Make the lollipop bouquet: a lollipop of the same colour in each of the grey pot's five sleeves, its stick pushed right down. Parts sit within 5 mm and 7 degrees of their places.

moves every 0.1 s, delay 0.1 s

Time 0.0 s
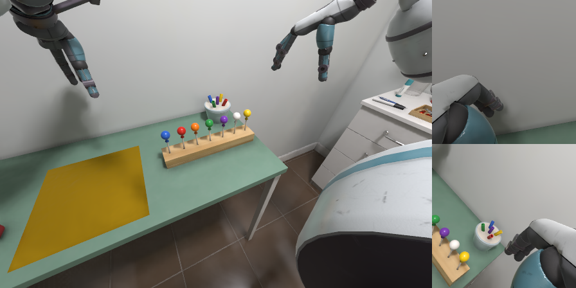C542 R562540377500600500429500570119t521486652i530630654m506630655e651562315 L406546364500600500571500430119t522514652i530370654m506370654e377526246

hold
R496495500500500499500t500503501i500497501m500496500 L499494498
R490487500501501497500t500507501i500493501m500493500 L496484496
R476490501502502493500t500510501i500490501m500490500 L492471492
R461502501502503488500t500511500i500490500m500490500 L489460489
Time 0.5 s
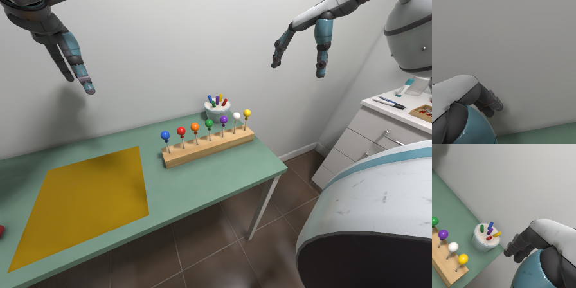C542 R560537377503600501430502571112t521492653i530623655m506625654e650559317 L405542363500600500571500430119t522514652i530370654m506370654e376525246

R451515501503504484500t500510500i500491500m500489500 L487453487e499474491
R450523502504505482500t500510500i500490500m500489500 L486451487e500471490
R453530502504505482500t500510500i500490500m500489500 L486450486e501471491
R456535501504505482500t500511500i500490500m500489500 L488452487
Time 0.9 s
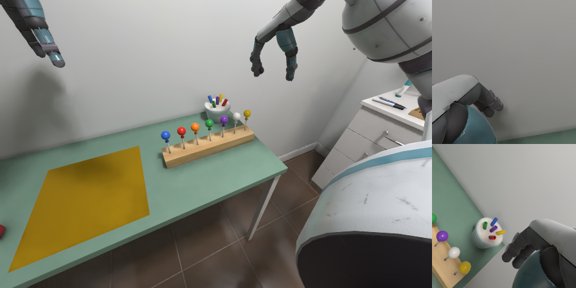C542 R542544378526597503436514576085t521505653i530610655m506611654e642545332 L400523358500600500572500430119t522514652i530370654m506370654e376515243

R460538502504505484500t500511500i500490500m500489500 L491459490
R466541502504504486500t500511500i500489500m500489500 L492470492
R476538502503503490500t500510500i500489500m500489500 L495482495
R488530501501501495500t500509500i500489500m500489500 L498492498
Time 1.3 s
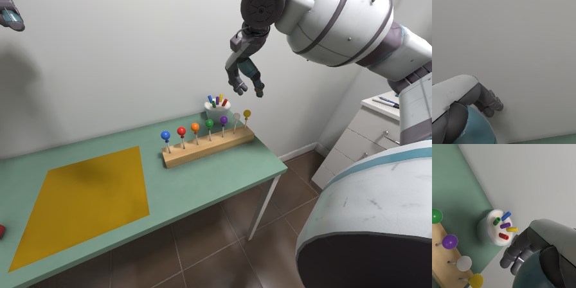C542 R527559379547588505446524581058t521518653i530597655m506597655e627534347 L395507354500600500572500430119t522514652i530370654m506370654e377506240

R497518500t500509500i500494500m500495500
Rt500502500i500496500m500496500
Rt500503500
Rt500501500i500497500
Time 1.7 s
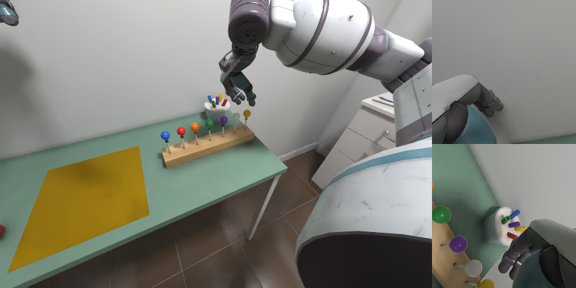C542 R526566379550587505447525581042t521526653i530588655m506588655e624533349 L395506353500600500572500430119t522514652i530370654m506370654e377505240

R499500500t500508498i500494498m500497499
Rt500501500i500500499m500499500
R500502501i500502500m500501500
R502506502501500499500
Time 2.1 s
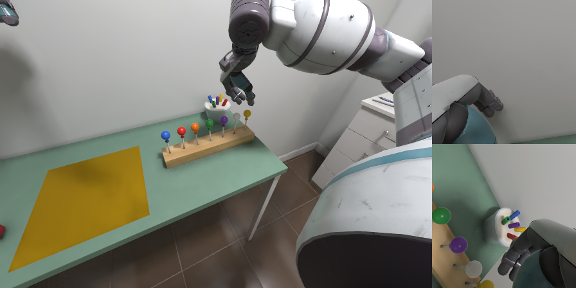C542 R525566379549587505447525581035t521530653i530585654m506586654e625533349 L395506353500600500572500430119t522514652i530370654m506370654e377505240

R503512503m500501500
R504518503
R506522502
R507523501
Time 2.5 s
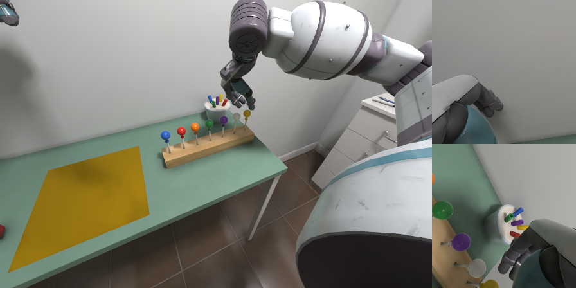C542 R527571380550586506447525581039t521528653i530587654m506588654e626534348 L395506353500600500572500430119t522514652i530370654m506370654e377505240

R506520501t500502500i500498500m500498500
R504515501t500506500i500495500m500495500
R502510500t500509500i500492500m500492500
R501505500t500510500
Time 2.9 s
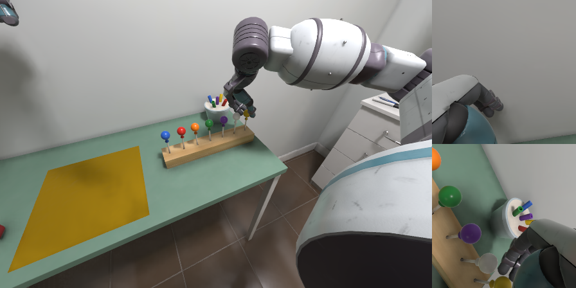C542 R529579381550586506447525581032t521532653i530584655m506584654e629537346 L395506353500600500572500430119t522514652i530370654m506370654e377505240

Rt501508498i500495499m500498499
Rt502518494i500488496m500495498
Rt503529489i500480493m500491496
Rt503529489i499479492m500490496
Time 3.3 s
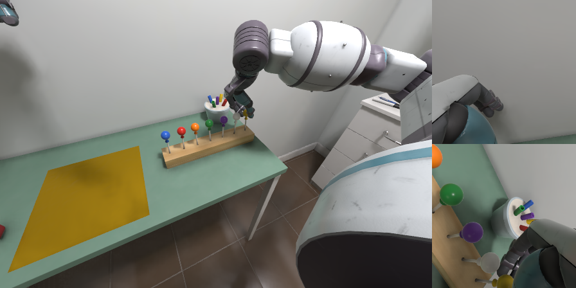C542 R529580381550586506447525581020t522539652i530580654m506579654e629537345 L395506353500600500572500430119t522514652i530370654m506370654e377505240

Ri499479493m501490497
Rt502520494i499485496m501493498
Rt501506498i500496499m500498499
Rt501500500i501500500m500501500
Rt500499500i501501500
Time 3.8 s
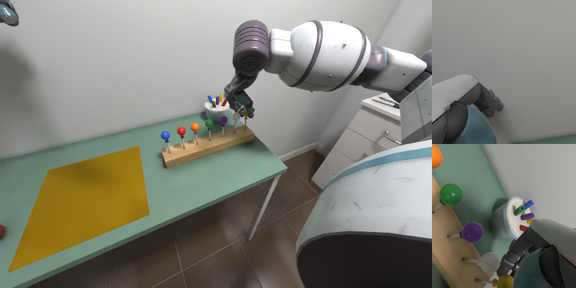C542 R529580381550586506447525581020t521539652i530580654m506579654e629537345 L395506353500600500572500430119t522514652i530370654m506370654e377505240

Ri500501500m500501500
Rm500501500
Rt500500499i500501500m500502500
hold
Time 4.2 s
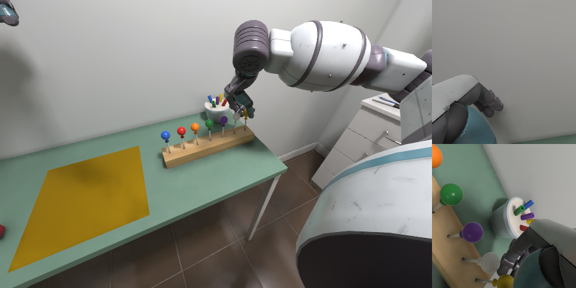C542 R529580381550586506447525581023t521538652i530582655m506581654e629537345 L395506353500600500572500430119t522514652i530370654m506370654e377505240

Ri500501499m500501499
hold
R500499500
R498497499m500499500
R497496499t500497502i499501501m500501502
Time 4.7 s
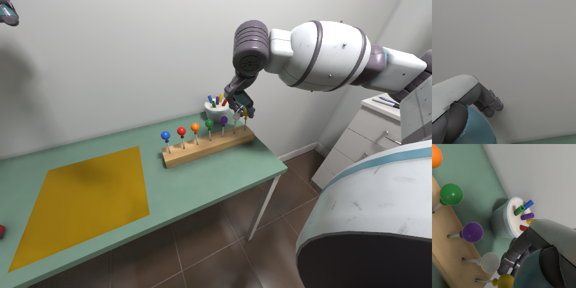C542 R529580381550586506447525581025t521537652i531583654m506582653e629537345 L395506353500600500572500430119t522514652i530370654m506370654e377505240

Rt500500502i499498501m500498502
R499499500i499494501m500497501
Rt500504500i500495500m500495500
Rt500501500i500499500m500498500
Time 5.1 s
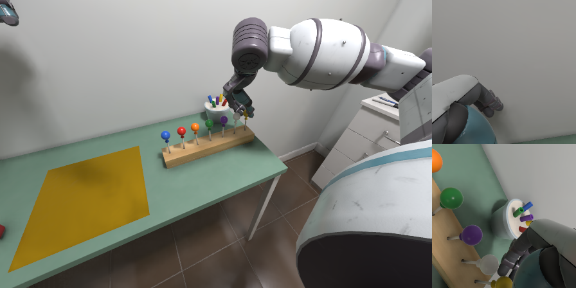C542 R528579380550586506447525581024t521536654i530581655m506581655e628536346 L395506353500600500572500430119t522514652i530370654m506370654e377505240

Rt501512497i500494498m500497499
Rt502522493i500488496m500494497
Rt502520494
Rm501494498
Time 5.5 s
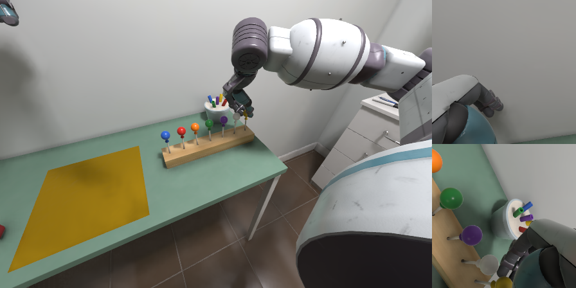C542 R528579380550586506447525581020t522539653i530580655m505579655e628536346 L395506353500600500572500430119t522514652i530370654m506370654e377505240

Rt501517495
hold
hold
R500491500
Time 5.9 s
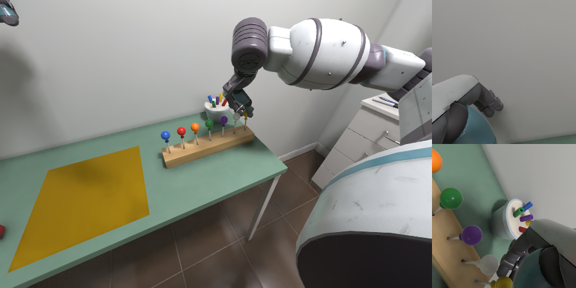C542 R528579380550586506447525581020t521539653i530579654m506579655e628536346 L395506353500600500572500430119t522514652i530370654m506370654e377505240

R500480500
R501469501500497501500t502516495
R502464501499494502500i499490497
R503461505499489504500
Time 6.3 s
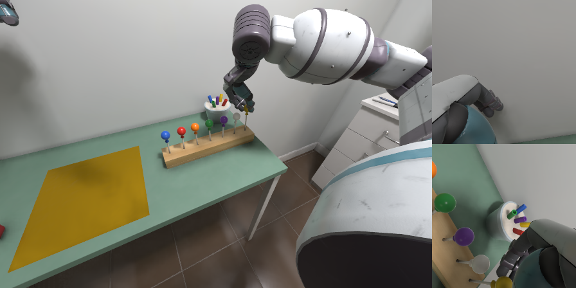C542 R528571381550587507446525580020t521539653i530579654m506579655e628536346 L395506353500600500572500430119t522514652i530370654m506370654e377505240

R504461510499485505500t502517495i499489497
R504465514499483505500t502520494i499487496m500493497
R503470517499483505500t502522493i500486496m500492497
R501475520498482506500t502523493i500485496
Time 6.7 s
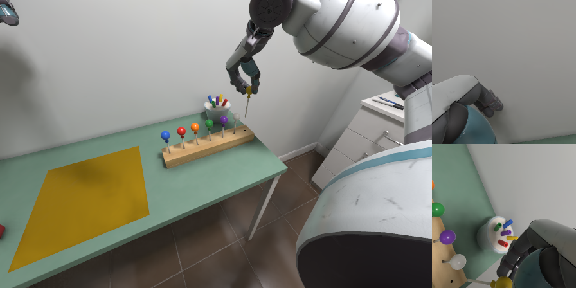C542 R529556384542590515430522568020t522539653i530579654m506579655e631537343 L395506353500600500572500430119t522514652i530370654m506370654e377505240

R500479522498482506500i500485495
R500482524499483506500t502522493
R500486526499483506500t502520493i499486495
R499489527499483506500t502520494i499487496m501493497
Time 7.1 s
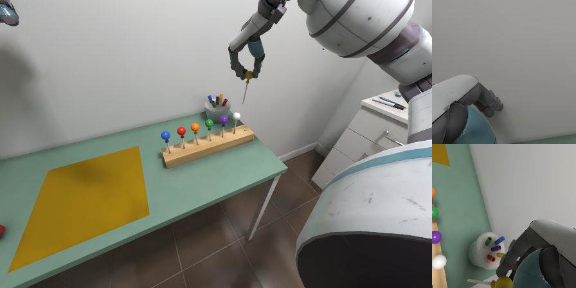C542 R529547394530593522413517547019t522539653i531579654m506579654e633538341 L395506353500600500572500430119t522514652i530370654m506370654e377505240

R499491528499482505500t502519494
R497493529499482505500
R496496531499483506500
R495499532499483506500
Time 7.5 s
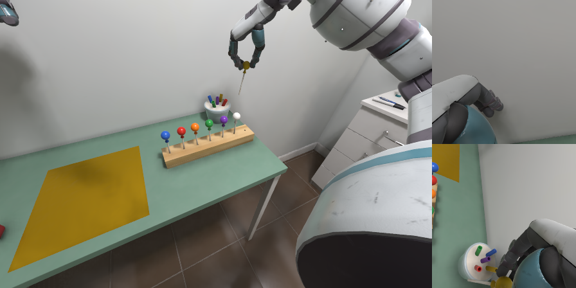C542 R528543405516595526403510523019t522539653i530579654m506579654e633538342 L395506353500600500572500430119t522514652i530370654m506370654e377505240

R494502533499482506500
R492505535499482506500
R490510536499483505500
R487515535499484505500
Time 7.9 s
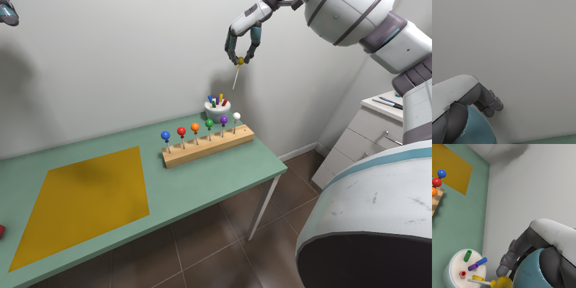C542 R525543419501597526400502498019t522539653i530579654m506579654e629534345 L395506353500600500572500430119t522514652i530370654m506370654e377505240

R485520532500486505500e480493515 Le499500500
R487521524500491503500e485498512
R489519514
R493510506
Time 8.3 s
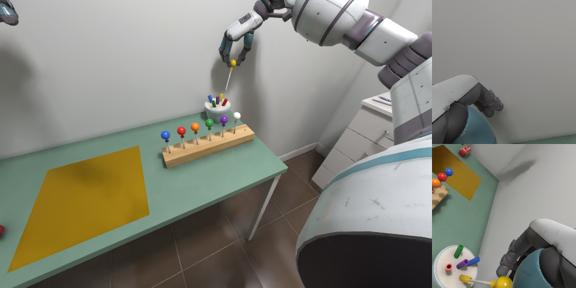C542 R519550431490597523402495479019t522539653i530579654m506579654e621531351 L395506353500600500572500430119t522514652i530370654m506370654e378505240

R498503501501500500500
Rt501514496i499491497m500495498
hold
hold
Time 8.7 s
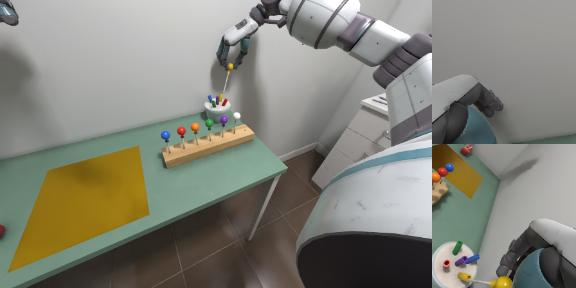C542 R517553433490597524403495478019t522539653i530579654m506579654e620531352 L395506353500600500572500430119t522514652i530370654m506370654e377505240

R498501503499500500500
R495502505497499500500
R494503506497499500500t502515496i500490497
R495504505497499500500
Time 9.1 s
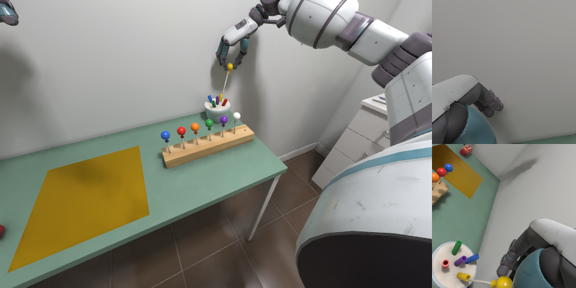C542 R517553434490597522403495477020t522539653i530580654m506579654e618530353 L395506353500600500572500430119t522514652i530370654m506370654e377505240

R496506503497499499500
R496508501497499499500
R496511499497499499500
R495512499497499498500
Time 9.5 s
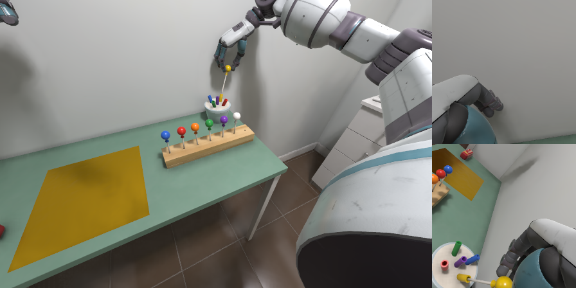C542 R515556435490598518403495476020t522539653i530579654m506579654e615529355 L395506353500600500572500430119t522514652i530370654m506370654e377505240

R495514499497499498500
R495514499497499498500
R497512499497499499500
R497507499498499499500
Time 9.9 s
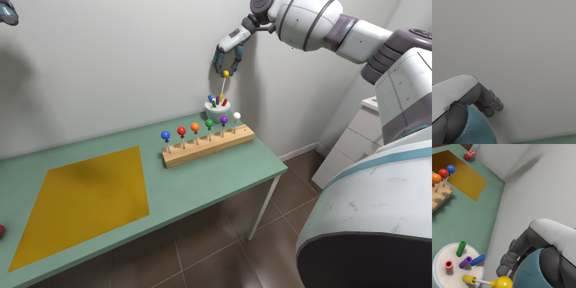C542 R513562435492599513403496475020t522539653i530579654m506579654e613529357 L395506353500600500572500430119t522514652i530370654m506370654e378505240

hold
R499502500t501516495i499490497
R500502500t502519494i499488497m500494498
Rt502521493i499487496m500493497
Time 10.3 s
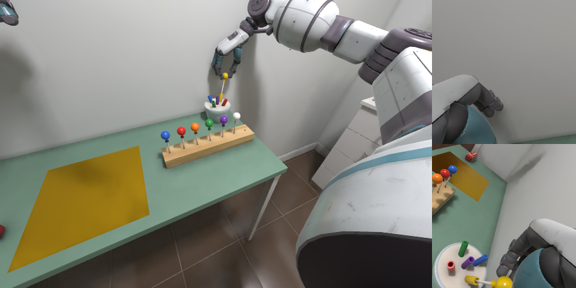C542 R512563435493599511404496474020t522539653i530579654m506579654e612528357 L395506353500600500572500430119t522514652i530370654m506370654e377505240

Rt502517495i499489497m500494498
Rt501506499i500496499m500498500
Rt500499500i501500500m501500500
Ri500501500m501501500
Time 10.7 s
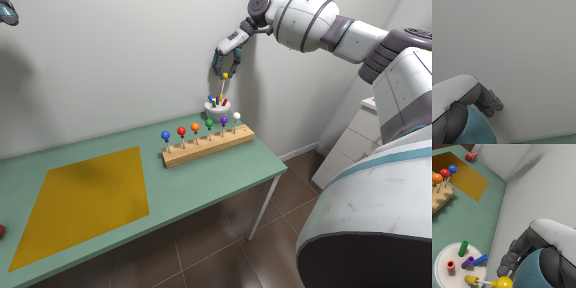C542 R512563435493599511404496474020t521539653i530579654m505579654e612528357 L395506353500600500572500430119t522514652i530370654m506370654e377505240

Rt500499500i500501500m500501500
Ri500502500m500502500
Rt500498500i500503500m500503500
hold
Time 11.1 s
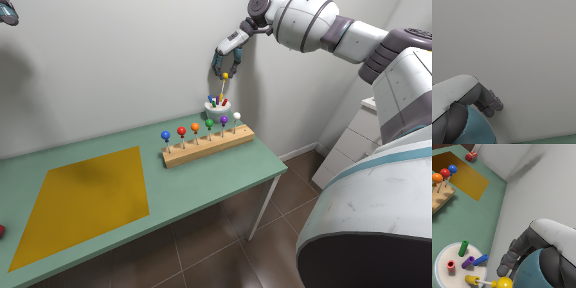C542 R512563435493599511404496474024t521536653i530581654m506580655e612528357 L395506353500600500572500430119t522514652i530370654m506370654e377505240

Ri500501500
Rt500499500i500499500
R500498500t500498500i500499500m500501500
R501490499t500495500i500504500m500504500
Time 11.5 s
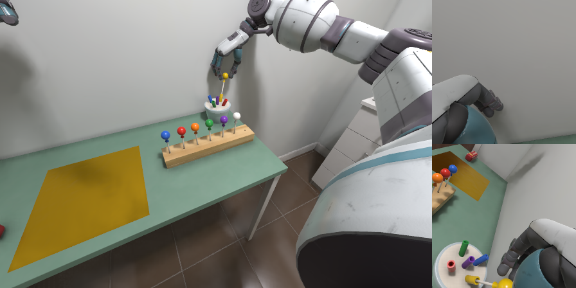C542 R512564434493599511404496474028t521534653i530582654m506583655e612528357 L395506353500600500572500430119t522514652i530370654m506370654e377505240

R501480497t500494500i500505500m500505500
R499468492501502499500
R496462485503503498500
R488463472505505496500
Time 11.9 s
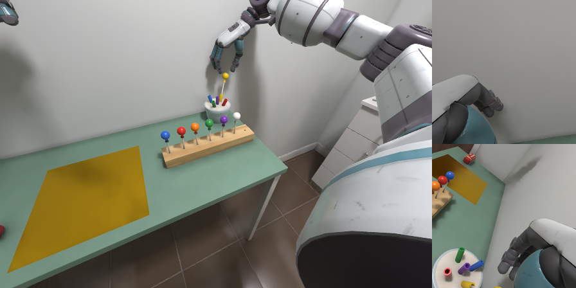C542 R512554432494599512403497476038t521528653i530587654m506588655e612527357 L395506353500600500572500430119t522514652i530370654m506370654e377505240

R479471461506507495500e506497496
R472482453508508493500e505500497
R470491450509509492500
R468498449510510492500
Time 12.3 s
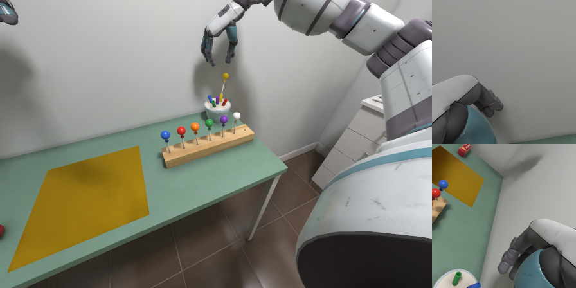C542 R504543417505597523401508486039t521528653i530587654m506588655e614525355 L395506353500600500572500430119t522514652i530370654m506370654e377505240

R468502449510510492500
R467506449510510492500
R467509450510511492500e476485511
R467512451510511491500e468482514
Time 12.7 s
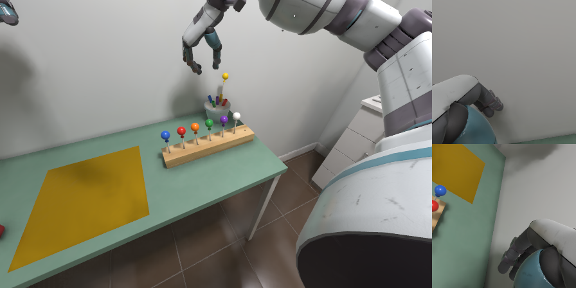C542 R491544396521591535402521503039t521528653i530587654m506588655e611521357 L395506353500600500572500430119t522514652i530370654m506370654e377505240

R467514451511511491500e460479516
R467515452511511491500
R467517452510511492500
R468518452510510492500e436471513
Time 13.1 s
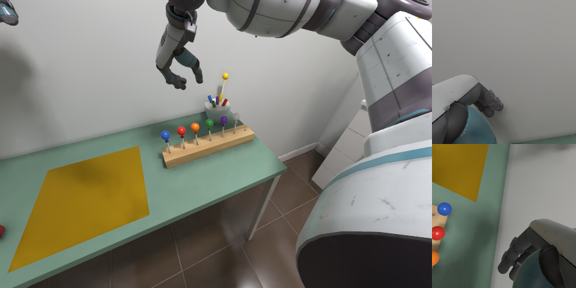C542 R478550377539581544408531523039t521528653i530587654m506588655e595512363 L395506353500600500572500430119t522514652i530370654m506370654e377505240

R468519453509510492500e429474511
R469522454508509493500e424477507
R470524455507508493500e423480503
R473526458506506495500e428486499
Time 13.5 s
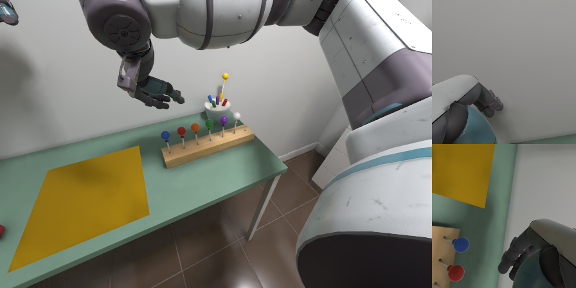C542 R466558358553570548416537540039t521528653i530587654m506588655e566501368 L395506353500600500572500430119t522514652i530370654m506370654e378505240

R477527464505505496500e436494497
R485524476e458501498
R493520486e478506500
R499511495
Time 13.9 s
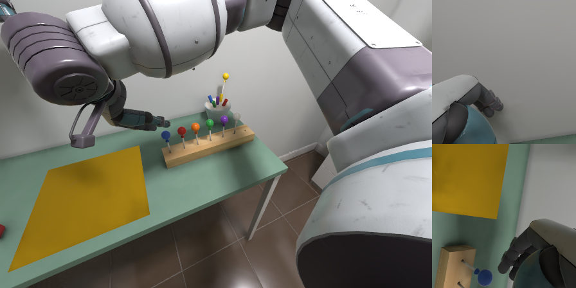C542 R458568345560564549420539547039t521528653i530587654m506588655e541498368 L395506353500600500572500430119t522514652i530370654m506370654e378505240

hold
hold
R500500500
R500501500
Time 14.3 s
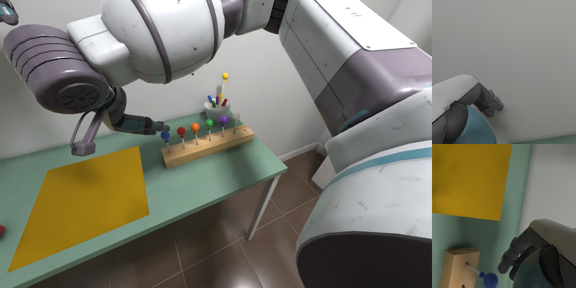C542 R457570344559565548420538546039t521528653i530587654m506588655e539499368 L395506353500600500572500430119t522514652i530370654m506370654e377505240

R499506503
R500512507
R503518508
R505520507t501504500i500499500m500498500
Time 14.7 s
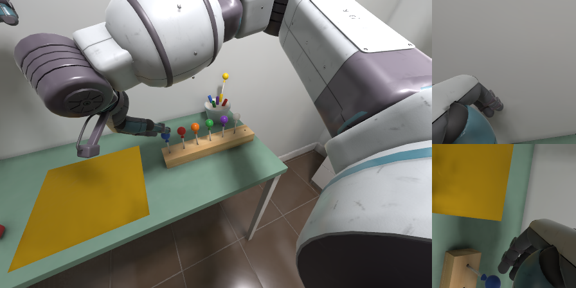C542 R457573346559565548420538546039t521528653i530587654m506588655e539500368 L395506353500600500572500430119t522514652i530370654m506370654e377505240

R505517505t501507500i500495500m500494500
R504511504i500492500m500491500
R503506502t500505500i500490500m500495500
Rt500504500i500495500m500494500
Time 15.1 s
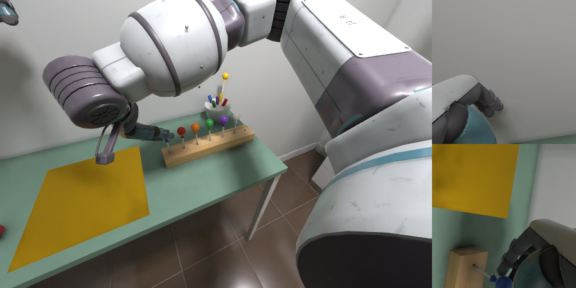C542 R459579348559565548420539546026t522534653i530581655m506581655e541503369 L395506353500600500572500430119t522514652i530370654m506370654e377505240

Rt500501500i500499500
Rt501510497i499495498m500497498
Rt502519494i499489496m500496497
Rt502520494i500488496m500495497
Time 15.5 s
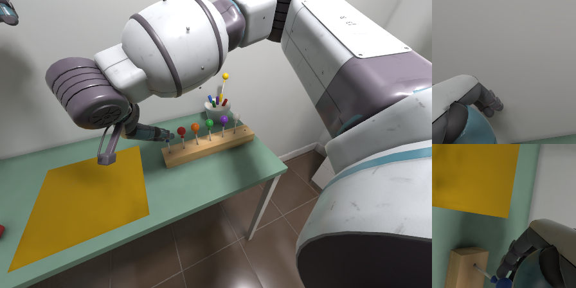C542 R459579348559565548420538546021t522537653i530578654m506578654e541503369 L395506353500600500572500430119t522514652i530370654m506370654e377505240

R500498500t502519494i500487496m500494498e499503500
R500491500t502520494i500486496m501493498e502500500
R499482500t502521494i499485496m501492498
R498471502500499499500
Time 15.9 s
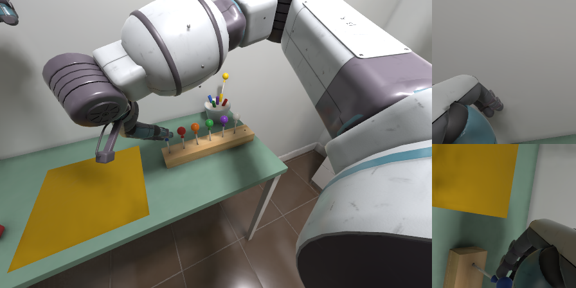C542 R459577348559565548420538546019t522538653i530578654m506578654e541504369 L395506353500600500572500430119t522514652i530370654m506370654e378505240

R497465504500497498500t502520494i499486495m500493497
R496459513499494498500t502518495i499488496e515486496
R497458523498491497500t502516495i499489496m500495497e523491498
R501462535497488496500m501495498e531494498
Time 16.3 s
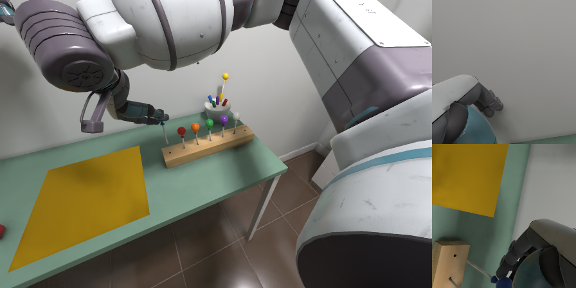C542 R458562352557564551418541541019t522537653i530577654m505578654e545497368 L395506353500600500572500430119t522514652i530370654m506370654e378505240

R504468542497486495500t502518494i500488496m501494498e535499499
R508475546497485495500t502521493i500486495e537505500
R510479548497484495500t502524492i500484494m500492497e537508500
R512484549497484495500t502525492i499483494m500491497e536511500
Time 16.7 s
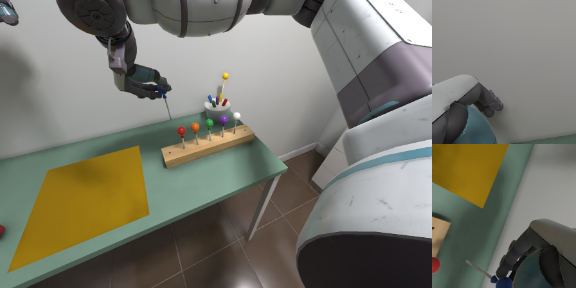C542 R460549369551563559415548522019t522538653i530577654m506578654e559497367 L395506353500600500572500430119t522514652i530370654m506370654e377505240

R514489549497483494500t503525492e533514500
R515492549497483494500
R517495549497483494500
R519498549497483495500
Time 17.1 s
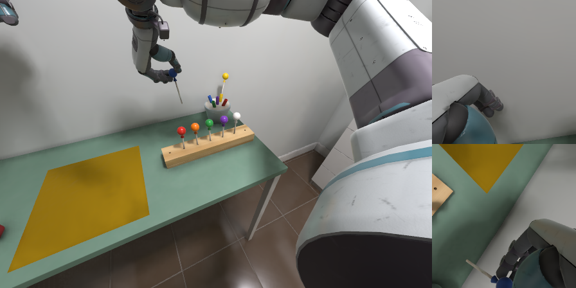C542 R465545390541562567417556499019t521538653i530577654m505577654e573502367 L395506353500600500572500430119t522514652i530370654m506370654e377505240

R521501550497484495500t503523493i499485495m501492497e527516498
R524504549497485495500e525517498
R526508547498486495500e522517498
R528510541499489496500e523517497
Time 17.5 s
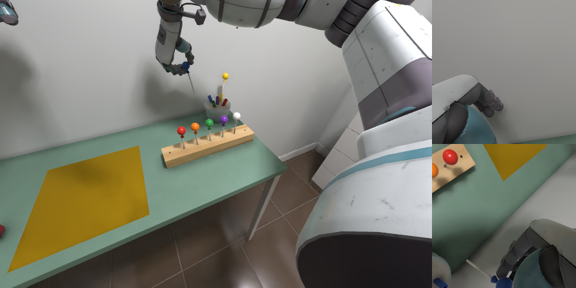C542 R474546410529564571424560478019t522538653i530577654m506577654e584508366 L395506353500600500572500430119t522514652i530370654m506370654e377505240

R529513533499492497500
R525512521t502519494i500487496m500494497
R518510510t501515496i500490497m500495498
R509506503t501516496i500489497
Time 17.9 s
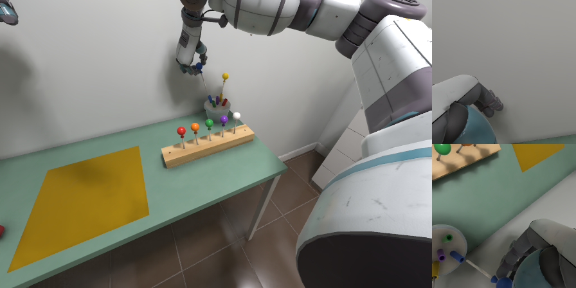C542 R485551422524564573428562469019t522538653i530577654m505578654e592514364 L395506353500600500572500430119t522514652i530370654m506370654e377505240

Rt501515496
hold
hold
R497503501499500499500t502515496i499490497
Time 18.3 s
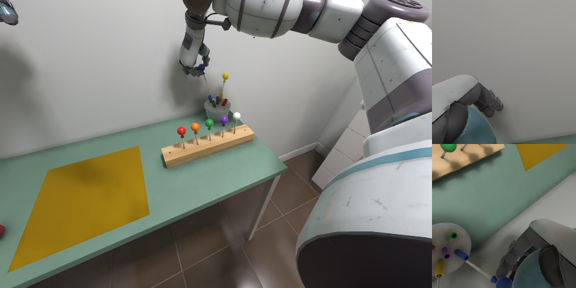C542 R486552423524564573428563470020t521537653i531577654m505578654e595515364 L395506353500600500572500430119t522514652i530370654m506370654e378505240

R495505502499500498500
R493505502499500498500
R494505502499500498500
R498507502498500498500
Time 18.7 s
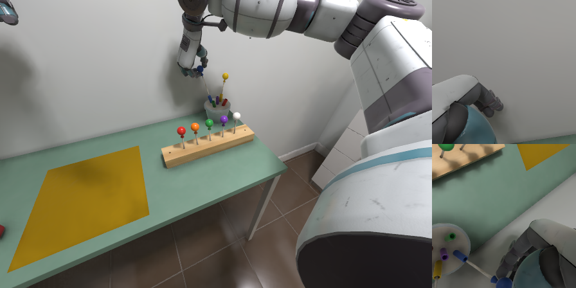C542 R484554423526564572430564469020t522537653i530577655m505578654e592514365 L395506353500600500572500430119t522514652i530370654m506370654e378505240

R501509502497501498500t501514496i499491497
R503511502496501498500
R503513503496501498500
R503514503496501498500i500490497
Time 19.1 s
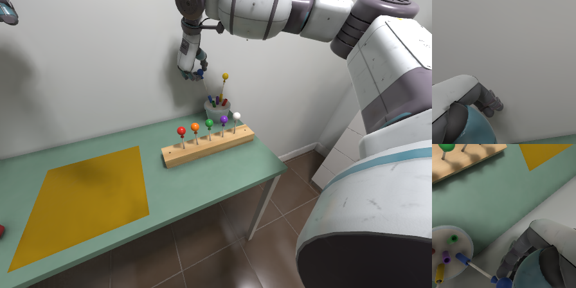C542 R485558424529566569431564467020t521537653i530577654m505578654e590514365 L395506353500600500572500430119t522514652i530370654m506370654e377505240

R502514502495501498500t501515496
R502511502496501498500
R502508502497501499500
hold
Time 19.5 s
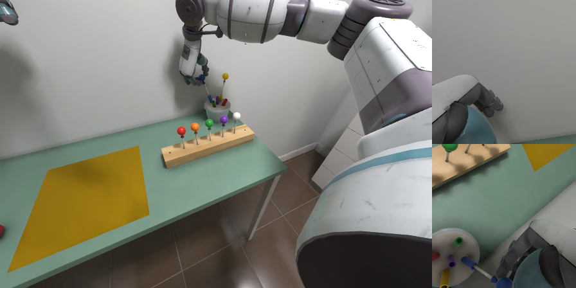C542 R486563425531569565432564464020t521537653i530577654m505578654e588514366 L395506353500600500572500430119t522514652i530370654m506370654e378505240

hold
hold
Rt501507498i500495498m500498499
Rt499500500i500499500m500499500
Rt500499500i500501500m500501500
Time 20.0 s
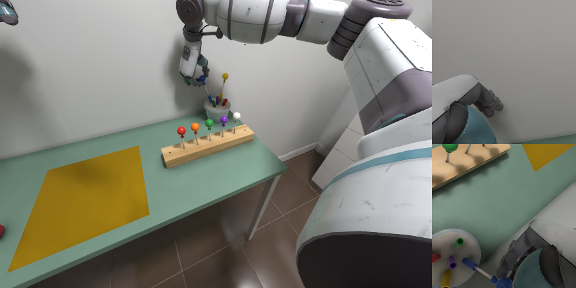C542 R486564425532570564432564463021t521537653i530577654m505578654e588515366 L395506353500600500572500430119t522514652i530370654m506370654e377505240

hold
Rt500500499i500501500m500501500
Rt500499500i500501500m500501500
Rt500498500i500503500m500503500
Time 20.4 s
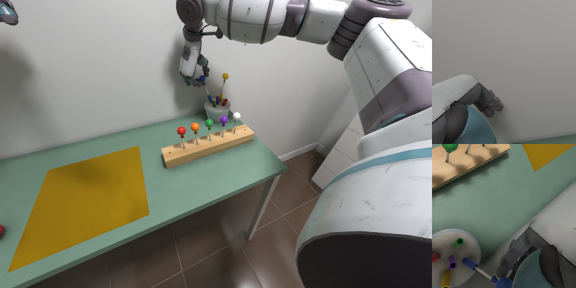C542 R486564425532570564432564464024t521535653i530579655m505579654e588515366 L395506353500600500572500430119t522514652i530370654m506370654e377505240

hold
R498497496t500497500i500504500m500504500
R496490490t500494500i500506500m500506500
R492482483500502501500t500496500e497495500
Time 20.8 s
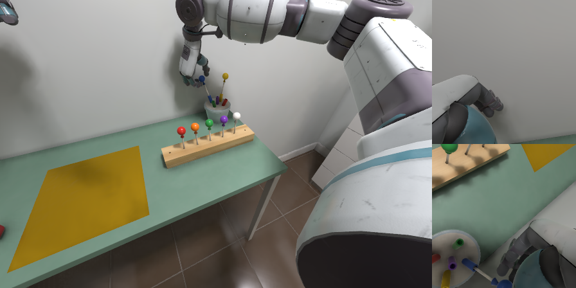C542 R486563424532570564432564464030t521532653i531583655m505583654e588514366 L395506353500600500572500430119t522514652i530370654m506370654e377505240

R489475477499506503500i499503500e496494500
R489472474497510506500m501501500
R492471472496513508500
R496474473495515509500
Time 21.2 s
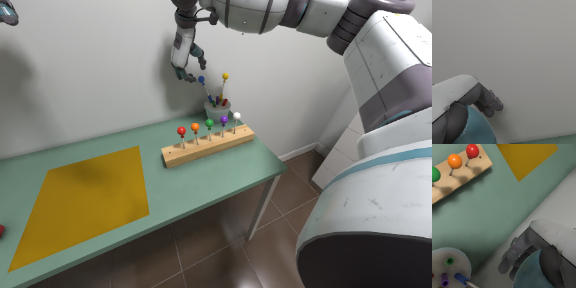C542 R482553414533573559425559469038t521529653i530587655m506588655e587512366 L395506353500600500572500430119t522514652i530370654m506370654e378505240

R499478474495516509500
R501481475495516509500
R504484476496516510500
R506487476496515510500
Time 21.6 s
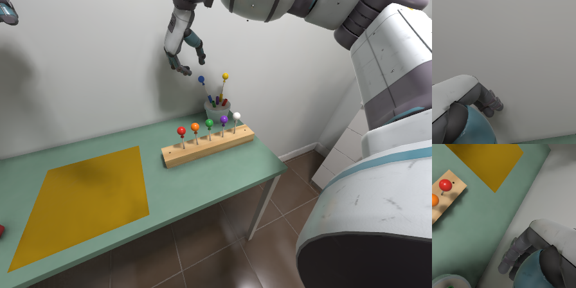C542 R481544403535581547413547484038t521529653i530587655m506588655e589509364 L395506353500600500572500430119t522514652i530370654m506370654e377505240

R509489477495515509500
R511491478495515509500e518509495
R514495479495516510500
R515498479495516510500
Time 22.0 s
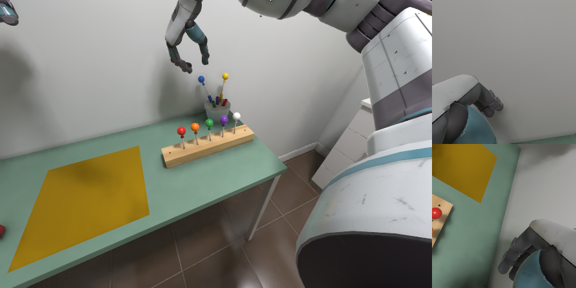C542 R485540393532588534406534502038t521529653i530587655m506588655e597511362 L395506353500600500572500430119t522514652i530370654m506370654e377505240

R517500480495516509500
R518502481495515509500
R518505481496515509500
R519508482496516510500
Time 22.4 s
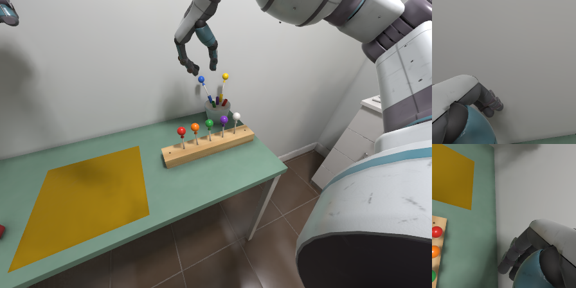C542 R491541384526594522405521522038t521529653i530587655m506588655e607516358 L395506353500600500572500430119t522514652i530370654m506370654e377505240

R520511483495516510500
R521514485495515509500
R521517486495515509500
R520522487495515509500
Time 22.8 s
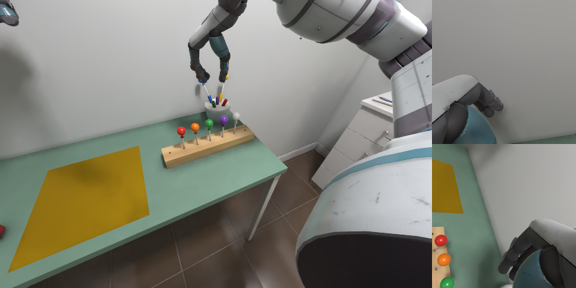C542 R499546376516598511410510542038t521529653i530587655m506588655e619525352 L395506353500600500572500430119t522514652i530370654m506370654e377505240

R520526488495516509500
R518532489496515509500
R515536491496514509500
R511536494497510506500
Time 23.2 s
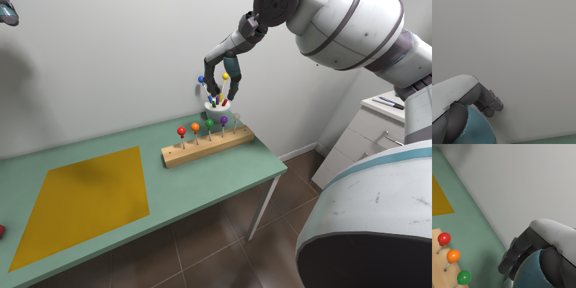C542 R506557371504600503421502561038t521529653i530587655m506588655e631537343 L395506353500600500572500430119t522514652i530370654m506370654e377505240

R506530498498505503500
R502519499
hold
R500501500
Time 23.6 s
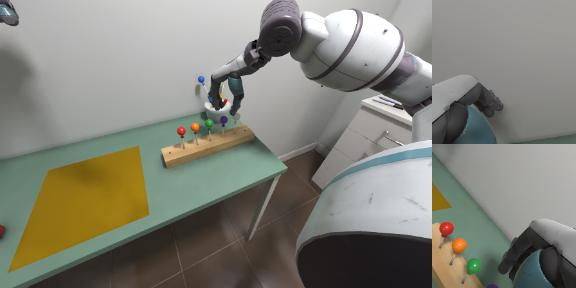C542 R509568369500600500425500566038t521529653i530587655m506588655e638545337 L395506353500600500572500430119t522514652i530370654m506370654e377505240

hold
hold
R498507500
R497514500
R498520500e503499497
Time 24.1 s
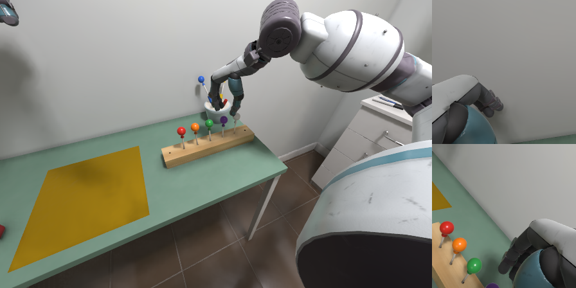C542 R508569370500600500425500566038t521529653i530587655m506588655e638545337 L395506353500600500572500430119t522514652i530370654m506370654e377505240

R500521500t500501500i500498500m500498500
R500518500t500505500i500495500m500495500
R500512500t500508500i500491500m500492500
R500507500t500510500i500495500m500495500
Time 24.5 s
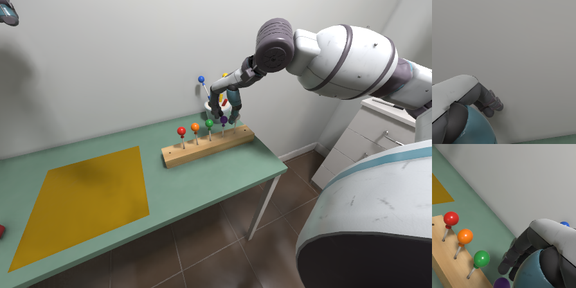C542 R508577370500600500425500566034t521530653i530585655m506585655e639545335 L395506353500600500572500430119t522514652i530370654m506370654e377505240

Rt500503500i500495500m500495500
Rt500498500i500498500m500499500
Rt501510497i500491497m500496498
Rt503524493i500485495m500493497
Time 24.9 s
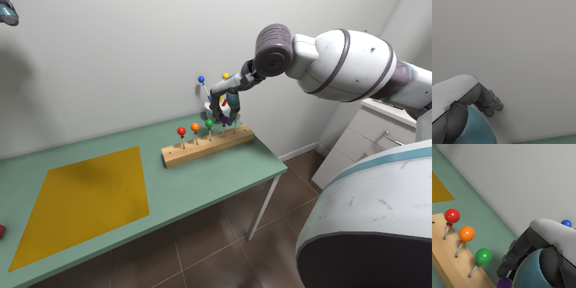C542 R508578370500600500425500566024t521535653i530579655m506580655e639546335 L395506353500600500572500430119t522514652i530370654m506370654e377505240

Rt504532488i500480492m500490496
R500498500
R500490500t504530488i499479492m500489496
R500481501t504530489
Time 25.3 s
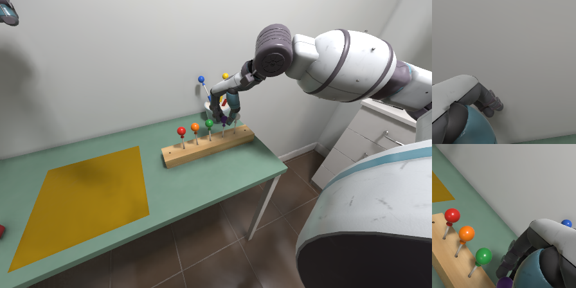C542 R508578370500600500425500566019t521539652i531577654m506579654e639546335 L395506353500600500572500430119t522514652i530370654m506370654e377505240

R500472502t503529490i499480493m501489496
R499465504t503527490i499481493m501490496
R498460513t503525491i499482494m501491497
R497458523t503524492i498484495
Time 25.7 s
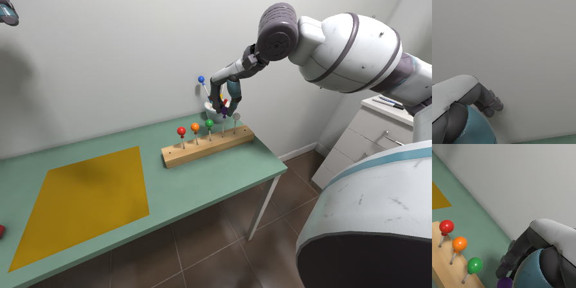C542 R508568371500600500425500566018t521539652i531576654m506578654e637544337 L395506353500600500572500430119t522514652i530370654m506370654e377505240

R495461534500501500500t503523493m501492497
R494466541t503521493i499485495
R494473546500502500500t502520494
R494478549500503500500i500486495m500493497
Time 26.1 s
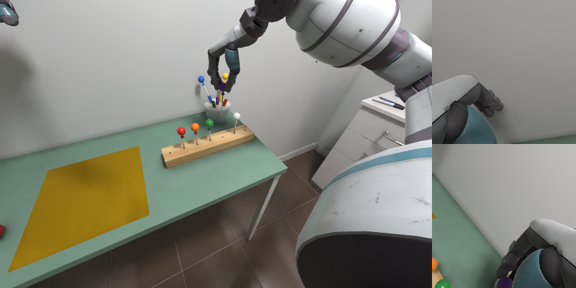C542 R506552383500600500425500567019t521538653i530577655m506578654e631537343 L395506353500600500572500430119t522514652i530370654m506370654e377505240

R494484551t502519494
R494489552501502500500i499487496
R494498549501503500500
R494505543t503521493i499486495e486495511
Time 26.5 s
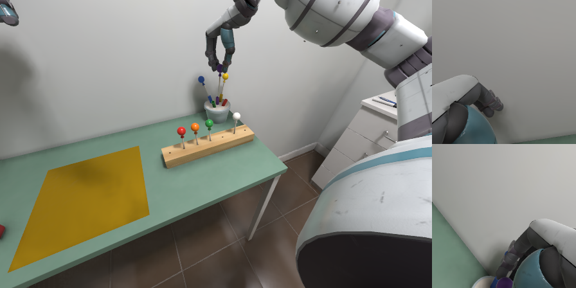C542 R504544404500600499428501569019t521538653i530576654m505578654e623529349 L395506353500600500572500430119t522514652i530370654m506370654e377505240

R496513530e491500506
R498516518
R499510507
Rt503523493i499485495m501492497
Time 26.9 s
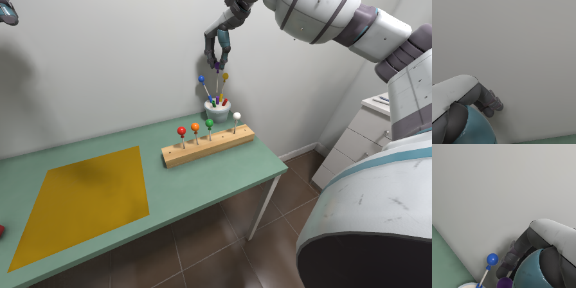C542 R502548417500600499429501570019t521538653i530576654m505578654e619527352 L395506353500600500572500430119t522514652i530370654m506370654e378505240

hold
hold
R500503500499501498500
R500505500499501496500
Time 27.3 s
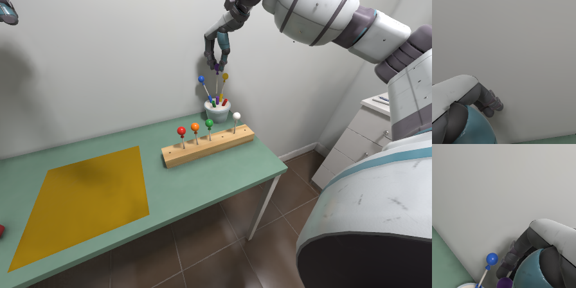C542 R502549418500600500429500570019t521538653i530576654m506578654e619528352 L395506353500600500572500430119t522514652i530370654m506370654e377505240

R500509499499500497500t503522493i499486495m501493497
R500513499
R500515500
R500514500
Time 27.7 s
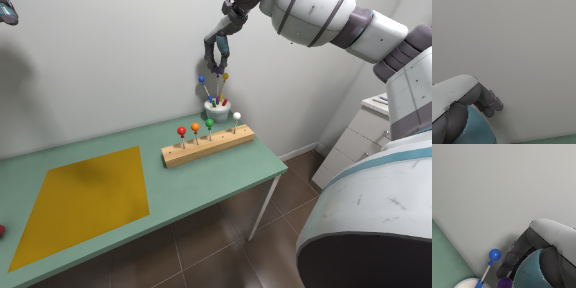C542 R502552417504600498429504571019t521538653i530577654m506578654e619527353 L395506353500600500572500430119t522514652i530370654m506370654e378505240

R500514500
R500515500
R500512500
R500509500
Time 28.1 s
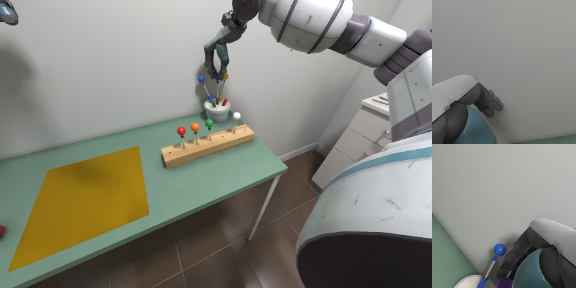C542 R502558417504600498429504571019t521538653i530577654m506578654e619529352 L395506353500600500572500430119t522514652i530370654m506370654e377505240

hold
hold
hold
Rt502517495i500489496m500494498
Rt501506499i500496499m500498500
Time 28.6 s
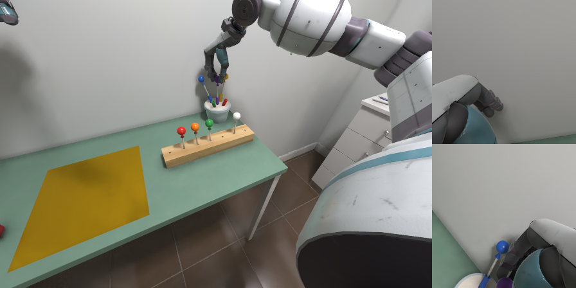C542 R502561417504600498429504571019t521538653i530577654m506578654e620529352 L395506353500600500572500430119t522514652i530370654m506370654e377505240

Rt500499500i500501500m500501500
hold
Ri500501500m500501500
Rt500499500m500501500
Rt500498500i500502500m500502500
Rm500502500
R500499500
R500491500t500496500i500505500m500504500
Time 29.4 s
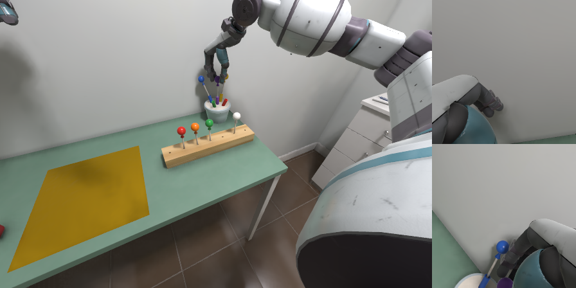C542 R502561417504600498429504571027t521534653i530580655m506582654e620529352 L395506353500600500572500430119t522514652i530370654m506370654e377505240

R499481500t501495500i500507500m500505500
R498470499500499500500
R496464495500497500500
R491462483500495500500m500501500
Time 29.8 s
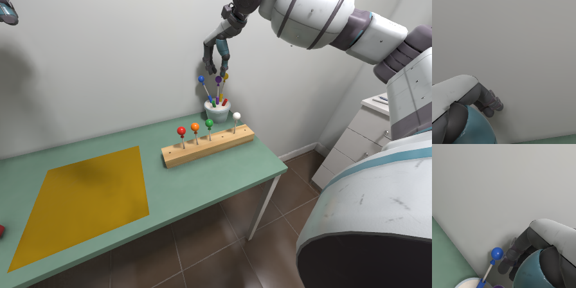C542 R502552417503600498429503570037t521529653i530587655m506587654e619527353 L395506353500600500572500430119t522514652i530370654m506370654e377505240

R486468469500494500500
R481480458500493500500
R479493453500492500500e497498502
R480504451500491501500e498502501
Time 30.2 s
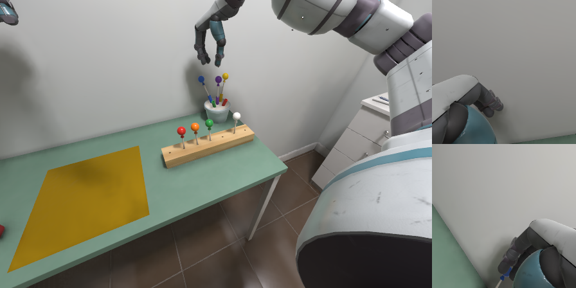C542 R495541404503600499423503563038t522529653i530587655m506587654e616523354 L395506353500600500572500430119t522514652i530370654m506370654e378505240

R481511452499490501500e500502500
R481516452499490501500e501503500
R481519453499490501500
R481522454499490501500
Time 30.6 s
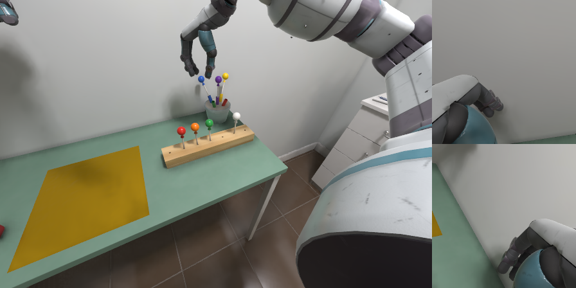C542 R487545384502600500415502552038t522529653i530587655m506587654e616524354 L395506353500600500572500430119t522514652i530370654m506370654e377505240

R481523455499491501500
R482527456499492501500
R484529458499492502500
R486531462499493501500
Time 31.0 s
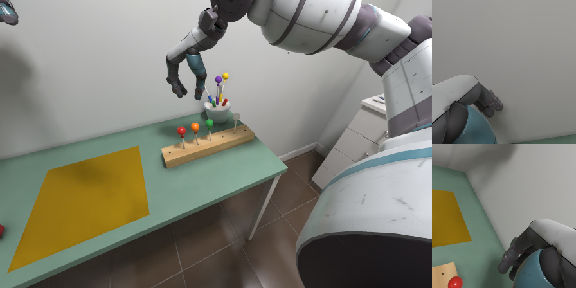C542 R479555365501600500409501541038t522529653i530587655m506587654e615524355 L395506353500600500572500430119t522514652i530370654m506370654e378505240

R488531468499495501500
R491527478
R495521488
R498512496e499507502
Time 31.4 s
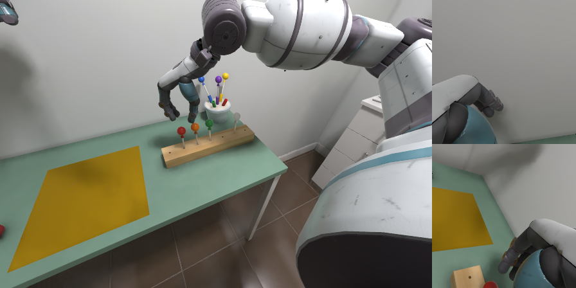C542 R475567354500600500406501535038t522529653i530587655m506587654e613524356 L395506353500600500572500430119t522514652i530370654m506370654e378505240

R500504499e500504500
Re500502500
hold
hold
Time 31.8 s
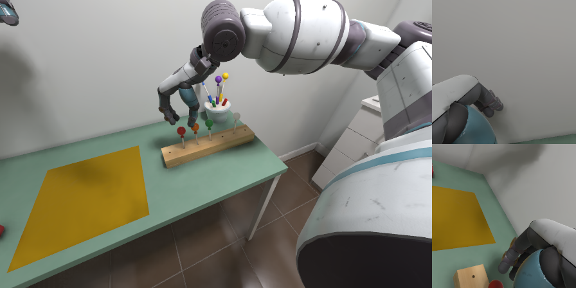C542 R474569353500600500406500535038t522529653i530587655m506587654e613526357 L395506353500600500572500430119t522514652i530370654m506370654e377506240

hold
R496505502
R493511504501499500500
R494518503
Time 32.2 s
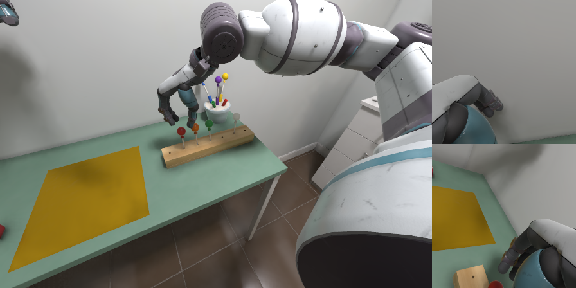C542 R473570354500600500406500535038t522529653i530587655m506587654e612526357 L395506353500600500572500430119t522514652i530370654m506370654e377505240

R498521502t500501500i500498500m500498500
R500519500t500504500i500495500m500495500
R500513500t500508500i500492500m500492500
R500507500t500510500i500495500m500495500
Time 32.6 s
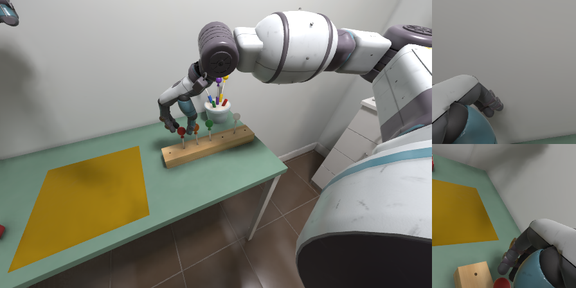C542 R472578354500600500406500535032t522531653i530584655m506584654e611527358 L395506353500600500572500430119t522514652i530370654m506370654e377505240

R500503500t500503500i500495500m500495500
Rt500498500i500499500m500499500
Rt501509497i500491497m500496498
Rt502523493i499485495m500493497
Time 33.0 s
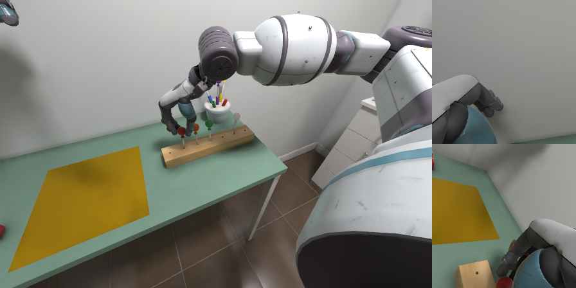C542 R472579354500600500406500535024t521535653i530579655m506579654e611527358 L395506353500600500572500430119t522514652i530370654m506370654e377505240

Rt503532489i499480493m500491496
R500498500
R500490500t504530489i499479493m501490497
R500480500
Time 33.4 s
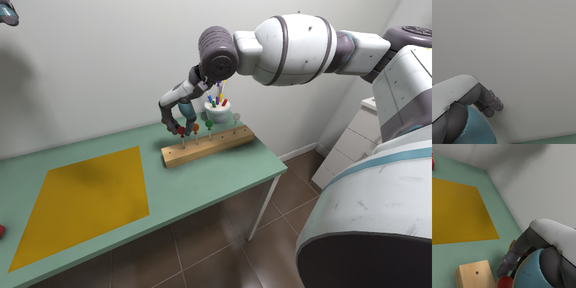C542 R472579354500600500406500535019t521539652i530578654m505578653e611527358 L395506353500600500572500430119t522514652i530370654m506370654e377505240

R500469501500501501500t504529489
R501461503500502502500t503527490i500480493
R504454507501504504500t503525491i500482493m501491496
R507449511501505505500t503523492i500483494m501492497
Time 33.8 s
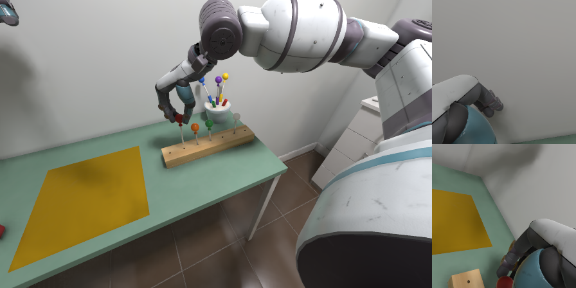C542 R472565355498600501407498536019t521539652i530578654m506578654e611525357 L395506353500600500572500430119t522514652i530370654m506370654e377505240

R512449517502506506500t503522493i499484495
R517452522502507507500t503522493i499485495m500493497
R523459529502508507500
R528467535502509508500
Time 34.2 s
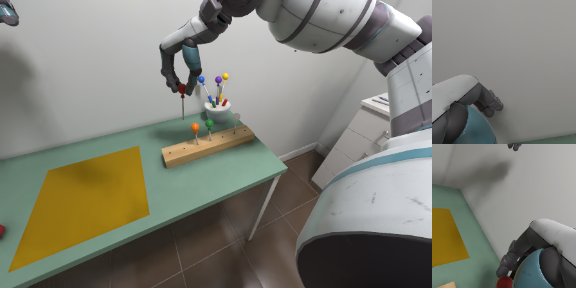C542 R478545363489599504411488545019t522538652i530578654m506577654e617524354 L395506353500600500572500430119t522514652i530370654m506370654e377505240

R532477539502509508500t502521493
R536486541502508508500
R538495542502508508500t502522493
R539503541503509508500
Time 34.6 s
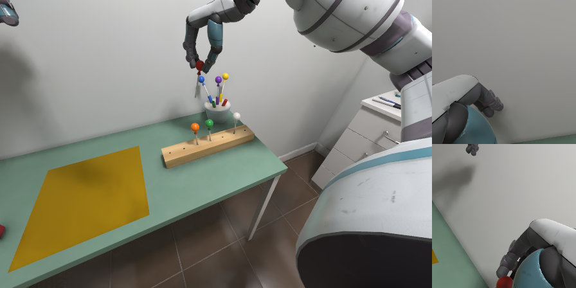C542 R491536379478597508419477554019t521538652i530578654m505577654e627532347 L395506353500600500572500430119t522514652i530370654m506370654e377505240

R539510540503509508500e528529474
R539514538502508507500
R540520536502507506500
R540523534502506506500
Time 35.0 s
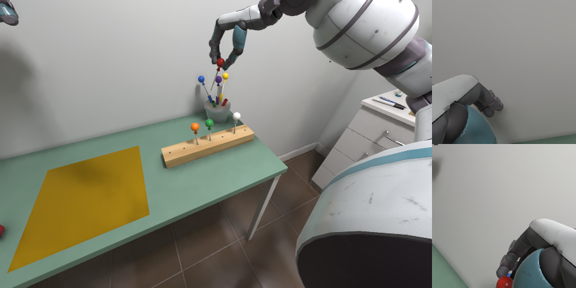C542 R507540395469594514429467563019t521538652i530578654m505577654e638544336 L395506353500600500572500430119t522514652i530370654m506370654e377505240

R537528527502505505500
R533529520501505504500
R525525510e514516477
R516519502e509509484
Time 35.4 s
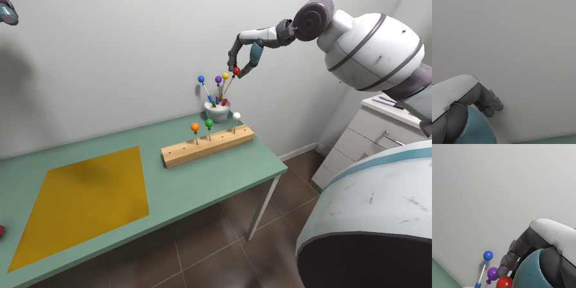C542 R522551406464591518436462567019t521538652i530578654m505577654e646555324 L395506353500600500572500430119t522514652i530370654m506370654e377505240

R507510498501500500500e506504490
R502504499
hold
hold
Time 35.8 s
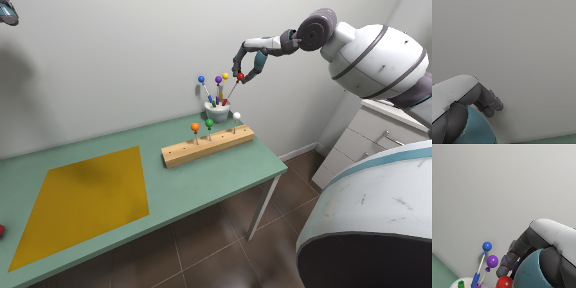C542 R525555406464591519437461567019t521538652i530578654m505577654e649558319 L395506353500600500572500430119t522514652i530370654m506370654e377505240

R497500504498500499500
R495502507497499498500
R493507507
R494511504499500499500
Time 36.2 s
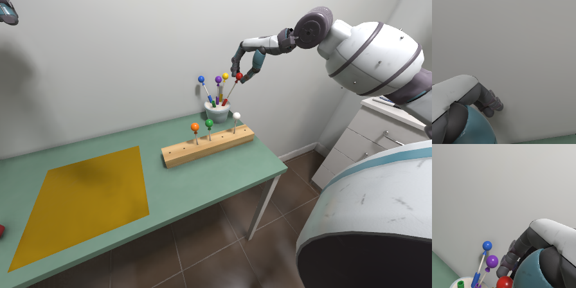C542 R523555407465592516435463567019t521538652i530578654m505577654e648556322 L395506353500600500572500430119t522514652i530370654m506370654e377505240

R495513503
R495513502
R495513503
R495513503
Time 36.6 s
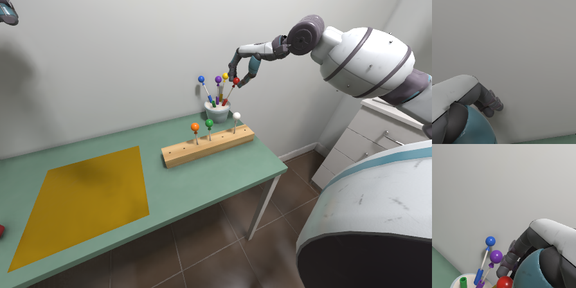C542 R521561409465592516435464567019t521538652i530578654m505577654e647555323 L395506353500600500572500430119t522514652i530370654m506370654e377505240

R496511502
R497507501
R498504500
hold
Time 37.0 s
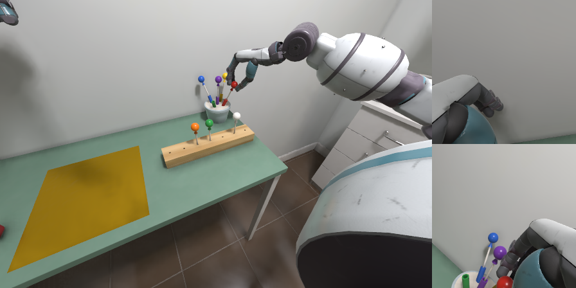C542 R520564409465592516435464567019t521538652i530578654m505577654e647555323 L395506353500600500572500430119t522514652i530370654m506370654e377505240

hold
Rt502523492i500483494m501492497
Rt502518495i500487496m501494498
Rt501506499i500496499m500498500
Rt500499500i499501500m499500500
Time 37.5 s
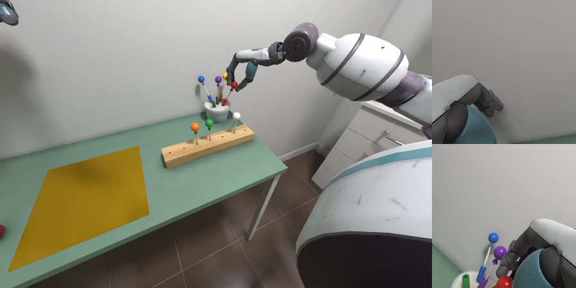C542 R520564409465592516435464567019t521538652i531578654m506577654e647555323 L395506353500600500572500430119t522514652i530370654m506370654e377505240

Rm500501500
Ri499501500
Rt500500499i500501500m500501500
Rt500499500i500502500m500502500
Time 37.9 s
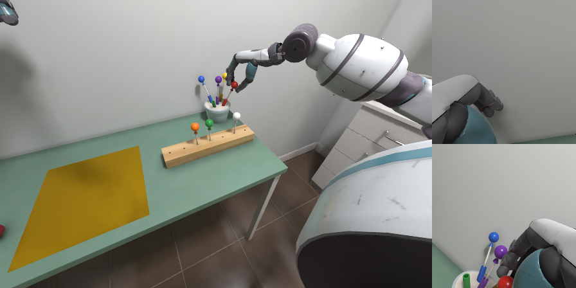C542 R519565409465592516435464567023t521536653i530579654m505579654e647555323 L395506353500600500572500430119t522514652i530370654m506370654e377505240

Rt500498500
R501498500i500502500m500502500
R503491499t500495500i500505500m500505500
R506482497t500495500i500506500m500506500
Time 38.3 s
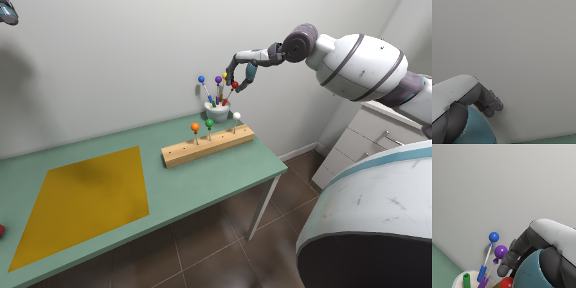C542 R520565409465592516435464567026t521534652i530581654m505581654e647555323 L395506353500600500572500430119t522514652i530370654m506370654e377505240

R508473492500500499500
R507468486499499497500t500497500
R497471474497499494500t500498501m501501500e495490509
R485479463497499492500e493485513
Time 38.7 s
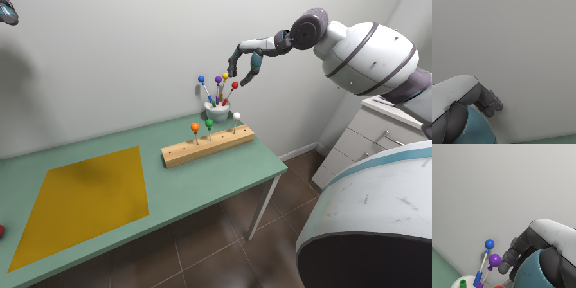C542 R522555406467593516435465567037t521530652i530587654m505587654e647556323 L395506353500600500572500430119t522514652i530370654m506370654e377505240

R475491456496499490500e489482518
R471502455495498489500e485481522
R468509457495498489500e483478524
R468516459495498489500e480476525
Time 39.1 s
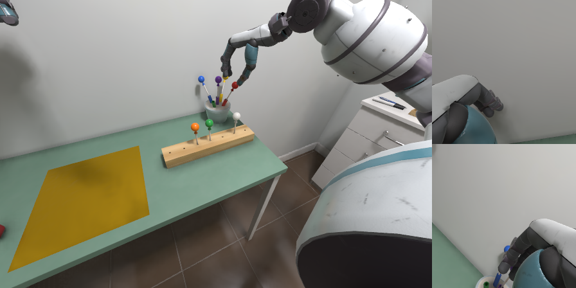C542 R514550389479597510430477568039t521528653i530587654m506587654e643549330 L395506353500600500572500430119t522514652i530370654m506370654e378505240

R468520461495498489500
R469523463495498490500
R472527466496498492500
R477528472497499494500
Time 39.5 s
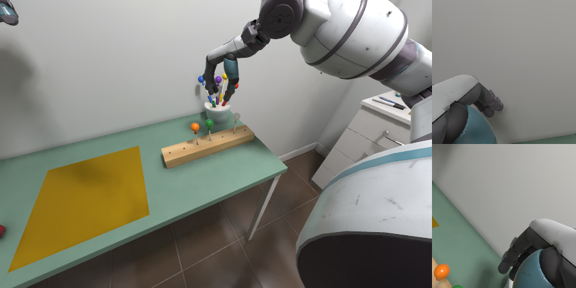C542 R502558373494600503426493567039t521528653i530587654m506587654e634540341 L395506353500600500572500430119t522514652i530370654m506370654e377505240

R485525482498500496500
R492520490
R497511497
hold
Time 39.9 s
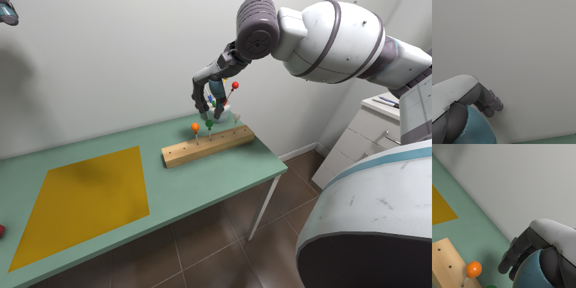C542 R495568364500600500426500567039t521528653i530587654m506587654e628535346 L395506353500600500572500430119t522514652i530370654m506370654e378505240

hold
hold
R499506501500499500500
R498513502
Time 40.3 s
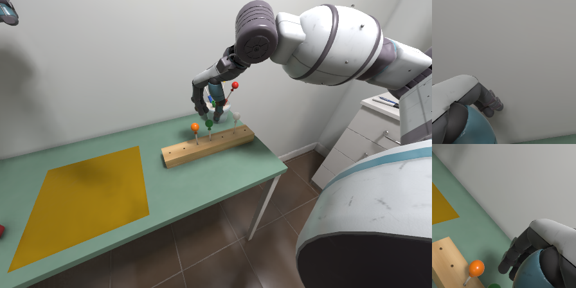C542 R495569364500600500425500567039t521528653i530587654m506587654e628536346 L395506353500600500572500430119t522514652i530370654m506370654e377505240

R499518501
R500519500t500503500i500499500m500499500
R500516500t500506500i500495500m500495500
R500512500t500509500i500492500m500492500
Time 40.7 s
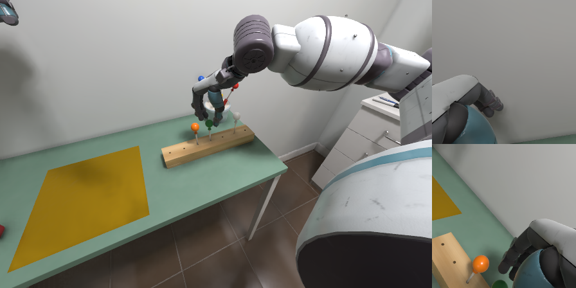C542 R494576365500600500425500566038t521529653i530587654m506587654e629537345 L395506353500600500572500430119t522514652i530370654m506370654e377505240

Rt500505500i500490500m500490500
R500502500t500505500i500495500m500495500
Rt500501500i500500499m500501500
Rt502514496i500494498m500499499
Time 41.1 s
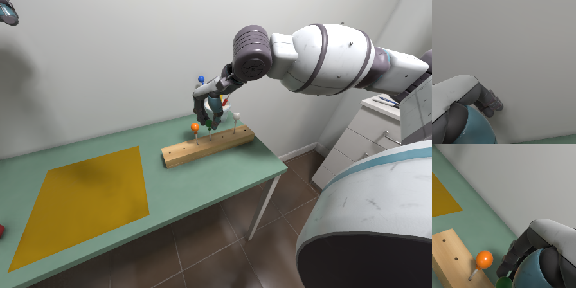C542 R494579365500600500425500566023t521535654i530579655m506578655e629537345 L395506353500600500572500430119t522514652i530370654m506370654e377505240

Rt503525492i500486495m500494497
Rt503530489i500481494m500491496
R500498500i499480493m500490496
R500491500t503528490i499479493m500489496
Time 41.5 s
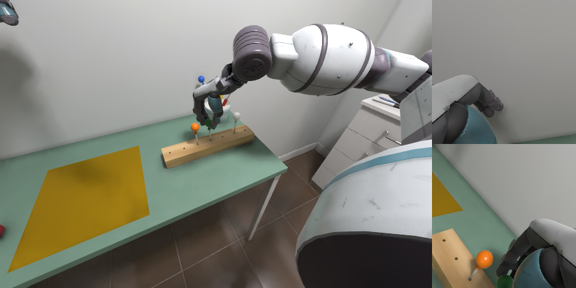C542 R494579365500600500425500566019t521539652i531579654m506579654e629537345 L395506353500600500572500430119t522514652i530370654m506370654e377505240

R500482500
R499473500m501490497
R499467500502500499500t503527491i499481494m501491497
R497460505506501497500t503525491i499482494m501492497
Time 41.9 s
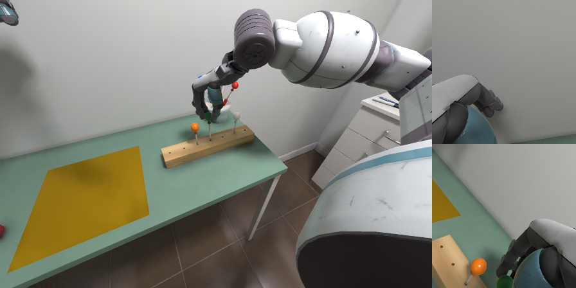C542 R494571365500600500425500566019t521539653i531578654m506578654e628536346 L395506353500600500572500430119t522514652i530370654m506370654e377505240

R495457512509502495500t503524492i498483495
R492460522512502494500t503522493i498485495m501493497
R492468531514502493500t503521493i499485495e476482516
R492480539516502492500t502520494i500485495m500494497
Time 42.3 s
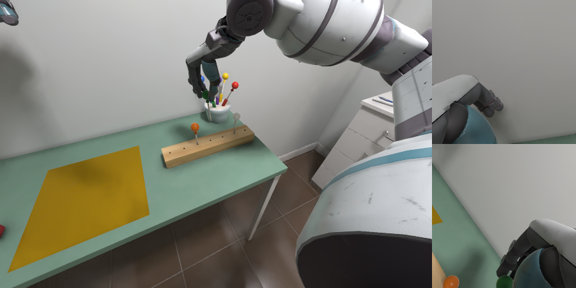C542 R492554372507599514426495567019t521539653i530579655m506578654e622529351 L395506353500600500572500430119t522514652i530370654m506370654e377505240

R493492543515502492500t502519494i500486495
R496503543513502494500
R499512539510502496500
R502516528507501498500t503521494i499485496
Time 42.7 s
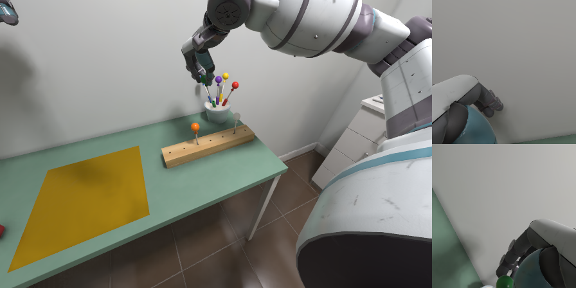C542 R491551389517593532428490568019t521538653i531578654m505578654e614524355 L395506353500600500572500430119t522514652i530370654m506370654e378505240

R503516517t503522493i499484495m501493498
R502510508
hold
R500501500
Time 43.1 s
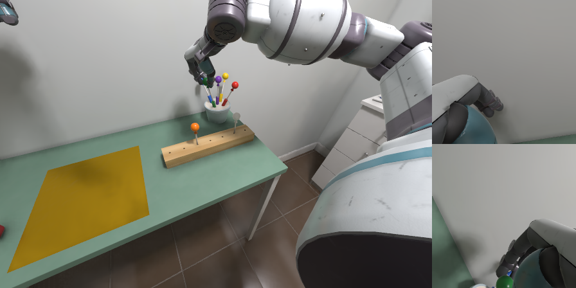C542 R491556396518592536428488568019t521539653i531578655m506578654e614526355 L395506353500600500572500430119t522514652i530370654m506370654e377505240

Rt503520493i499486495m500494497
hold
Rt502519494
R501500501500499501500t503521493i499485495
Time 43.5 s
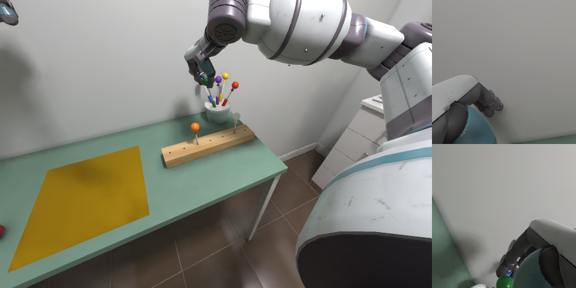C542 R492556396518592536428488568019t521538653i531578654m506578654e615526355 L395506353500600500572500430119t522514652i530370654m506370654e377505240

R503499504499499503500t503524492i499483494m501493497
R504500506499499504500t503525492
R503504505
R503508504
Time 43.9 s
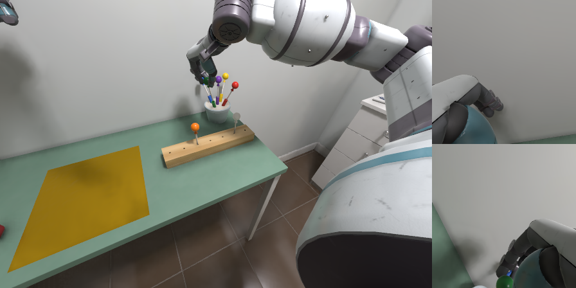C542 R492556398514593535427486567019t521538653i531578654m506578654e617527354 L395506353500600500572500430119t522514652i530370654m506370654e377505240

R502511504
R502512505
R503513505
R503512505
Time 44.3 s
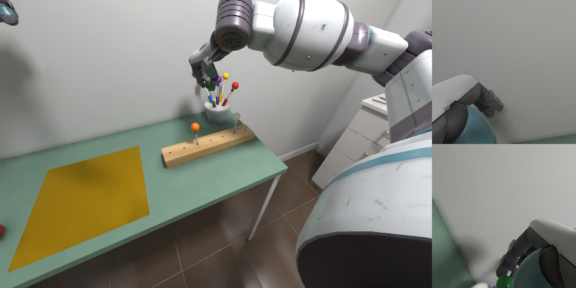C542 R494561400514593535427486567019t521538653i531578654m506578654e619529353 L395506353500600500572500430119t522514652i530370654m506370654e378505240

R502510504
R501506502
hold
hold
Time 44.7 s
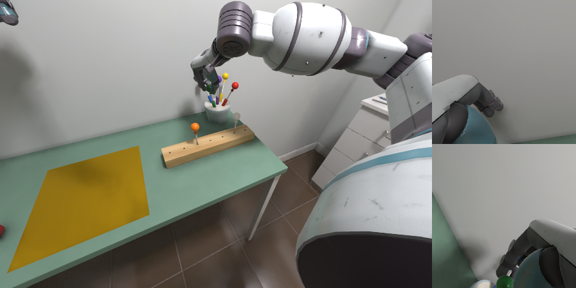C542 R494564401514593535427485567019t521538653i531578654m506578654e620530352 L395506353500600500572500430119t522514652i530370654m506370654e377505240

hold
Rt502512497i499491498m500496499
Rt500499500i500499500m500499500
Ri500501500m500501500
hold
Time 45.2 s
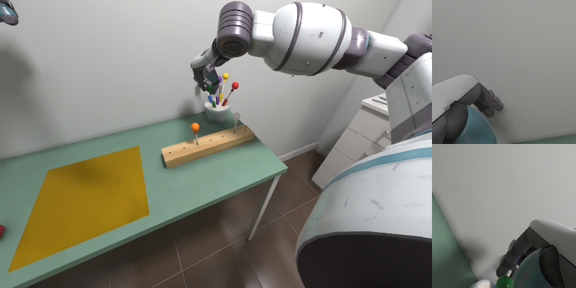C542 R494564401514593535427485567022t521536653i531579655m506578654e620530352 L395506353500600500572500430119t522514652i530370654m506370654e377505240

Rt500501500i500501500m500501500
Rt500499500i500501500m500502500
Ri500502500m500502500
Rm500502499
Rm500501500
Rt500499500
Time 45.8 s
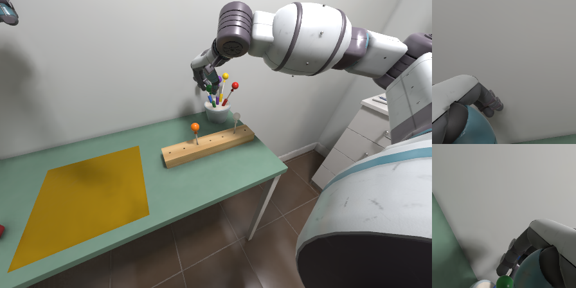C542 R494564401514593535427485567026t521535653i531582655m506581654e620530352 L395506353500600500572500430119t522514652i530370654m506370654e377505240

R499496499t500496500i499503500m500504501
R498488496t500492500i499506500m500507500
R498478492499500500500t500492500i499508500m500508500
R498470488498500500500
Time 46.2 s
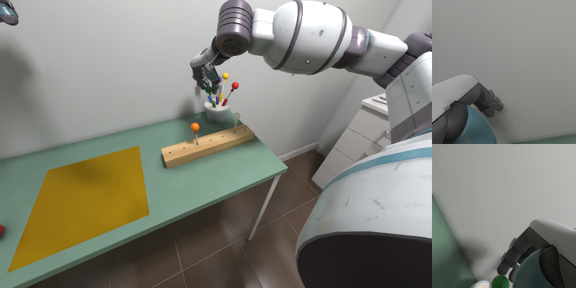C542 R494562400514593535427485567033t521531653i530585655m506585654e619530352 L395506353500600500572500430119t522514652i530370654m506370654e377505240

R502464484497499501500
R512461481495499502500
R525464479493500503500t501499500
R536472478492500503500
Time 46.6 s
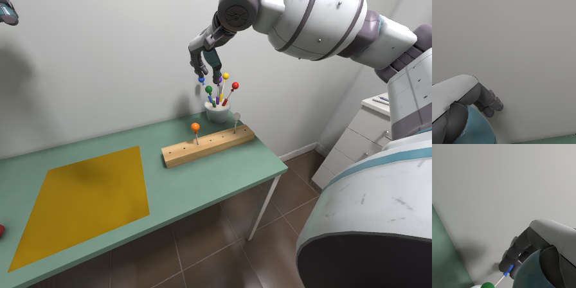C542 R495548394512594532427487567044t521526653i530591655m506590654e620527352 L395506353500600500572500430119t522514652i530370654m506370654e378505240

R543482479491500503500
R547491479491500502500
R546497479492499502500
R542501479494499502500e527527474
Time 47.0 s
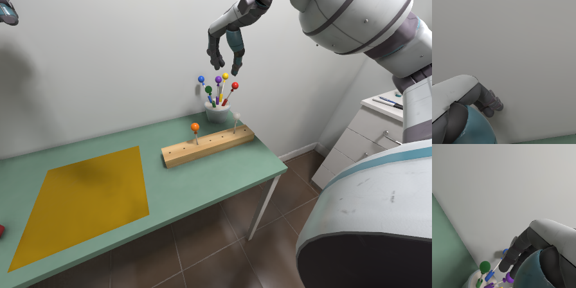C542 R511540384508597521427491568044t522526653i530591655m506590654e630535344 L395506353500600500572500430119t522514652i530370654m506370654e377505240

R534502480495500501500
R524502483
R512502488
R504502495
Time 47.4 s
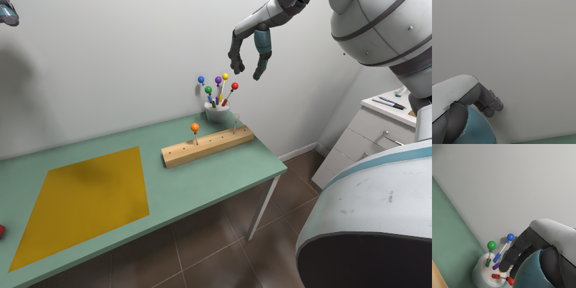C542 R525540376505599515427493568044t522526653i530591655m506590654e639545335 L395506353500600500572500430119t522514652i530370654m506370654e377505240

hold
hold
hold
hold
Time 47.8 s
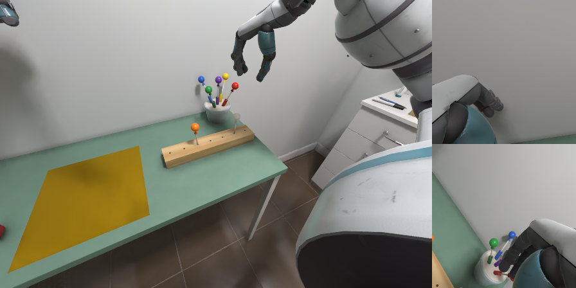C542 R526541374506599515427494568044t522526653i530591655m506590654e640546334 L395506353500600500572500430119t522514652i530370654m506370654e377505240

hold
hold
hold
hold
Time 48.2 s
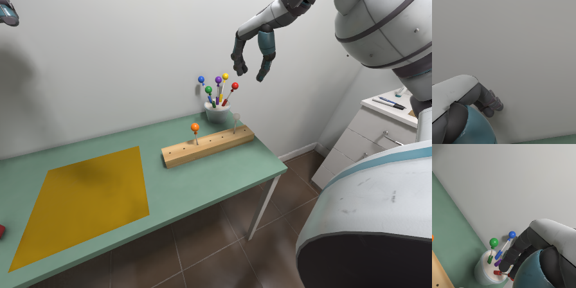C542 R526541374506599514427494568044t522526653i530591655m506590654e640546334 L395506353500600500572500430119t522514652i530370654m506370654e377505240

hold
hold
hold
hold
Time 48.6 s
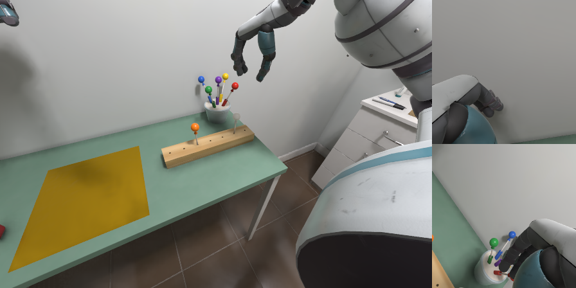C542 R526541374506599514427494568044t522526653i530591655m506590654e640546334 L395506353500600500572500430119t522514652i530370654m506370654e377505240

done
